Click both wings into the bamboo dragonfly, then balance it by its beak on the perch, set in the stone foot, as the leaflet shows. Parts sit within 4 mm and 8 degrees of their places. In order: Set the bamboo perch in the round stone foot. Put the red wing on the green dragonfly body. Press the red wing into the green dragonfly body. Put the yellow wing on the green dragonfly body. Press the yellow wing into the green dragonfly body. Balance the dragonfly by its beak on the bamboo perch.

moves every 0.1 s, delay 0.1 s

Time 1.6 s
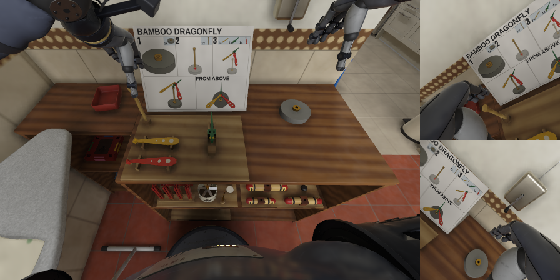C554 R566548349500600500484500599096t515488623i521606624m504606625r487607622l472604602e620502261 L453561341500600500516500401096t515512623i521394624m504394625r487393622l472396602e385536286

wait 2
Li501500500r500511501l500502501
Li502500500m501500500r500542494l502524507
Li502500500m502500500r502563467l506554496
Lr503549448l507560468
Lr502521458l505537455
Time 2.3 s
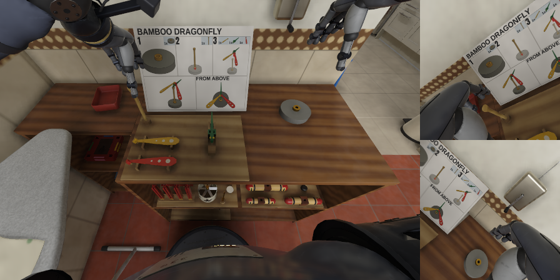C554 R566548349500600500484500599096t515488623i521606624m504606625r487607622l472604602e620502261 L453561341500600500516500401096t515512623i523394624m506394625r489458589l477452596e385536286

Ll501510466
hold
Lr500500498l500498495
R500498500 L500498500r500500498l500499497
R500493500e500493500 L500493500r500500498l501500498e500493500
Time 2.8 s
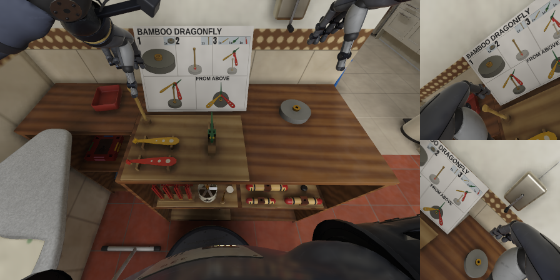C554 R566548349500600500484500599096t515488623i521606624m504606625r487607622l472604602e620502261 L453561341500600500516500401096t515512623i523394624m506394625r490460569l478461561e385536286

R500486500e500486500 L500486500r500500498e500486500
R500481499e500481500 L500481499r500500498e500481500
R500476499e500479500 L500476499e500478500
R500474500e499478500 L500475500r500499499e501477500
R500478500e499479500 L500478500e500479500
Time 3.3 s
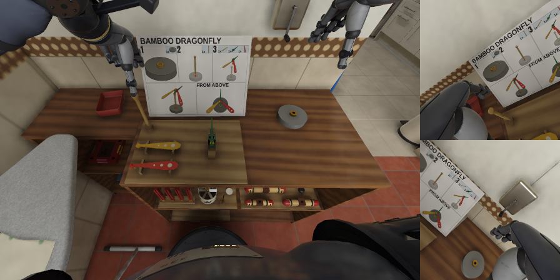C554 R566546349500600500484500599096t515488623i521606624m504606625r487607622l472604602e620502261 L453559341500600500516500401096t515512623i523394624m506394625r490460567l479461560e386535286

R500481500e500480500 L500480500e500481500
R500480500e500480500 L500480500e500481500
R500480500e500480500 L500481500e500480500
R499480500e500480500 L500481500e500480500
R499481500e500480500 L500480500e500481500
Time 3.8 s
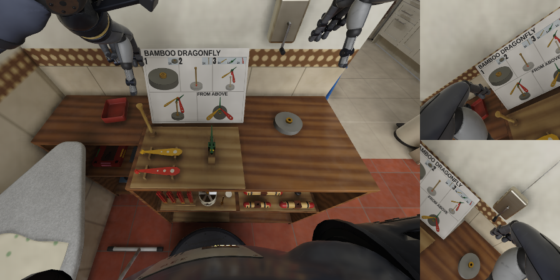C554 R566546349500600500484500599096t515488623i521606624m504606625r487607622l472604602e620502261 L453559341500600500516500401096t515512623i523394624m506394625r490460566l479461560e386535286

R500480500e500480500 L500480500e500480500
R500480500e501480500 L500481499e500480500
R500479500e501480500 L500480499e500480500
R500480499e500480500 L500480500e500480500
R500484500e501481500 L499483500e499481499
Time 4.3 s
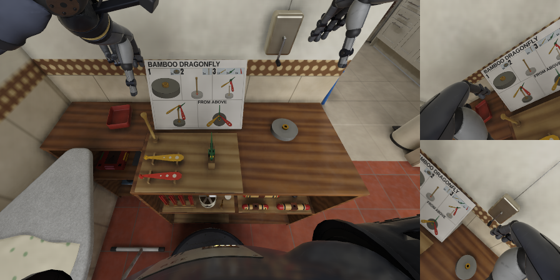C554 R566546348500600500484500599096t515488623i521606624m504606625r487607622l472604602e620502261 L453559341500600500516500401096t515512623i523394624m506394625r490460566l479461560e386535286

R500491500e501486500 L500490500e499487499
R500497500 L500497500
hold
hold
hold
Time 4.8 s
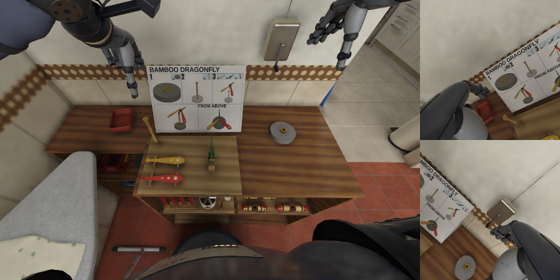C554 R566548349500600500484500599096t515488623i521606624m504606625r487607622l472604602e620502261 L453561341500600500516500401096t515512623i523394624m506394625r490460566l479461560e385536286

hold
hold
B500500496
B500500490
B500500484
B500500478
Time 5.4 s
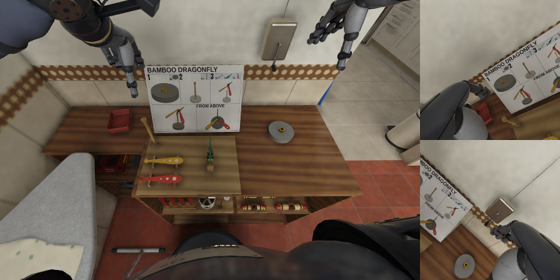C554 R566548349500600500484500599096t515488623i521606624m504606625r487607622l472604602e621502261 L453561341500600500516500401096t515512623i523394624m506394625r490460566l479461560e386536286

R501500499 B500500472
R501500499 L501500500 B500500467
B500500462
B500500456
L501499500 B500500451
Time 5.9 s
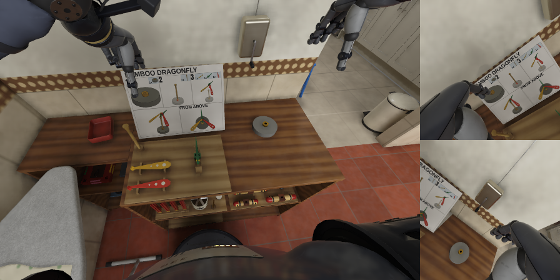C554 R566548348500600500484500599096t515488623i521606624m504606625r487607622l472604602e621502261 L453561341500600500516500401096t515512623i523394624m506394625r490460566l479461560e386536286

B500500447
R501500499 B500500442
B500500438
R501499499 B500500434
B500500431
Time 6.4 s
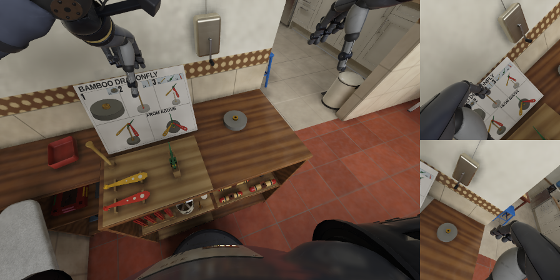C554 R566548348500600500484500599096t515488623i521606624m504606625r487607622l472604602e621502261 L453561341500600500516500401096t515512623i523394624m506394625r490460566l479461560e386536286

B500500427
L501500500 B500500424
B500500422
B500500420
B500500419
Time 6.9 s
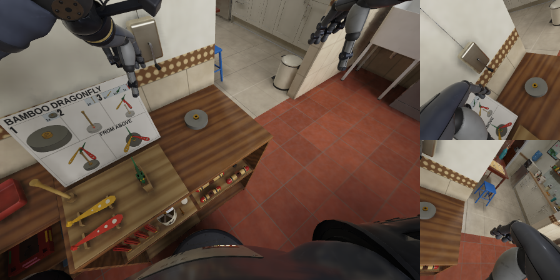C554 R566548348500600500484500599096t515488623i521606624m504606625r487607622l472604602e621503261 L453561342500600500516500401096t515512623i523394624m506394625r490460566l479461560e386536286

B500500417
B500500416
B500500416
B500500416
B500500416
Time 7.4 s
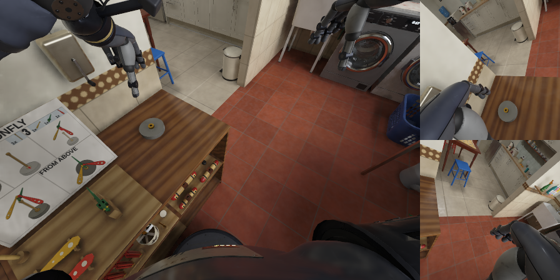C554 R566548348500600500484500599096t515488623i521606624m504606625r487607622l472604602e621503261 L453561342500600500516500401096t515512623i523394624m506394625r490460566l479461560e386536286

B500500417
B500500419
B500500421
B500500423
B500500425
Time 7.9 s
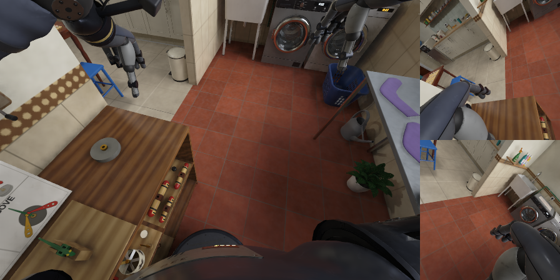C554 R566548348500600500484500599096t515488623i521606624m504606625r487607622l472604602e621503261 L453561342500600500516500401096t515512623i523394624m506394625r490460566l479461560e386536286

B500500428
B500500432
B500500435
B500500439
L499500499 B500500444
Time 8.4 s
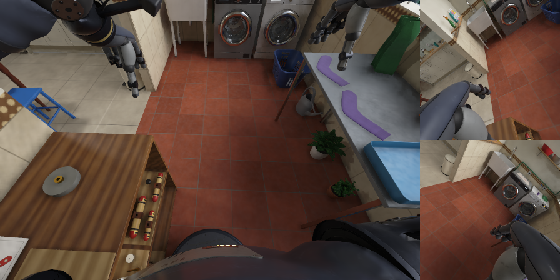C554 R566548348500600500484500599096t515488623i521606624m504606625r487607622l472604602e621503261 L453561342500600500516500401096t515512623i523394624m506394625r490460566l479461560e386536286

B500500449
R499500500 B500500453
L499500500 B500500458
B500500464
B500500469
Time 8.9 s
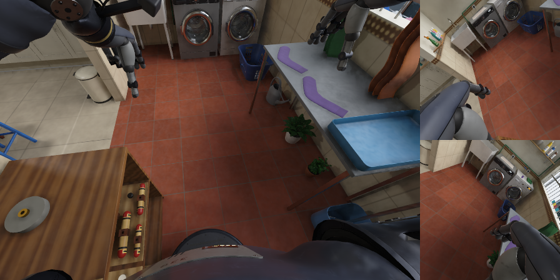C554 R566548348500600500484500599096t515488623i521606624m504606625r487607622l472604602e621502261 L453561342500600500516500401096t515512623i523394624m506394625r490460566l479461560e385536286

B500500475
R499500500 B500500481
L499500499 B500500486
R498499501 L498500499 B500500492
B502500498
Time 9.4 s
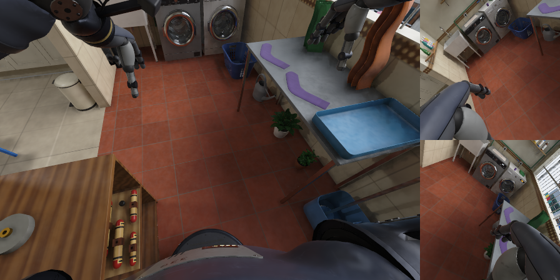C554 R566548349500600500484500599096t515488623i521606624m504606625r487607622l472604602e620502261 L453561341500600500516500401096t515512623i523394624m506394625r490460566l479461560e385536286

R499500500 B509500500
B521500501
B534500501
B545500501
B553500500
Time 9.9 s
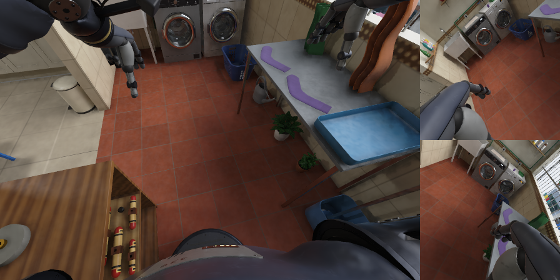C554 R566547349500600500484500599096t515488623i521606624m504606625r487607622l472604602e620502262 L453560341500600500516500401096t515512623i523394624m506394625r490460566l479461560e385536287

B559500500
B562500500
B562500501
B560500501
B556500500
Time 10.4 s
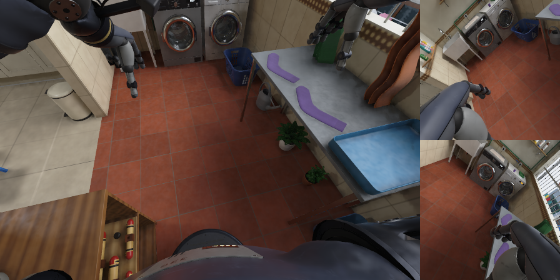C554 R566548349500600500484500599096t515488623i521606624m504606625r487607622l472604602e620502261 L453561341500600500516500401096t515512623i523394624m506394625r490460566l479461560e385536286

B549500500
B539500500
B528500500
B515500500
B505500502
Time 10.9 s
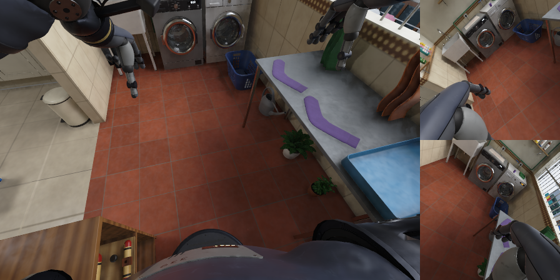C555 R566548348500600499484501599096t515488623i521606624m504606625r487607622l472604602e620502260 L453561341500600499516499401096t515512623i523394624m506394625r490460566l479461560e385536285

B500500505
B499500511
B499500519
B500500525
B500500531
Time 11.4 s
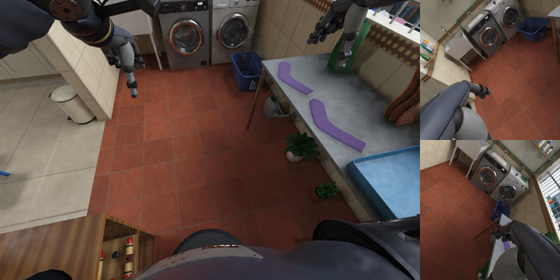C554 R566548349500600500484500599096t515488623i521606624m504606625r487607622l472604602e620502261 L453561341500600500516500401096t515512623i523394624m506394625r490460566l479461560e385536286

L498500500 B500500537
R499499499 B500500543
B500500547
B500500552
B500500558
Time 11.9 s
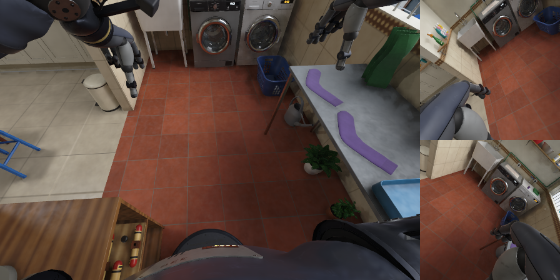C554 R565548349500600500484500599096t515488623i521606624m504606625r487607622l472604602e620502262 L453561341500600500516500401096t515512623i523394624m506394625r490460566l479461560e385536286

R499500500 B500500563
L499499499 B500500566
B500500569
B500500573
B500500576
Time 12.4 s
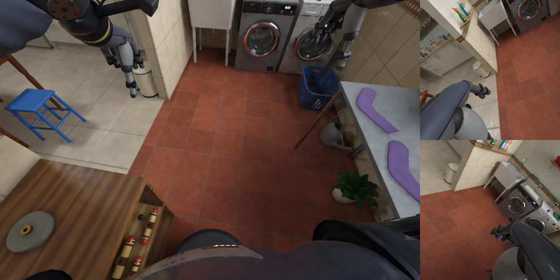C554 R565548349500600500484500599096t515488623i521606624m504606625r487607622l472604602e620502262 L452561341500600500516500401096t515512623i523394624m506394625r490460566l479461560e385536286

B500500579
B500500581
L499500499 B500500582
B500500583
B500500584
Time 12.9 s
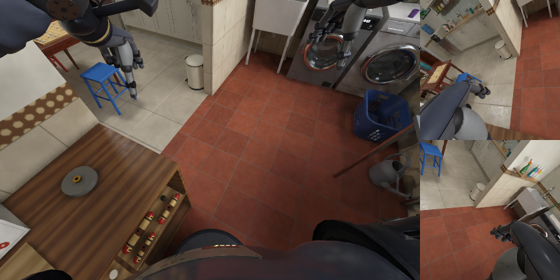C554 R565548349500600500484500599096t515488623i521606624m504606625r487607622l472604602e620502261 L452561341500600500516500401096t515512623i523394624m506394625r490460566l479461560e385536285

B500500584
R499500500 B500500583
B500500582
B500500580
B500500578
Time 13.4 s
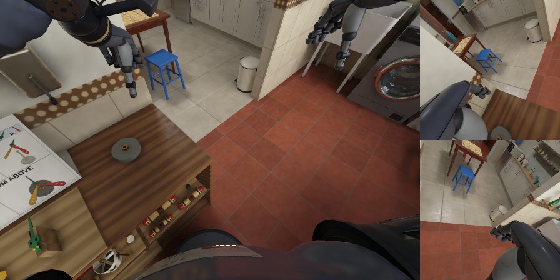C554 R565548349500600500484500599096t515488623i521606624m504606625r487607622l472604602e620502262 L452561341500600500516500401096t515512623i523394624m506394625r490460566l479461560e385536285

B500500576
R501500499 B500500573
B500500570
B500500566
L501500500 B500500561
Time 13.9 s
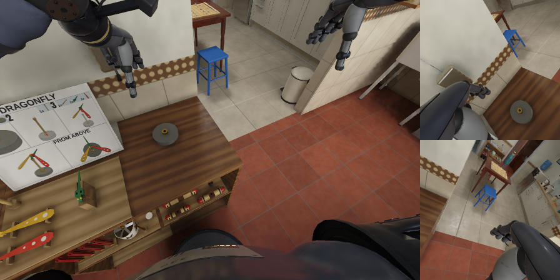C554 R565548349500600500484500599096t515488623i521606624m504606625r487607622l472604602e620502262 L452561341500600500516500401096t515512623i523394624m506394625r490460566l479461560e385536285

B500500557
B500500552
B500500547
R501499499 B500500541
B500500535
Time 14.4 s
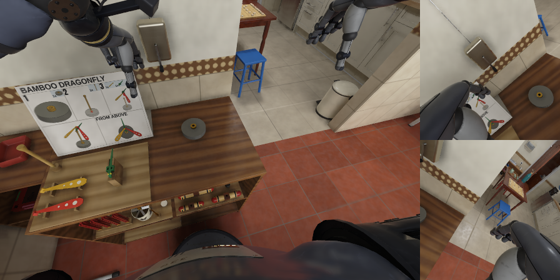C554 R565548349500600500484500599096t515488623i521606624m504606625r487607622l472604602e620502262 L453561341500600500516500401096t515512623i523394624m506394625r490460566l479461560e385536286

B500500529
R501500500 L501500500 B500500524
B500500518
R501500499 L501500500 B500500511
R501500499
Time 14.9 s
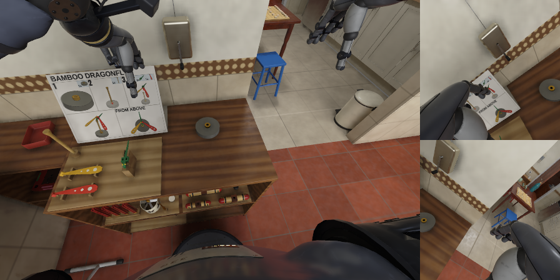C554 R566548348500600500484500599096t515488623i521606624m504606625r487607622l472604602e620502261 L453561341500600500516500401096t515512623i523394624m506394625r490460566l479461560e385536286

L501499500
R501500500
hold
hold
hold
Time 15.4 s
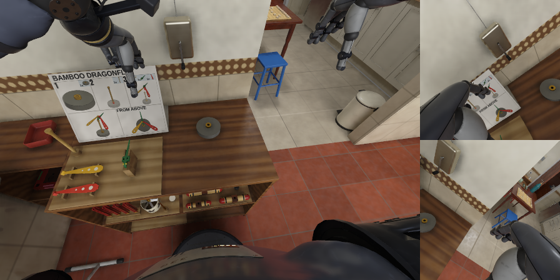C554 R566548349500600500484500599096t515488623i521606624m504606625r487607622l472604602e620502261 L453561341500600500516500401096t515512623i523394624m506394625r490460566l479461560e385536286

L489505500500499500500t500493501i500511501m500508500
L477510500500498500500t500488501i500515501m500512500
L464515500500497500500t500488501i501513500m500512500
L455518501500496500500t500488500i501511500m500512500
L451520501500495500500t500487500i500512500m500512500
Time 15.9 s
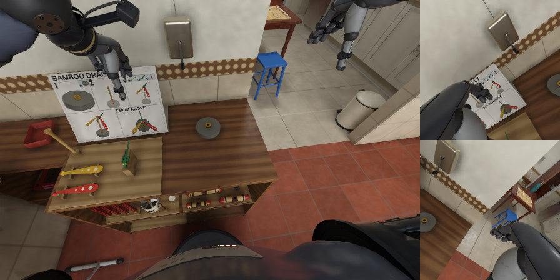C554 R566548349500600500484500599096t515488623i521606624m504606625r487607622l472604602e620502261 L438567342500600500521500402073t515498624i524412625m506408625r490460566l479461560e377541277

L451521501500495500500t500488500i500512500m500512500
L451521501500495500500t500488500i500511500m500512500e480510466
L451521501500495500500t500489500i500505500m500511500
L451520501501496500500t500497500i500504500m500505500
L450521501500496500500t500498500m500503500
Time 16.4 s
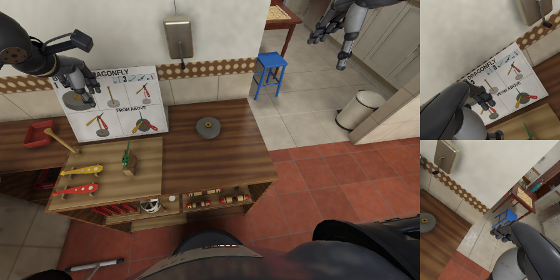C554 R566547349500600500484500599096t515488623i521606624m504606625r487607622l472604602e620502261 L411578342500600500529500404040t515481624i524426625m506426625r490460566l479461560e366548258

L450521501500495500500t500499500
L451520502500495501500t501488498i499506499m500506498r500500498l500499498
L451520502500495501500t500497500i500502500m500502500r500500499l500499500
L451521501501495500500t500501500i500499500m500499500
L451521501501495500500r500500501l500500501e496502482
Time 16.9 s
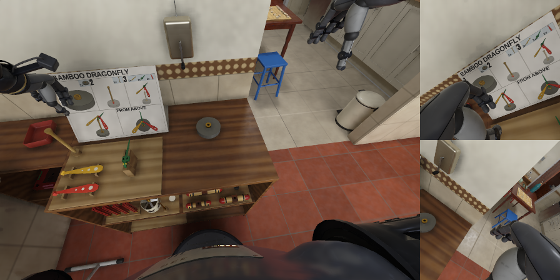C554 R566547348500600500484500599096t515488623i521606624m504606625r487607622l472604602e620502261 L383590343500600500538500407032t515477624i524430625m506429625r490460565l479460559e362552245

L451520501500495500500i500498500e497499486
L451520501500495500500
L452521501500495501500
L455524501501496501500
L461525501501497500500
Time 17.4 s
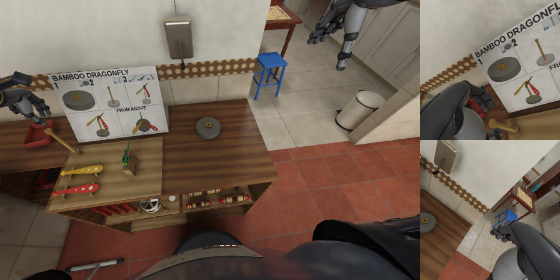C554 R566548348500600500484500599096t515488623i521606624m504606625r487607622l472604602e620502261 L357602343500600500546500411036t515479624i524428625m506427625r490460566l479461560e362553241

L476525501500498500500
L491523501
L499514500
hold
hold
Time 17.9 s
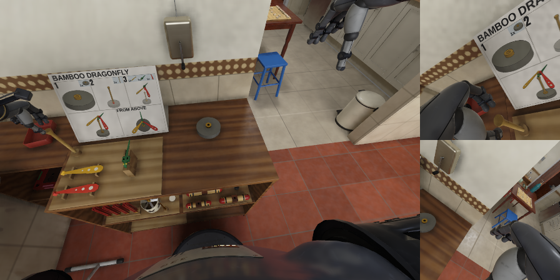C554 R566548348500600500484500599096t515488623i521606624m504606625r487607622l472604602e620502261 L350612343500600500547500412036t515479624i524428625m506427625r490460566l479461560e362555241

L500500499
hold
hold
L500507500500499500500
L500514500
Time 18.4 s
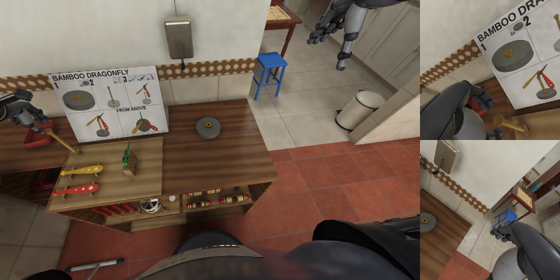C554 R566548349500600500484500599096t515488623i521606624m504606625r487607622l472604602e620502261 L350613343500600500548500412036t515479624i524428625m506427625r490460566l479461560e362556241

L500518500
L500518500
L500517500
L500514500501500501500
L501508500
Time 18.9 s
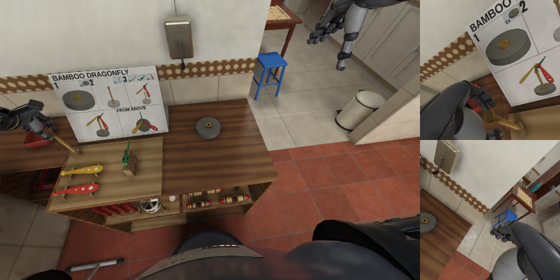C554 R566548348500600500484500599096t515488623i521606624m504606625r487607622l472604602e620502261 L350622343500600500548500412036t515479624i524428625m506427625r490460566l479461560e362558242

hold
hold
Lt500496500i500504500m500503500
Lt500495500m500504500
Li500504500m500504500
Lt500496500i500504500m500504500
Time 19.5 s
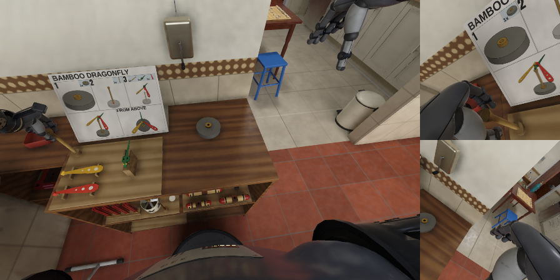C554 R566548348500600500484500599096t515488623i521606624m504606625r487607622l472604602e620502261 L350623343499600501548501412029t515475624i524431625m506431625r490460566l479461560e362558242

Lt500497500i500504500m500504500
Lt500497500i500504500m500504500
Lt500497500i500505500m500504500
Lt500496500i500505500m501504500
Li500505500m501504500
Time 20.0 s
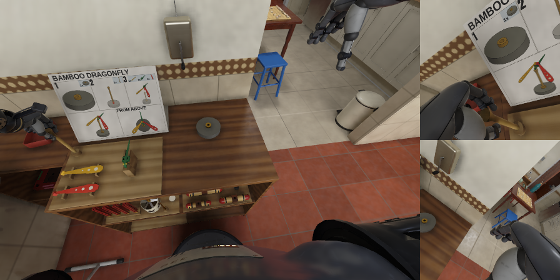C554 R566548349500600500484500599096t515488623i521606624m504606625r487607622l472604602e620502261 L350623343499600501548501412018t516471624i524438625m506437625r490460566l479461560e362558242

Lt499496500i500505500m500504500
Lt499496500i500505500m500504500
Lt500496500i500505500m500505500
Lt500496500i500505500m500504500
Lt500501500i500500499m500505500
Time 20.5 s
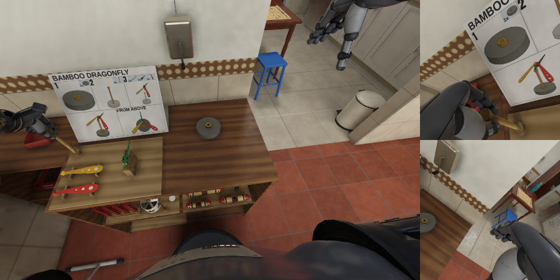C554 R566548349500600500484500599096t515488623i521606624m504606625r487607622l472604602e620502261 L350623343499600501548501412006t515466624i524445626m507443625r490460566l479461560e362558242

Lt500498499i499502499m500501500
Lm500499499r500500499l500500499
L500499500i500502500
L500490500
L500480500
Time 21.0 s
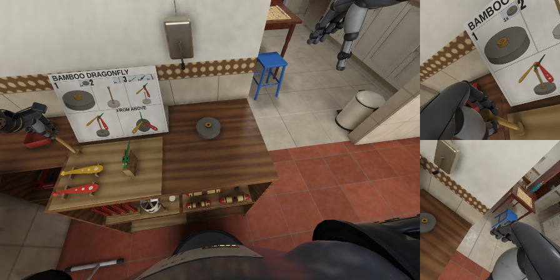C554 R566548348500600500484500599096t515488623i521606624m504606625r487607622l472604602e620502261 L350622343499600500548501412006t514466624i524445626m507444625r490460565l478461559e362558242

L501474500
L504472501
L517477504500501499500
L533483508500502499500e501496509
L544491511499503500500e502496513
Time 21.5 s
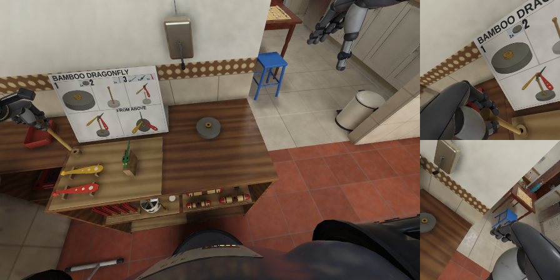C554 R566548349500600500484500599096t515488623i521606624m504606625r487607622l472604602e620502262 L356609345500600501547501412006t514465624i524446626m507443625r490460565l478461559e362555243

L550496513499503500500
L552499513500504500500
L552500513500504500500
L552500513500504500500
L552499514500504500500
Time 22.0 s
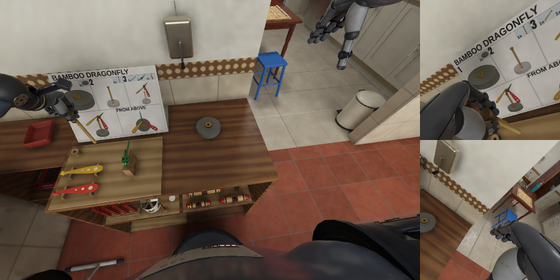C554 R566547349500600500484500599096t515488623i521606624m504606625r487607622l472604602e620502261 L383607352500600500541501409006t514465624i524446626m507443625r490460565l478461559e365556255

L552499514500504500500
L552499513500503500500e514500531
L552499513500503499500
L551499513500504499500
L551500513500504500500
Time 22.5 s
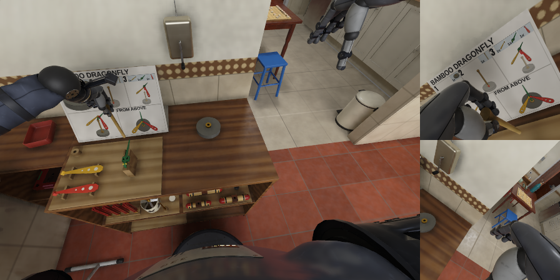C554 R566547349500600500484500599096t515488623i521606624m504606625r487607622l472604602e620502261 L412607359500600500535500406006t514465624i524446626m507443625r490460565l478461559e373558272

L551499513500504500500
L552499513500504500500
L552499513500503500500e529499532
L551500512500503500500
L552499513500504500500
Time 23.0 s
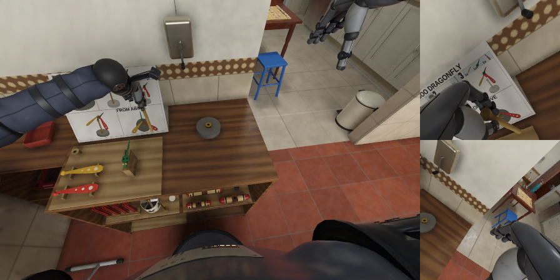C554 R566547348500600500484500599096t515488623i521606624m504606625r487607622l472604602e620502261 L440607367500600500529500404006t514465624i524446626m507443625r490460565l478461559e389559290

L552499513500504500500
L551499513500504500500e539499526
L551499512500504500500e539497523
L552499512501503500500e542498521
L552499513501503500500
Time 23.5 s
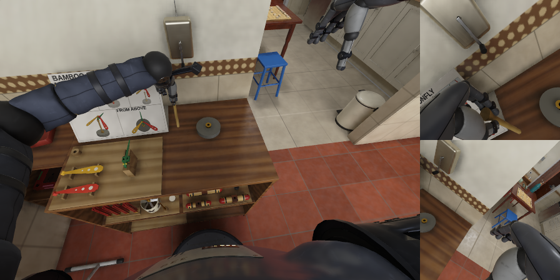C554 R566548348500600500484500599096t515488623i521606624m504606625r487607622l472604602e620502261 L469606374500600499521499402006t514465624i524446626m507443625r490460565l478461559e411559304

L551500513501504500500
L548503512500504499500
L543508510500503499500
L527515506
L511520503501501500500e512506501
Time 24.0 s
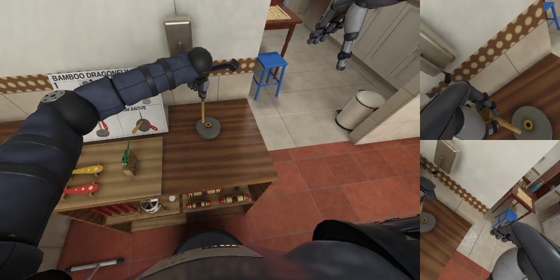C554 R566548348500600500484500599096t515488623i521606624m504606625r487607622l472604602e620502261 L495609381500600499515499401006t514465624i524446626m507443625r490460565l478461559e432562310

L502514501e503504500
hold
hold
hold
L501501504
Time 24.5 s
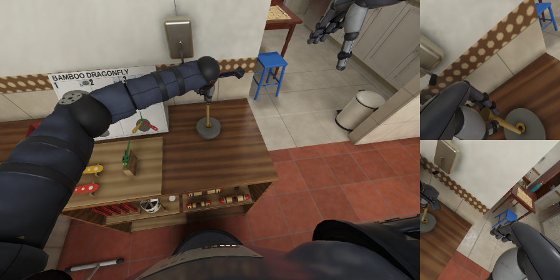C554 R566547349500600500484500599096t515488623i521606624m504606625r487607622l472604602e620502261 L496614382500600500515500401006t514465624i524446626m507443625r490460565l478461559e433563310

L501503508
L501503506
hold
hold
hold
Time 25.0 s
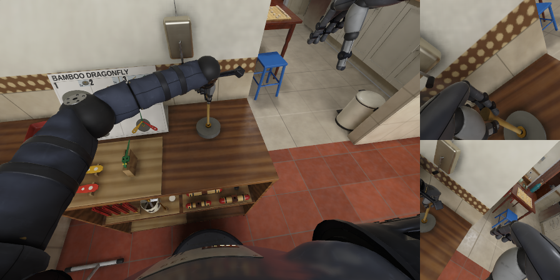C554 R566548348500600500484500599096t515488623i521606624m504606625r487607622l472604602e620502261 L497615384500600500515500401006t514465624i524446626m507443625r490460565l478461559e435563310

hold
L500501500
L501503500
L501504500
L500504500
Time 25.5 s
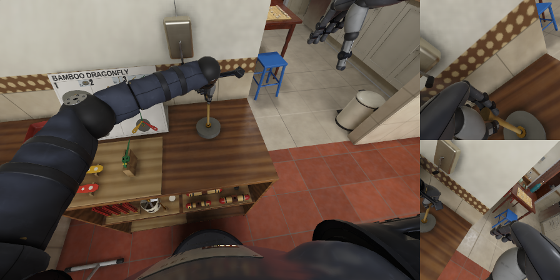C554 R566548348500600500484500599096t515488623i521606624m504606625r487607622l472604602e620502261 L497615384500600500515500401006t514465624i524446626m507443625r490460565l478461559e436564310

L499503499
L499503499
L499503500
L500503500
L501502500
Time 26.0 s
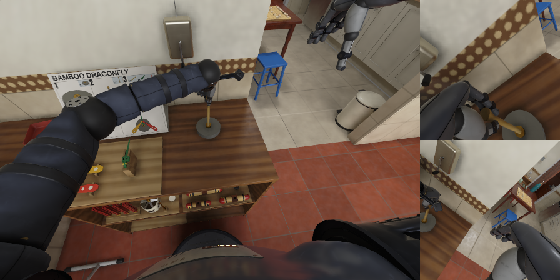C554 R566547348500600500484500599096t515488623i521606624m504606625r487607622l472604602e620502261 L497617384500600500515500401006t514465624i524446626m507443625r490460565l478461559e436565309

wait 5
L499499500
hold
hold
hold
L499503498501500500500
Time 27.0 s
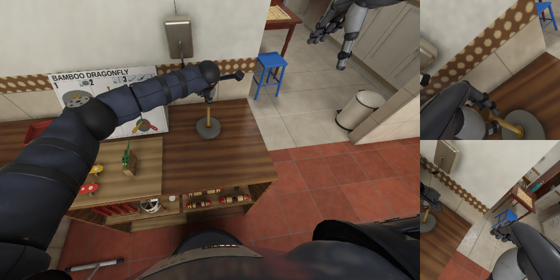C554 R566547348500600500484500599096t515488623i521606624m504606625r487607622l472604602e620502261 L497618384500600500515500401006t514465624i524446626m507443625r490460565l478461559e436565310

L498507496503500499500
L498509495503500499500
L498509496502500499500
L499509497502500499500
L499508497
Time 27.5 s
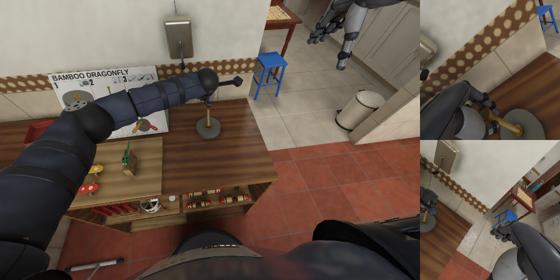C554 R566547349500600500484500599096t515488623i521606624m504606625r487607622l472604602e620502261 L496622382502600504515504401006t514465624i524446626m507443625r490460565l478461559e432568308

L500505498501500500500
hold
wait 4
L500501500
hold
hold
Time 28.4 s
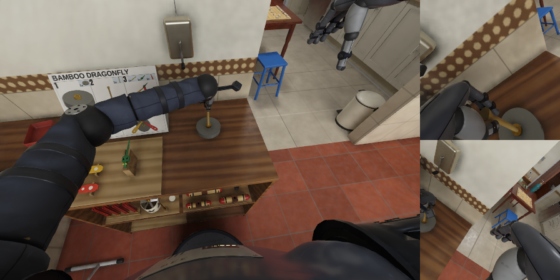C554 R566547349500600500484500599096t515488623i521606624m504606625r487607622l472604602e620502261 L496623382502600506515505401006t514465624i524446626m507443625r490460565l478461559e432569308

hold
Lt501499500i500501500
Lt500501500i500499500
Lt500502500i500498500m500498500
Lt500503500i500497500m500497500
Lt500504500i500496500m500495500
Lt500508500i500488500m500492500
Lt500505500i500490500m500493501r500500501l500500501
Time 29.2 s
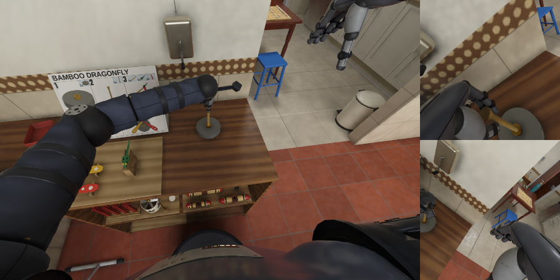C554 R566547348500600500484500599096t515488623i521606624m504606625r487607622l472604602e620502261 L496624382502600506515505401017t514471624i524439626m507438624r490460565l478461559e432569308

hold
hold
Lt501500500m500499500l501500500
L500495500t501505500i499495500m500494500
L500486500
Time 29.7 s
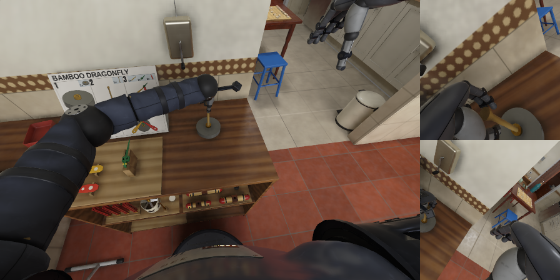C554 R566548348500600500484500599096t515488623i521606624m504606625r487607622l472604602e620502261 L496623382502600506515505401028t515474624i524432626m507432625r490460566l479461560e432569308

L499478500e498487503
L499474500t500502500e497484503
L500475499e497485502
L500478500
L500485500
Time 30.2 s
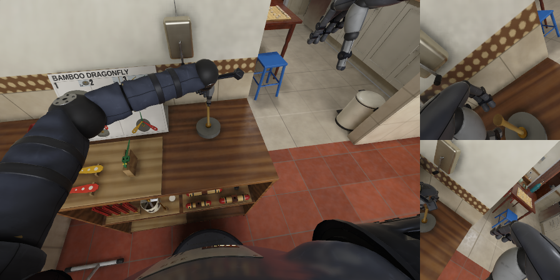C554 R566548349500600500484500599096t515488623i521606624m504606625r487607622l472604602e620502261 L496610382502600506515506401036t515479624i523428626m507428625r490460566l479461560e431562309

L500493500
hold
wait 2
Lt500501500i500498500
Lt500508502i499490502m499509495
Lt500520502i496479501m498525477
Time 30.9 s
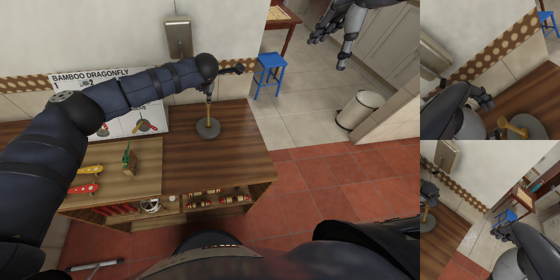C554 R566548348500600500484500599096t515488623i521606624m504606625r487607622l472604602e620502261 L496609382502600506515505401039t515481625i523424627m506430624r490460566l479461560e431561310

Lt500525500i493473498m499525462
Lt500524497i494479496m502516460
Li496488497m501506477
Lm500501489
Lm500500495
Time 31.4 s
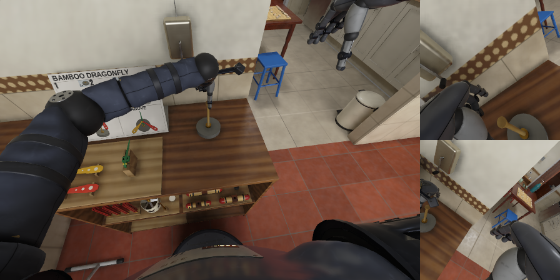C554 R566548348500600500484500599096t515488623i521606624m504606625r487607622l472604602e620502261 L496609382502600506515505401071t515511623i516394624m506457578r490460566l479461560e431561310

hold
L494501497500499499500t500493501i499508502
L483503491499498498500t500489501i499511501
L471506484499496497500t500486501i500512501
L460508479499495496500t500488500i500511500
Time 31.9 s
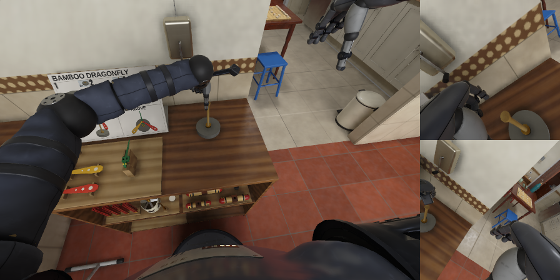C554 R566548348500600500484500599096t515488623i521606624m504606625r487607622l472604602e620502261 L489610378504600505518504402055t515501624i515406625m506457575r490460566l479461560e422563307

L453508476498494495500t500488500i500512500e451507482
L452508474498494495500t500487500i500512500e450504478
L452509474498494495500t500487500i500512500
L452510474498494495500t500489500i500512500
L452509474497494495500t500491500i500505500
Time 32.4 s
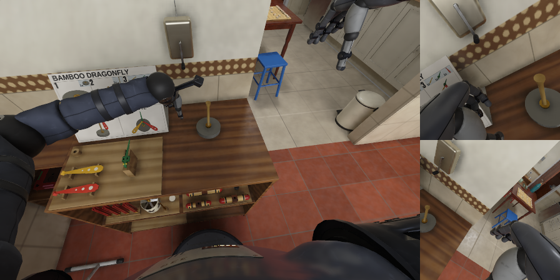C554 R566548349500600500484500599096t515488623i521606624m504606625r487607622l472604602e620502261 L464615364513599504530500405026t515482624i515425625m506457574r490460566l479461560e396567294

L451509474497493495500t500499500i500505500e459501465
L451509475498493495500t500498500e461499462
L452510474498494495500t500501500m500500499r500500499e464499459
L452510474498494495500t500499500i500502500l500500499e467496457
L452510474498494496500t500498500i500502500l500501500e470495455
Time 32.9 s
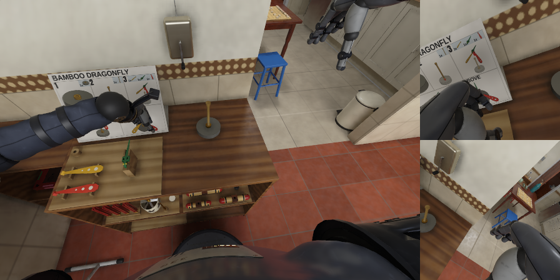C554 R566548349500600500484500599096t515488623i521606624m504606625r487607622l472604602e620502261 L437620349523597503541493409020t515478625i515430626m506457574r490460566l479461559e375567272

L452509474498494496500i500501500m500500501r500500501
L452509474498494495500r500500501
L452509474498494495500
L452509474498494495500
L452510474498494495500
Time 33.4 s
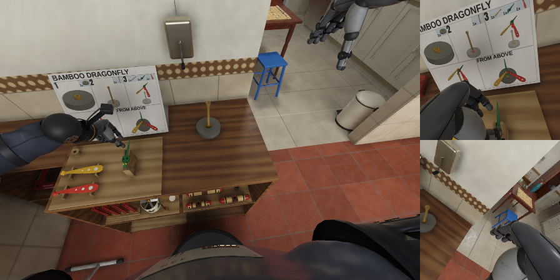C554 R566547349500600500484500599096t515488623i521606624m504606625r487607622l472604602e620502261 L411625334531595502550486415018t515477625i515430626m506457574r490460566l479461560e363562245

L452510474498493495500
L451509474498493495500
L451509474498494495500
L452510474498494495500
L452510474498494495500
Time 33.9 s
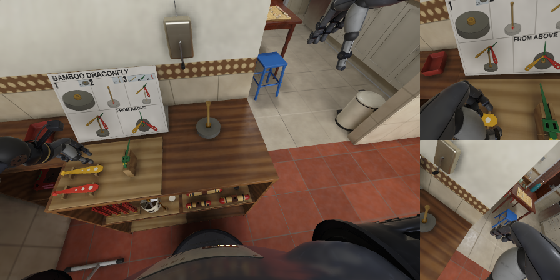C554 R566547349500600500484500599096t515488623i521606624m504606625r487607622l472604602e620502261 L385630320540592504559478422018t515477625i515430626m506457574r490460566l479461560e361554224

L452509473498494495500
L452509473498494495500
L452509474498494496500
L452510474498493496500
L453511474498493495500
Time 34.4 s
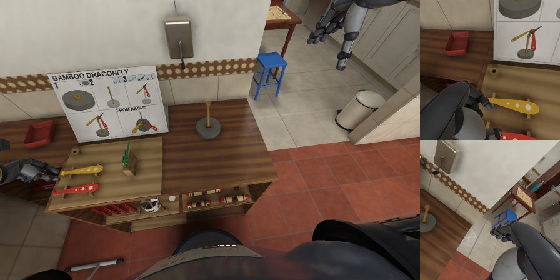C554 R566547349500600500484500599096t515488623i521606624m504606625r487607622l472604602e620502261 L358635305548588506565469431018t515477625i515430626m506457574r490460566l479461560e362548215

L456513475498494495500
L470516481499496497500
L491521490500498498500
L503518497500499499500
L503509500
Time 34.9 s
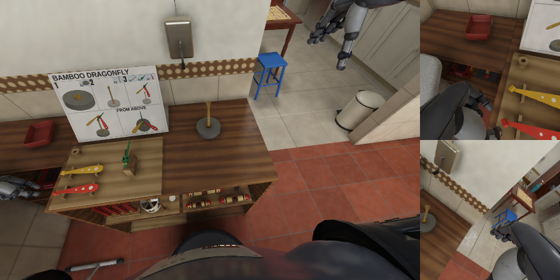C554 R566547349500600500484500599096t515488623i521606624m504606625r487607622l472604602e621502261 L346644297552585508568464436018t515477625i515430626m506457574r490460566l479461560e362549216

hold
hold
hold
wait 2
L501499500
hold
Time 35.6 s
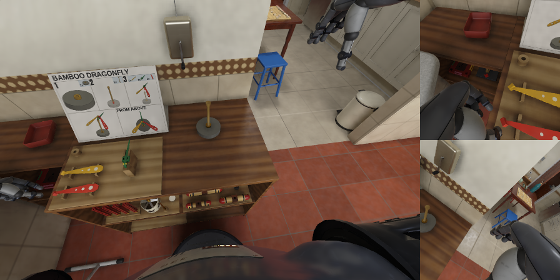C554 R566547348500600500484500599096t515488623i521606624m504606625r487607622l472604602e620502261 L347645296552585508568464436018t515477625i515430626m506457574r490460566l479461560e362550216

hold
hold
L504505501
L507511501
L509514501
L509514502500499500500
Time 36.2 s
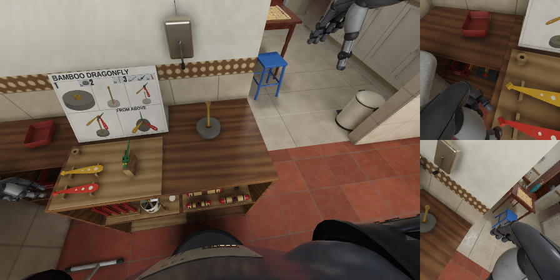C554 R566547349500600500484500599096t515488623i521606624m504606625r487607622l472604602e620502261 L349648297552585508568464436018t515477625i515430626m506457574r490460566l479461560e361551217

L509513502
L507510501
L504506500
hold
hold
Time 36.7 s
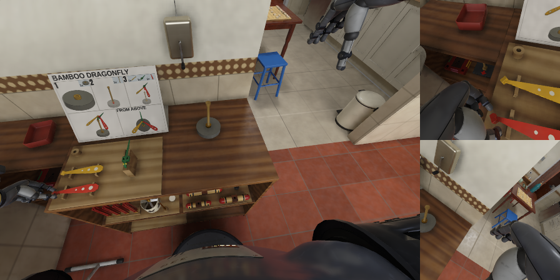C554 R566547349500600500484500599096t515488623i521606624m504606625r487607622l472604602e620502261 L352653297552585508568464436018t515477625i515430626m506457574r490460566l479461560e361553219

Lt500495500i500505500
Li500506500
Lt500495500i500506500
Lt500495500i500506500
Lt500495500i501506500
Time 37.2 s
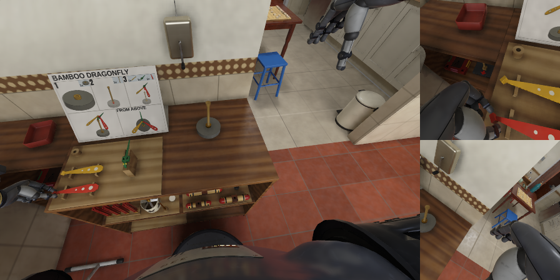C554 R566547349500600500484500599096t515488623i521606624m504606625r487607622l472604602e620502261 L352653297552585508568464436008t515470625i515437626m506457574r490460566l479461560e361553219

Lt500495500i501506500
Lt500497500
Lt500496498i500505498m500500499r500500499l500499499
L500498500t500494498i500507497m500500497r500500497l501500498
L500490500t500492498i501508498l501500497
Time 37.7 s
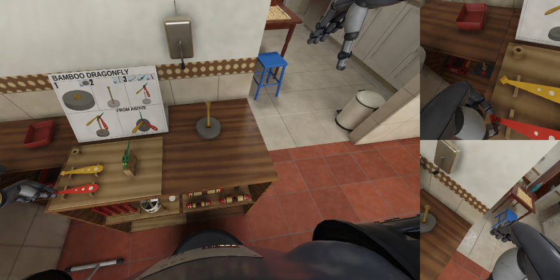C554 R566547349500600500484500599096t515488623i521606624m504606625r487607622l472604602e620502261 L352653297552585508568464436005t515468624i516441625m506457573r490460565l479461559e361552219

L500480500m500500497r500500497l501500497
L502474501500501501500m500500497r500500497
L507472502500502501500m500500497l500499498
L520472507502506503500e502492487
L533473512504511506500t501492498m500500497r500499498l500499498e501495489
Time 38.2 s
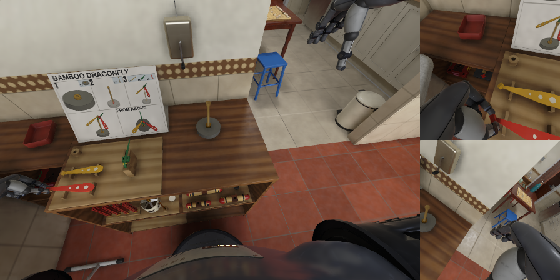C554 R566547349500600500484500599096t515488623i521606624m504606625r487607622l472604602e620502261 L356639299550586507566467433004t515468625i516441626m506456569r490460561l479460555e362547213

L542476516505514507500e501497494
L546479517505515507500e500499499
L548483517504515507500
L548484517504515508500
L549485517504515508500
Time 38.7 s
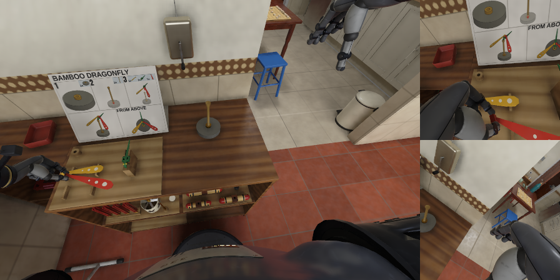C554 R566548348500600500484500599096t515488623i521606624m504606625r487607622l472604602e620502261 L380629308538593502549482414004t515468625i516441626m506456567r490459559l479460554e362548213

L550487518504515509500
L549489519503515509500
L549492520503515510500
L548495522503514511500
L546498523503512511500
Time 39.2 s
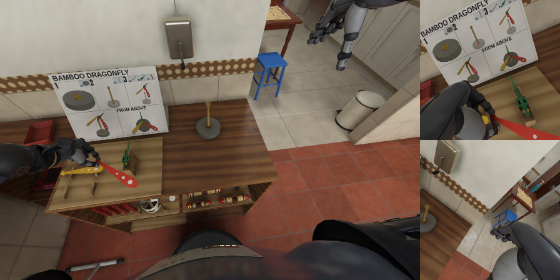C554 R566548349500600500484500599096t515488623i521606624m504606625r487607622l472604602e620502261 L407624319520598500525495403004t515468625i516441626m506456567r490459559l479460554e361556229

L538505522502509510500
L527512519502506509500
L514518510501503505500
L504520502e503506509
L499513499
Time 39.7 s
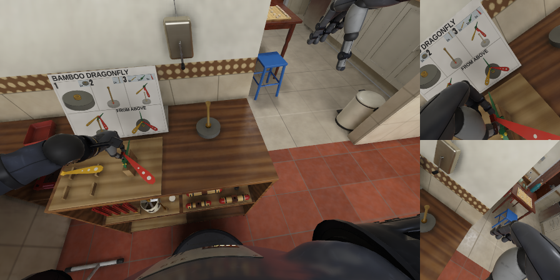C554 R566548348500600500484500599096t515488623i521606624m504606625r487607622l472604602e620502261 L419631327507600501515499401004t515468625i516441626m506456567r490459559l479460554e364565245

hold
Lt502492498r499499499
hold
hold
L501502501501499500500
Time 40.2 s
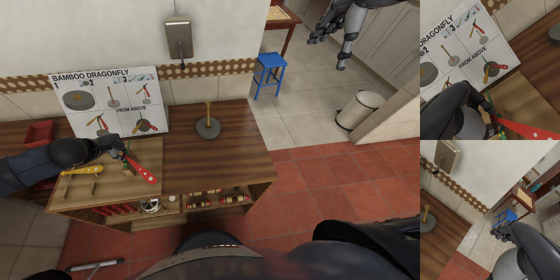C554 R566548348500600500484500599096t515488623i521606624m504606625r487607622l472604602e620502261 L418632327507600501515500401004t516468625i516441626m506456567r490459559l479460553e364565245

L501504501502497500500
L501505501
L501505501500499501500
L500504500
L500504500
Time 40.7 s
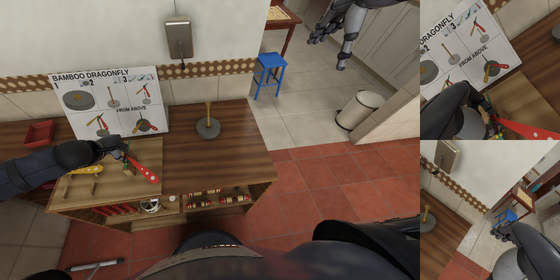C554 R566548348500600500484500599096t515488623i521606624m504606625r487607622l472604602e620502261 L419634327506600503518501402004t516468625i516441626m506456567r490459559l479460553e364567246

L500504500
L500504499
hold
L500501500
hold
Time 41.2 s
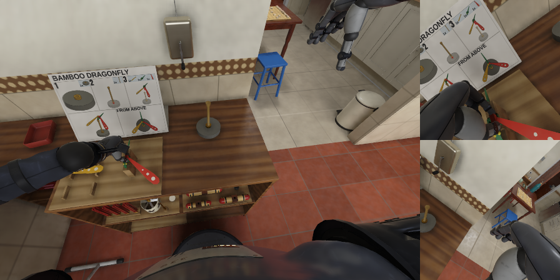C554 R566548349500600500484500599096t515488623i521606624m504606625r487607622l472604602e620502261 L419636327506600503518501402004t516468625i516441626m506456567r490459559l479460553e364567246

hold
Lt501494498i501505498
Lt500498500i500502500
Lt500501500i500499500
Lt500502500i500498500
Lt500503500i500497500
Lt500504500i499496500
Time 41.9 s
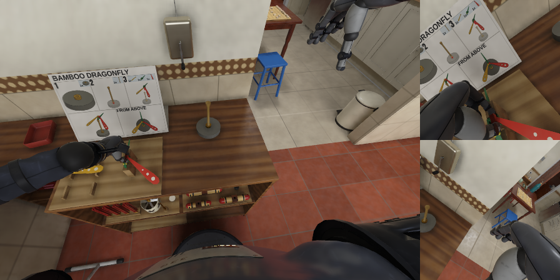C554 R566548349500600500484500599096t515488623i521606624m504606625r487607622l472604602e620502261 L419636327506600503518501402008t516470625i516439626m506456566r490459559l479460553e364567246

Lt500504500i499493500m500500502r500500502l500500502
Lt500501499i500495499m500499504l500500503
Li500498499m500499504l500500503
Lt500499500m500499503r500500502
L500498500m500500502l500500502
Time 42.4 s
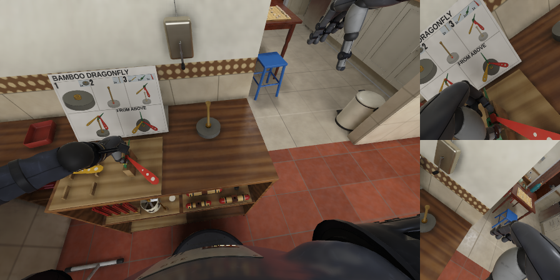C554 R566548349500600500484500599096t515488623i521606624m504606625r487607622l472604602e620502261 L419636327506600503518501402013t516473624i515434625m507456571r490459561l478460557e365567246

L500491501m500500502r500500502
L499486503500500501500r500500502
L499490510499502504500m500500502r500500502
L499497515498503506500r500500502l501501501
L499503511498502504500m500501501
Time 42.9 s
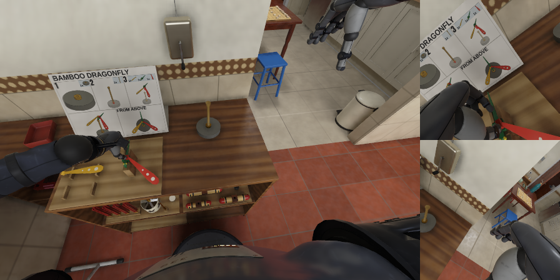C554 R566548349500600500484500599096t515488623i521606624m504606625r487607622l472604602e620502262 L418632331501600501516501401013t516472625i515434625m507456573r490459565l478460558e365567250

L499507504r500501501
L499508501r500501501l500501501
L498509500
L498512501t500499500
L497515502
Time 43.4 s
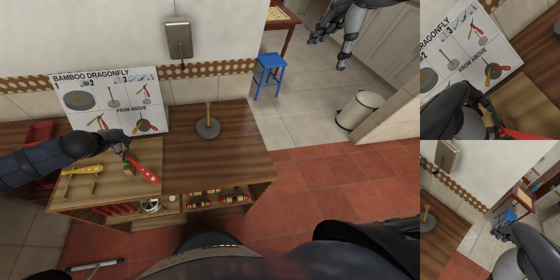C554 R566548349500600500484500599096t515488623i521606624m504606625r487607622l472604602e620502262 L418633333500600500515500401013t515473624i515434625m507457574r490460566l478461560e365568252

hold
Lt500498500
Lt500498500
hold
L498513500t500498500
L498505498
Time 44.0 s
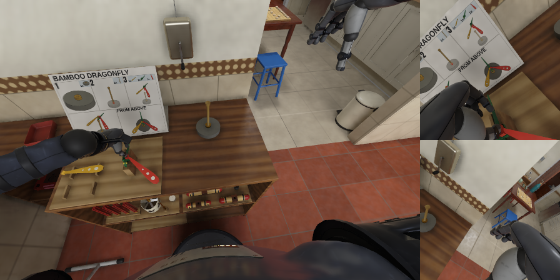C554 R566548349500600500484500599096t515488623i521606624m504606625r487607622l472604602e620502262 L418633334501600500515500401012t515472624i515434625m507457574r490460566l478461560e366568253

L498496496t500503501i500496500
L497487497500497500500t500506501
L495482498499495499500
L489488497497490498500t500502500
L483497497496485497500
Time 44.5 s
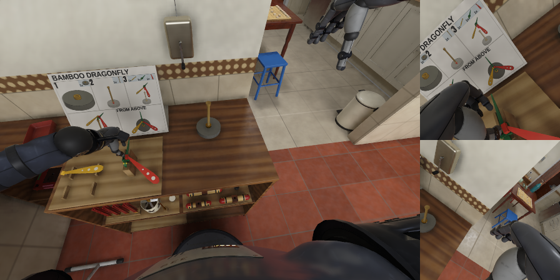C554 R566547349500600500484500599096t515488623i521606624m504606625r487607622l472604602e620502261 L416628332502600498521497402018t515476625i515430625m507457574r490460566l478461560e365566250

L480502497495484496500
L478504497494483496500e497494496
L478503496494483496500
L479502496495483496500
L480502496495482497500
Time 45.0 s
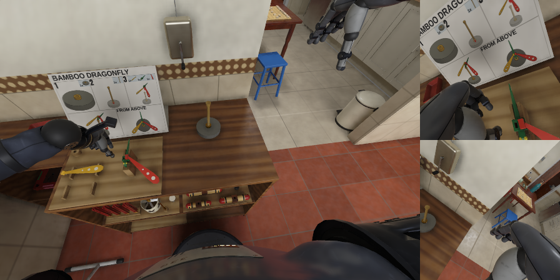C554 R566548348500600500484500599096t515488623i521606624m504606625r487607622l472604602e621502261 L405629329512599490550485415018t515476625i515430625m507457574r490460566l478461560e364564248

L480503496495482497500
L479503496495483497500
L479503496495483497500
L479503495496483497500
L479503495496483497500
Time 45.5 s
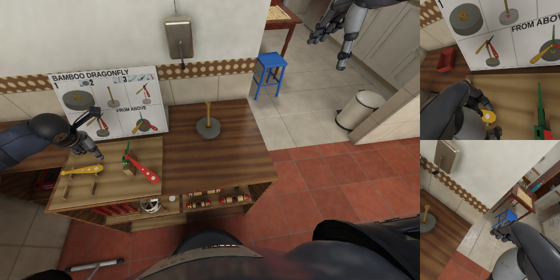C554 R566548348500600500484500599096t515488623i521606624m504606625r487607622l472604602e620502261 L394631327522597487574474438018t515476625i515430625m507457574r490460566l478461560e364563246

L480503495496482497500
L480503496496482497500
L479503496496482498500
L480503495496482498500
L480502495496483498500
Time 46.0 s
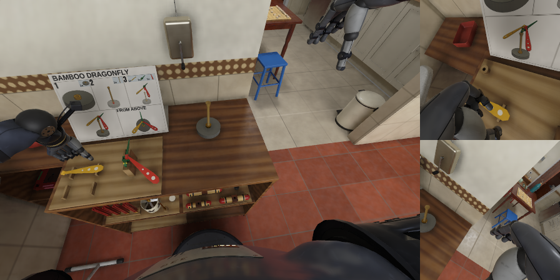C554 R566548348500600500484500599096t515488623i521606624m504606625r487607622l472604602e620502261 L383632324532594489589466468018t515476625i515430625m507457574r490460566l478461560e364563246

L480502495496483498500
L480503496497482498500
L480503495497482498500e500497503
L480503495496482498500
L480502495497482499500
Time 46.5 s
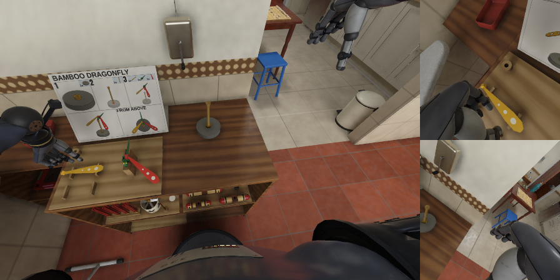C554 R566548348500600500484500599096t515488623i521606624m504606625r487607622l472604602e620502261 L372633321539592495592461502018t515476625i515430625m507457574r490460566l478461560e364563246

L481502495497482499500
L481502495497482499500
L481503495497482499500
L481503495497482499500
L481503495497482499500
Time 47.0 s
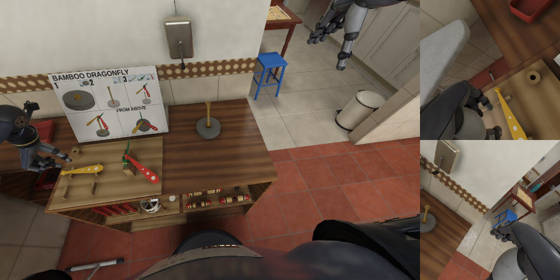C554 R566548349500600500484500599096t515488623i521606624m504606625r487607622l472604602e620502261 L361635319542591504584460536018t515476625i515430625m507457574r490460566l478461560e364564247

L481503495497482499500
L481502495497482499500
L481502495497482500500
L481502494497482500500
L482503495497483500500
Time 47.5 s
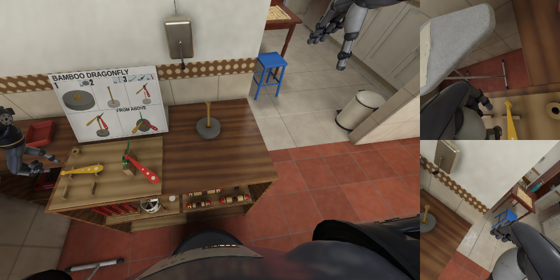C554 R566548348500600500484500599096t515488623i521606624m504606625r487607622l472604602e620502261 L351636316540591513566461565018t515476625i515430625m507457574r490460566l478461560e365565250

L484506496498483500500
L487510497498484500500
L495515500498489500500
L503519503
L504513503500499501500
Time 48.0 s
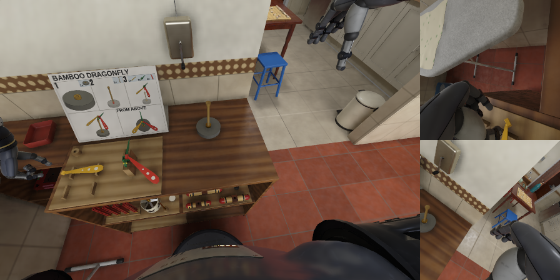C554 R566547349500600500484500599096t515488623i521606624m504606625r487607622l472604602e620502261 L345642316537591519546464581018t515476625i515430625m507457574r490460566l478461560e367569254

L502504501
hold
hold
hold
L502506501
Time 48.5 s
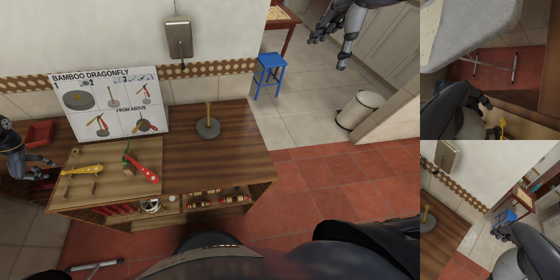C554 R566548349500600500484500599096t515488623i521606624m504606625r487607622l472604602e620502261 L345644316536591520546464581018t515476625i515430625m507457574r490460566l478461560e367569255

L505512503500500499500
L506515503
L506515503e503502507
L506513503e503503506
L504511502
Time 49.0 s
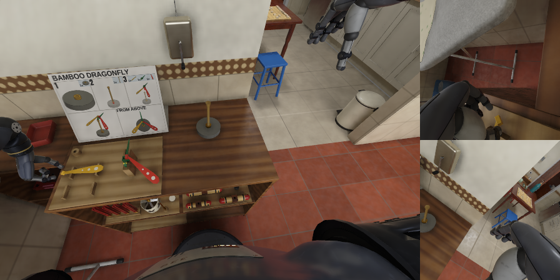C554 R566548348500600500484500599096t515488623i521606624m504606625r487607622l472604602e620502261 L348651317536591520546464581018t515476625i515430625m507457574r490460566l478461560e369572258

L503507501
hold
hold
Lt500495500i500504500
Lt500494500i500505500
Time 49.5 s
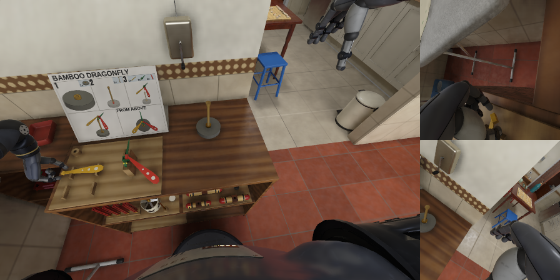C554 R566548349500600500484500599096t515488623i521606624m504606625r487607622l472604602e620502261 L349653318536591520546464581016t515475625i515431625m507457574r490460566l478461560e370573258

Lt500494500i500505500
Lt500495500i500505500
Lt500496500i500505500
Lt500495500i500505500
Lt499495500i500505500
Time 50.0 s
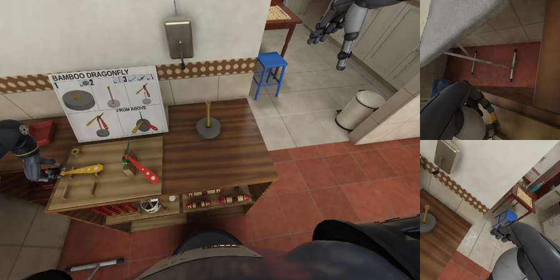C554 R566548349500600500484500599096t515488623i521606624m504606625r487607622l472604602e620502261 L349653318536591520546464581005t515467625i515438626m507457574r490460566l478461560e370573258

Lt500498499i500503499
Lt500495498i501506498m500500498r500499498l501499498
Lm500500497r500500497
L500499500t501492498i501507498m500500497r500500497l501500497
L500490500t501493498m500500497r500500497l500500497
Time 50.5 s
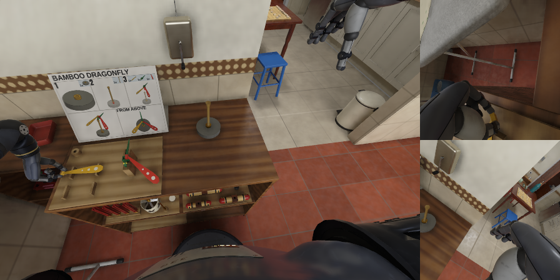C554 R566548349500600500484500599096t515488623i521606624m504606625r487607622l472604602e620502261 L349653318536591520546464581004t515467624i516440625m507456571r490460563l479461558e370573258

L500479500m500500497r500500497
L502473500501502500500m500500497l500499498
L505472500501505499500m500500497r500499498l500499498
L509479501502510499500
L513490502503515499500
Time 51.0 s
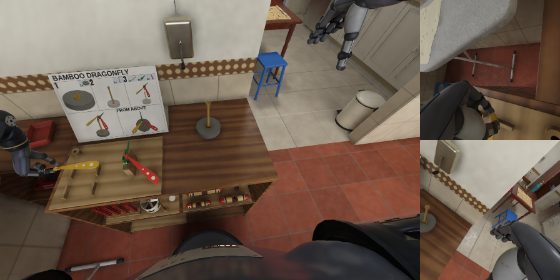C554 R566548349500600500484500599096t515488623i521606624m504606625r487607622l472604602e620502261 L351641318538590519552462576003t515466624i515440625m507456567r490459560l478460554e366567253

L516495503504518498500
L515496503504518498500
L516496503504518498500
L516496502504518498500
L516496502505518499500
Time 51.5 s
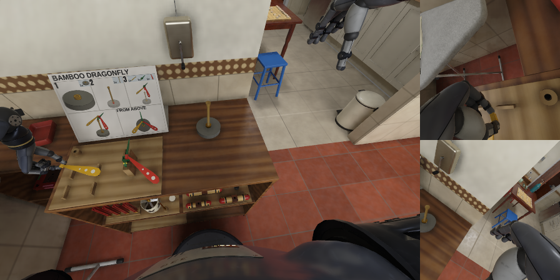C554 R566548349500600500484500599096t515488623i521606624m504606625r487607622l472604602e620502261 L360638319546588511573455551003t515466624i515440625m507456567r490459559l478460554e365566249

L516496503505518499500
L516496503505518499500
L517496503505518499500e498495496
L517495503505517500500e498495496
L516495503505517500500e498496495
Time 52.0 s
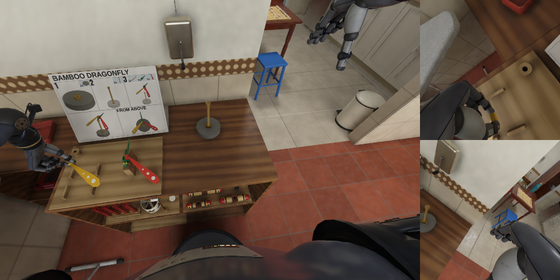C554 R566548349500600500484500599096t515488623i521606624m504606625r487607622l472604602e620502261 L370636321549587502585451519003t515466624i515440625m507456567r490459559l478460554e364564245

L517496502505518500500
L517495502505518501500
L517495503505518501500
L517496503505517501500
L518496503505517501500
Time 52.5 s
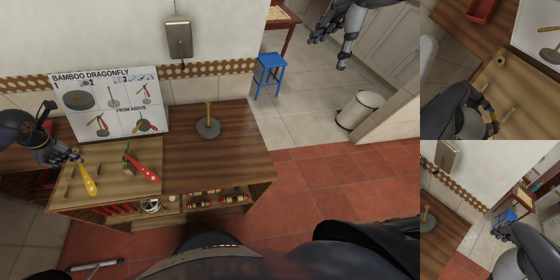C554 R566548349500600500484500599096t515488623i521606624m504606625r487607622l472604602e620502261 L379633322547588494587453485003t515466624i515440625m507456567r490459559l478460554e363563243

L518495503505518501500
L518495502506518502500
L518495502506517502500
L518495502506517502500
L518495502506517502500
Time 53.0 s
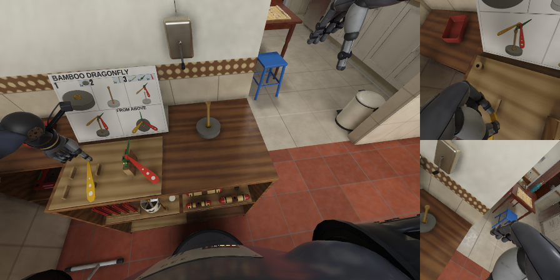C554 R566548349500600500484500599096t515488623i521606624m504606625r487607622l472604602e620502261 L389631323540591489578460452003t515466624i515440625m507456567r490459559l478460554e363562241

L519495502506517503500
L519495503507517503500
L519495502507517503500
L519495502507516503500
L519496502507516504500
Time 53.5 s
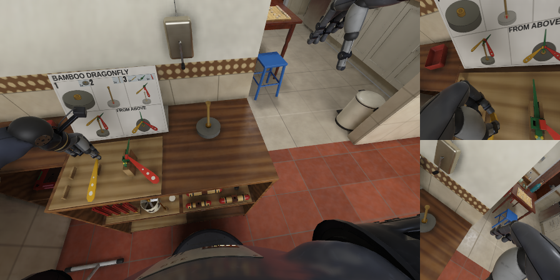C554 R566548349500600500484500599096t515488623i521606624m504606625r487607622l472604602e620502261 L399628325530595489559472425003t515466624i515440625m507456567r490459559l478460554e362562240

L519496501507517504500
L519495501507516504500
L519495502507516504500
L519495502508516504500e500497501
L519496501508516505500
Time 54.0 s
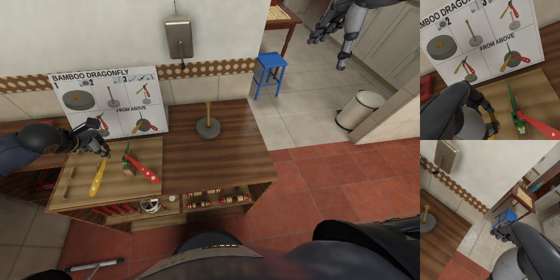C554 R566548349500600500484500599096t515488623i521606624m504606625r487607622l472604602e620502261 L409626326519598494534488407003t515466624i515440625m507456567r490459559l478460554e362562240

L518499501508515505500
L517505501507513504500
L510513501505508503500
L504519500502503501500
L501514500
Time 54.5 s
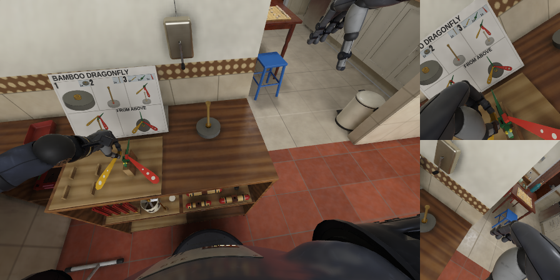C554 R566548348500600500484500599096t515488623i521606624m504606625r487607622l472604602e620502261 L415630327512599502516500401003t515466624i515440625m507456566r490459559l478460554e363564241

hold
hold
hold
L500501500501500502500
L500503500501500504500
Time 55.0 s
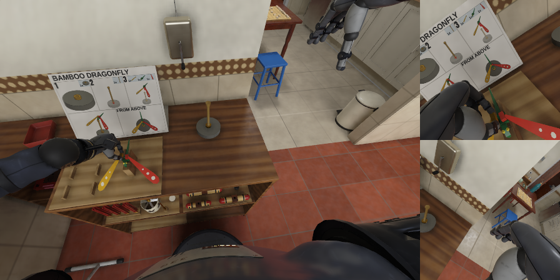C554 R566548349500600500484500599096t515488623i521606624m504606625r487607622l472604602e620502261 L415632327511599502516500401003t515466624i515440625m507456566r490459559l478460554e363565241

L501505500501499503500
L501505500
L500504500
L499503500
L500504500
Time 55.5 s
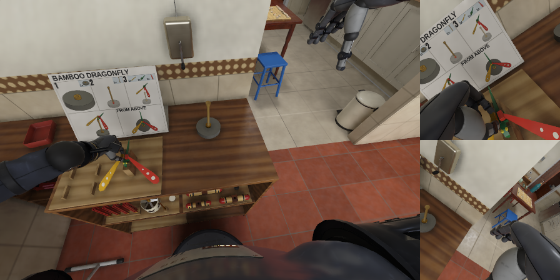C554 R566548349500600500484500599096t515488623i521606624m504606625r487607622l472604602e620502261 L415634327508600503517502401003t515466624i515440625m507456566r490459559l478460554e363567242

L500504500
hold
L500501500
hold
hold
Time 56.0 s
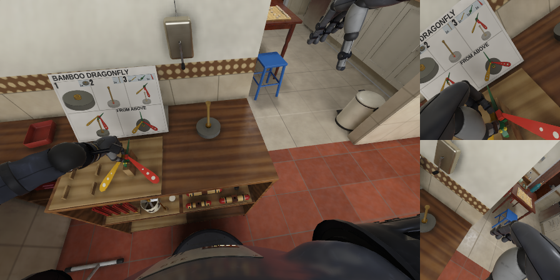C554 R566548349500600500484500599096t515488623i521606624m504606625r487607622l472604602e620502261 L415636327508600503517502401003t515466624i515440625m507456566r490459559l478460554e364567242

Lt501495499i501505499
Lt500498500i500502500
Lt500501500i500499500
Lt500502500i500498500
Lt500503500i500497500
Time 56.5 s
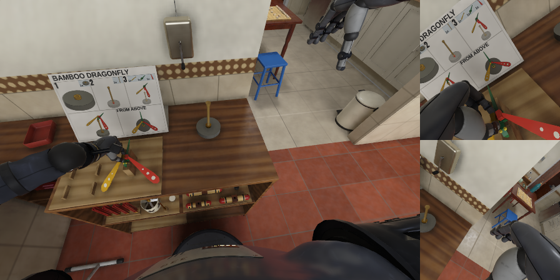C554 R566548349500600500484500599096t515488623i521606624m504606625r487607622l472604602e620502261 L415636327508600503517502401006t515468625i516438626m507456566r490459559l478460554e364567242

Lt500504500i499496500
Lm500500502r500500502l500500501
Lm500501503r500501504l501501503
Lm500502504r500501505l501502503
Lm499501504r500501503l501501503
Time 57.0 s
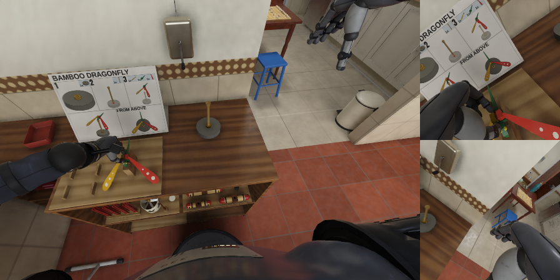C554 R566548349500600500484500599096t515488623i521606624m504606625r487607622l472604602e620502261 L415636327508600503517502401011t515472625i515434626m507458569r490460563l479461556e364567242

L500498500r500500502l500500502
L500491501499500501500r500500502
L500485504499500502500m500499502l500500502
L500489510499500505500
L500497515498500507500
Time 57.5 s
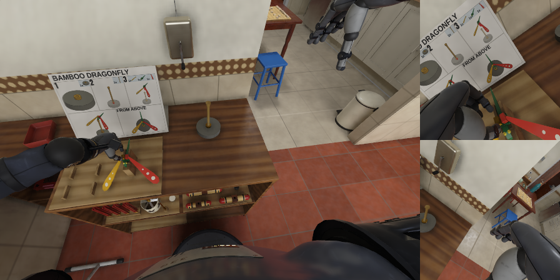C554 R566548349500600500484500599096t515488623i521606624m504606625r487607622l472604602e620502262 L415631329504600502517501401011t515472625i515434626m506457573r490460566l479461560e364567245

L500503512498500505500m500499501
L499507505m500499501
L498508501
L498508500
L498511501
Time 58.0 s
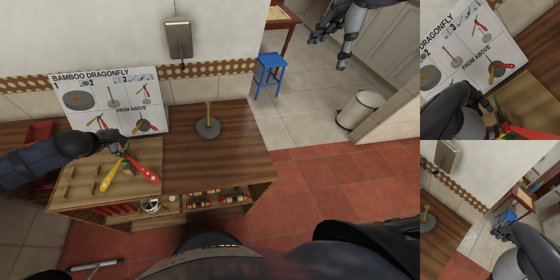C554 R566548349500600500484500599096t515488623i521606624m504606625r487607622l472604602e620502262 L414633333500600500517500401012t516472624i515434626m506457574r490460566l479461560e365569249

L497513502t499501500
L496513501
hold
hold
Lt499498500
L497512499500500501500
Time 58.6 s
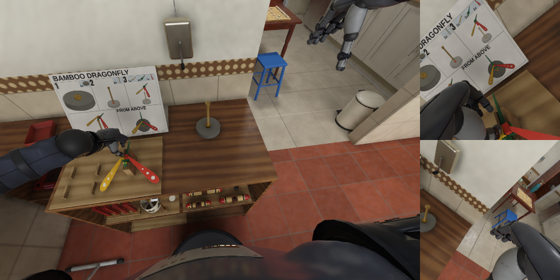C554 R566548349500600500484500599096t515488623i521606624m504606625r487607622l472604602e620502262 L414633334500600500517500401014t516474624i515434626m506457574r490460566l479461560e365569250

L498505498
L499498496t499501501i501498500
L501489495i500498500
L504483494501501500500t499503500
L506491490t500501500
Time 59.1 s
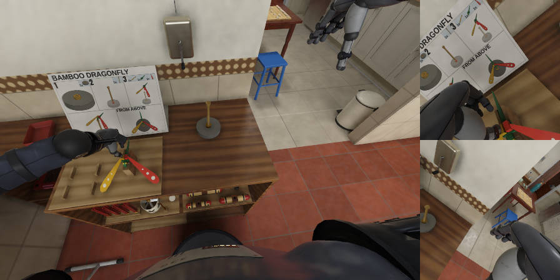C554 R566548348500600500484500599096t515488623i521606624m504606625r487607622l472604602e621502261 L415630331500600499516499401015t515474625i515432626m506456574r490460566l479461560e365567247

L507502488500501500500e498496496
L504505492
L501502498500501500500
L500501500
hold
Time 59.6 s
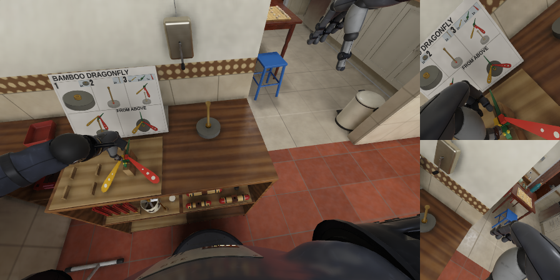C554 R566548348500600500484500599096t515488623i521606624m504606625r487607622l472604602e621502261 L417630328500600500515500401016t515475625i515432626m506456574r490460566l479461560e365567246

L500501500
L500506500
L500511500500499500500
L500513500
L500512499
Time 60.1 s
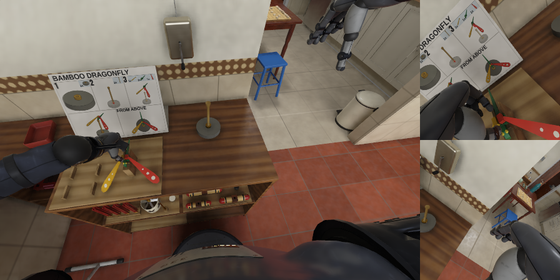C554 R566548348500600500484500599096t515488623i521606624m504606625r487607622l472604602e620502261 L417634328500600500515500401016t515475625i515432626m506456574r490460566l479461560e365568247

L500507499
hold
hold
Lt500494500i500506500
Lt500493500i500507500
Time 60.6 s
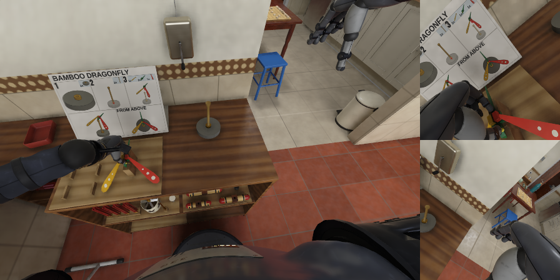C554 R566548349500600500484500599096t515488623i521606624m504606625r487607622l472604602e620502261 L417636328500600500515500401014t515474625i515433626m506456574r490460566l479461560e365569247

Lt500494500i500507500
L500500500t500494500i501507500
Lt500494500i501507500
Lt500498499i500504499
Lt501494498i501508497m500500499r500500499l500500499
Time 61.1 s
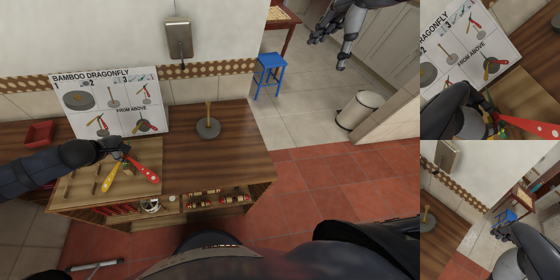C554 R566548349500600500484500599096t515488623i521606624m504606625r487607622l472604602e620502261 L417636328500600500515500401004t515468625i515440627m506456574r490460566l479461560e365569247

Lt501491497i502510496m500500497r500500497l500500497
L500499500l501500497
L500490500m500500497r500500497
L500478500i501508498m500500497r500500497l501499497
L500467500
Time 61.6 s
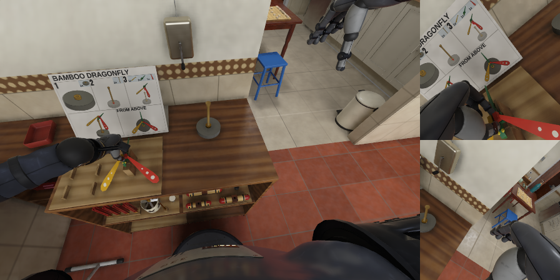C554 R566548348500600500484500599096t515488623i521606624m504606625r487607622l472604602e620502261 L417631328500600500515500401004t515468625i516441626m506456570r490460562l479461556e365568246

L502460502m500500497r500500497l500500498
L513462512499502502500m500500497l500500498
L525469524498504505500e512500541
L535478532497505506500m500500497r500499499l500499499e520503554
L541485535497505505500e527504557
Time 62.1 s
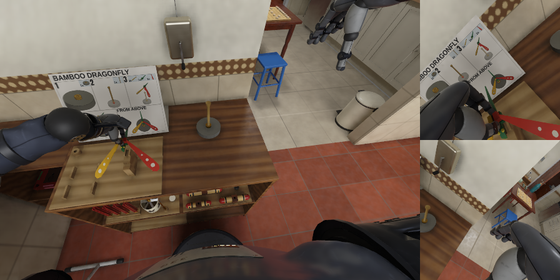C554 R566548349500600500484500599096t515488623i521606624m504606625r487607622l472604602e621502262 L426613337494600498511498401004t515467625i516441626m506456566r490460559l479460553e369565261

L543488534498505504500e532501555
L543488531499504503500r499499499l500499499
L544487529499503502500
L545487529
L545488529500501500500
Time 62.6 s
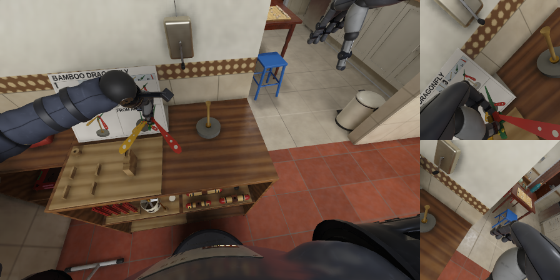C554 R566547349500600500484500599096t515488623i521606624m504606625r487607622l472604602e620502261 L450606354489599495504495400004t515467625i516441626m507456565r490459558l478459552e388565289

L545489528501501499500
L545488528501501498500e540492528
L545488528501501498500
L544490528501501497500
L544491529501501496500
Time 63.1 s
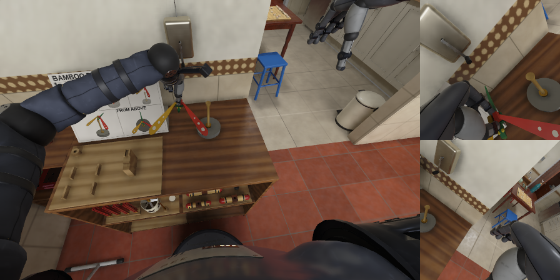C554 R566548348500600500484500599096t515488623i521606624m504606625r487607622l472604602e620502261 L475601370492600495502495400004t515467625i516441626m507456565r490459558l478459552e412562304

L543493532502501496500
L540495533502501496500
L533503532502502496500
L524511529502503496500
L512518517502502497500e516505501
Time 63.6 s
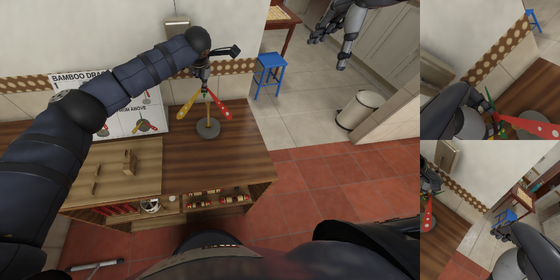C554 R566548348500600500484500599096t515488623i521606624m504606625r487607622l472604602e620502261 L495601388499600496498496400004t515467625i516441626m507456565r490459558l478459552e436561310

L503520506
L498514501
hold
hold
hold
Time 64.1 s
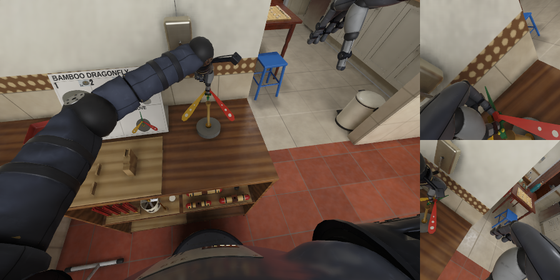C554 R566547349500600500484500599096t515488623i521606624m504606625r487607622l472604602e620502261 L496606389500600498498498400004t515467625i516441626m507456565r490459558l478459552e437563310

L500503500
L500506501
L500507501
L500506500501500500500
L500505500
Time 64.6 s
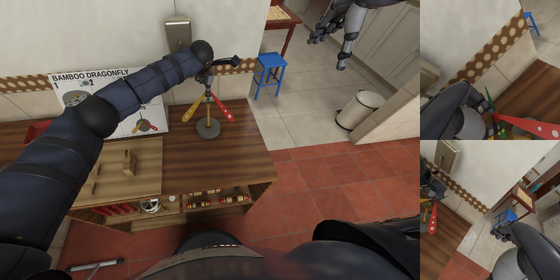C554 R566548348500600500484500599096t515488623i521606624m504606625r487607622l472604602e620502261 L496609390500600498498498400004t515467625i516441626m507456565r490459558l478459552e437564310

L500504500
hold
hold
hold
Lt501495499i501505499
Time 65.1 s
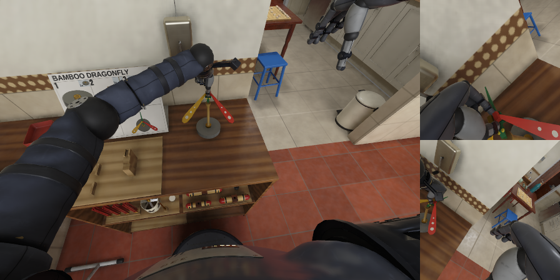C554 R566548349500600500484500599096t515488623i521606624m504606625r487607622l472604602e620502261 L496610390500600499498499400004t515467625i516441626m507456565r490459558l478459552e437565310

Lt500499500i500501500
Lt500502500i500499500
Lt500503500i500498500
Lt500504500i500496500
Lt500507500i499492499m500500502r500500502l500501501
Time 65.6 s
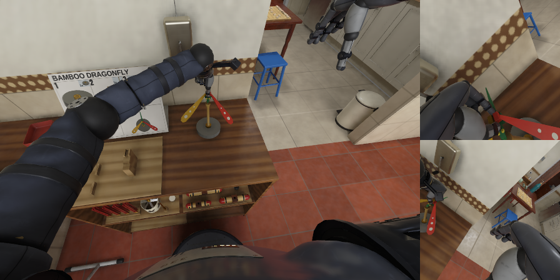C554 R566548348500600500484500599096t515488623i521606624m504606625r487607622l472604602e620502261 L496610390500600499498499400008t515470625i516438627m507456565r490459558l478459552e437565310

Lt500509500i499491499m500501505r500501504l500500503
Lt500506499m500500504r500501504l500500503
Li500497500m500499504r500500504l500501503
Lm500499504r500499503l500501502
L500496500t500499500m500500502r500500502
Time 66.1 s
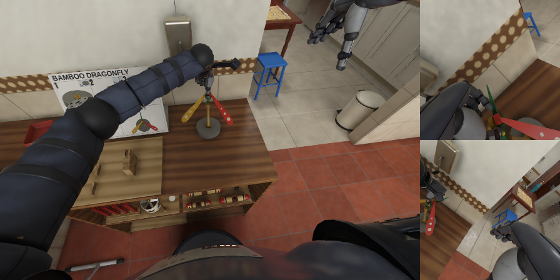C554 R566548349500600500484500599096t515488623i521606624m504606625r487607622l472604602e620502261 L496610390500600499498499400020t515478624i515429626m507456571r490459563l478460556e437565310

L500488500i500501500m500500502r500500502l501500502
L500481500m500500502
L499478499r500500502
L499477496t500507500i500492499l500500501
L500475491t500510500i500490499l500501501
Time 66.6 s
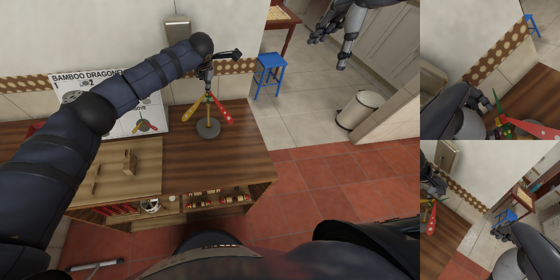C554 R566548349500600500484500599096t515488623i521606624m504606625r487607622l472604602e620502261 L496600389500600499498499400021t515478624i515428626m507456574r490459566l479460558e436561310

L500475484i500491500
L500477478m500501501e485490499
L500480477e486491499
L500485480e490494499
L501489487e494496499
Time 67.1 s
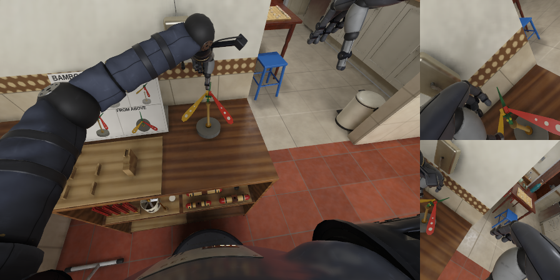C554 R566547349500600500484500599096t515488623i521606624m504606625r487607622l472604602e620502261 L496589379500600499498499400034t515487624i515419625m507457575r490460566l478461559e430556310

Le499497500
L500499499
hold
hold
hold
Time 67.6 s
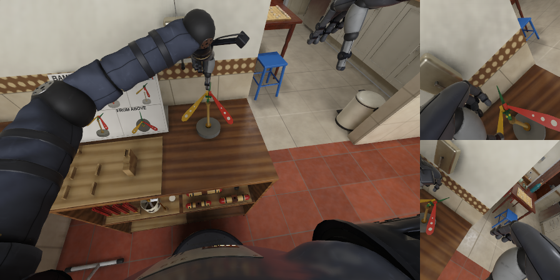C554 R566548348500600500484500599096t515488623i521606624m504606625r487607622l472604602e620502261 L496587377500600499498499400034t515487624i515419625m507457575r490460566l478461559e429555310

hold
hold
hold
hold
hold
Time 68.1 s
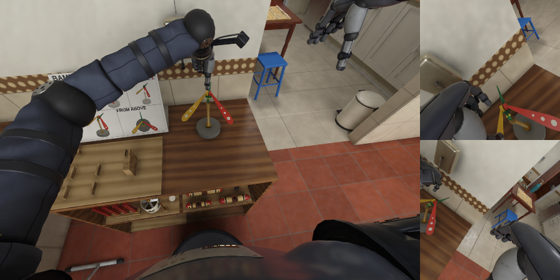C554 R566548348500600500484500599096t515488623i521606624m504606625r487607622l472604602e620502261 L496588377500600499498499400034t515487624i515419625m507457575r490460566l478461559e429556310

done
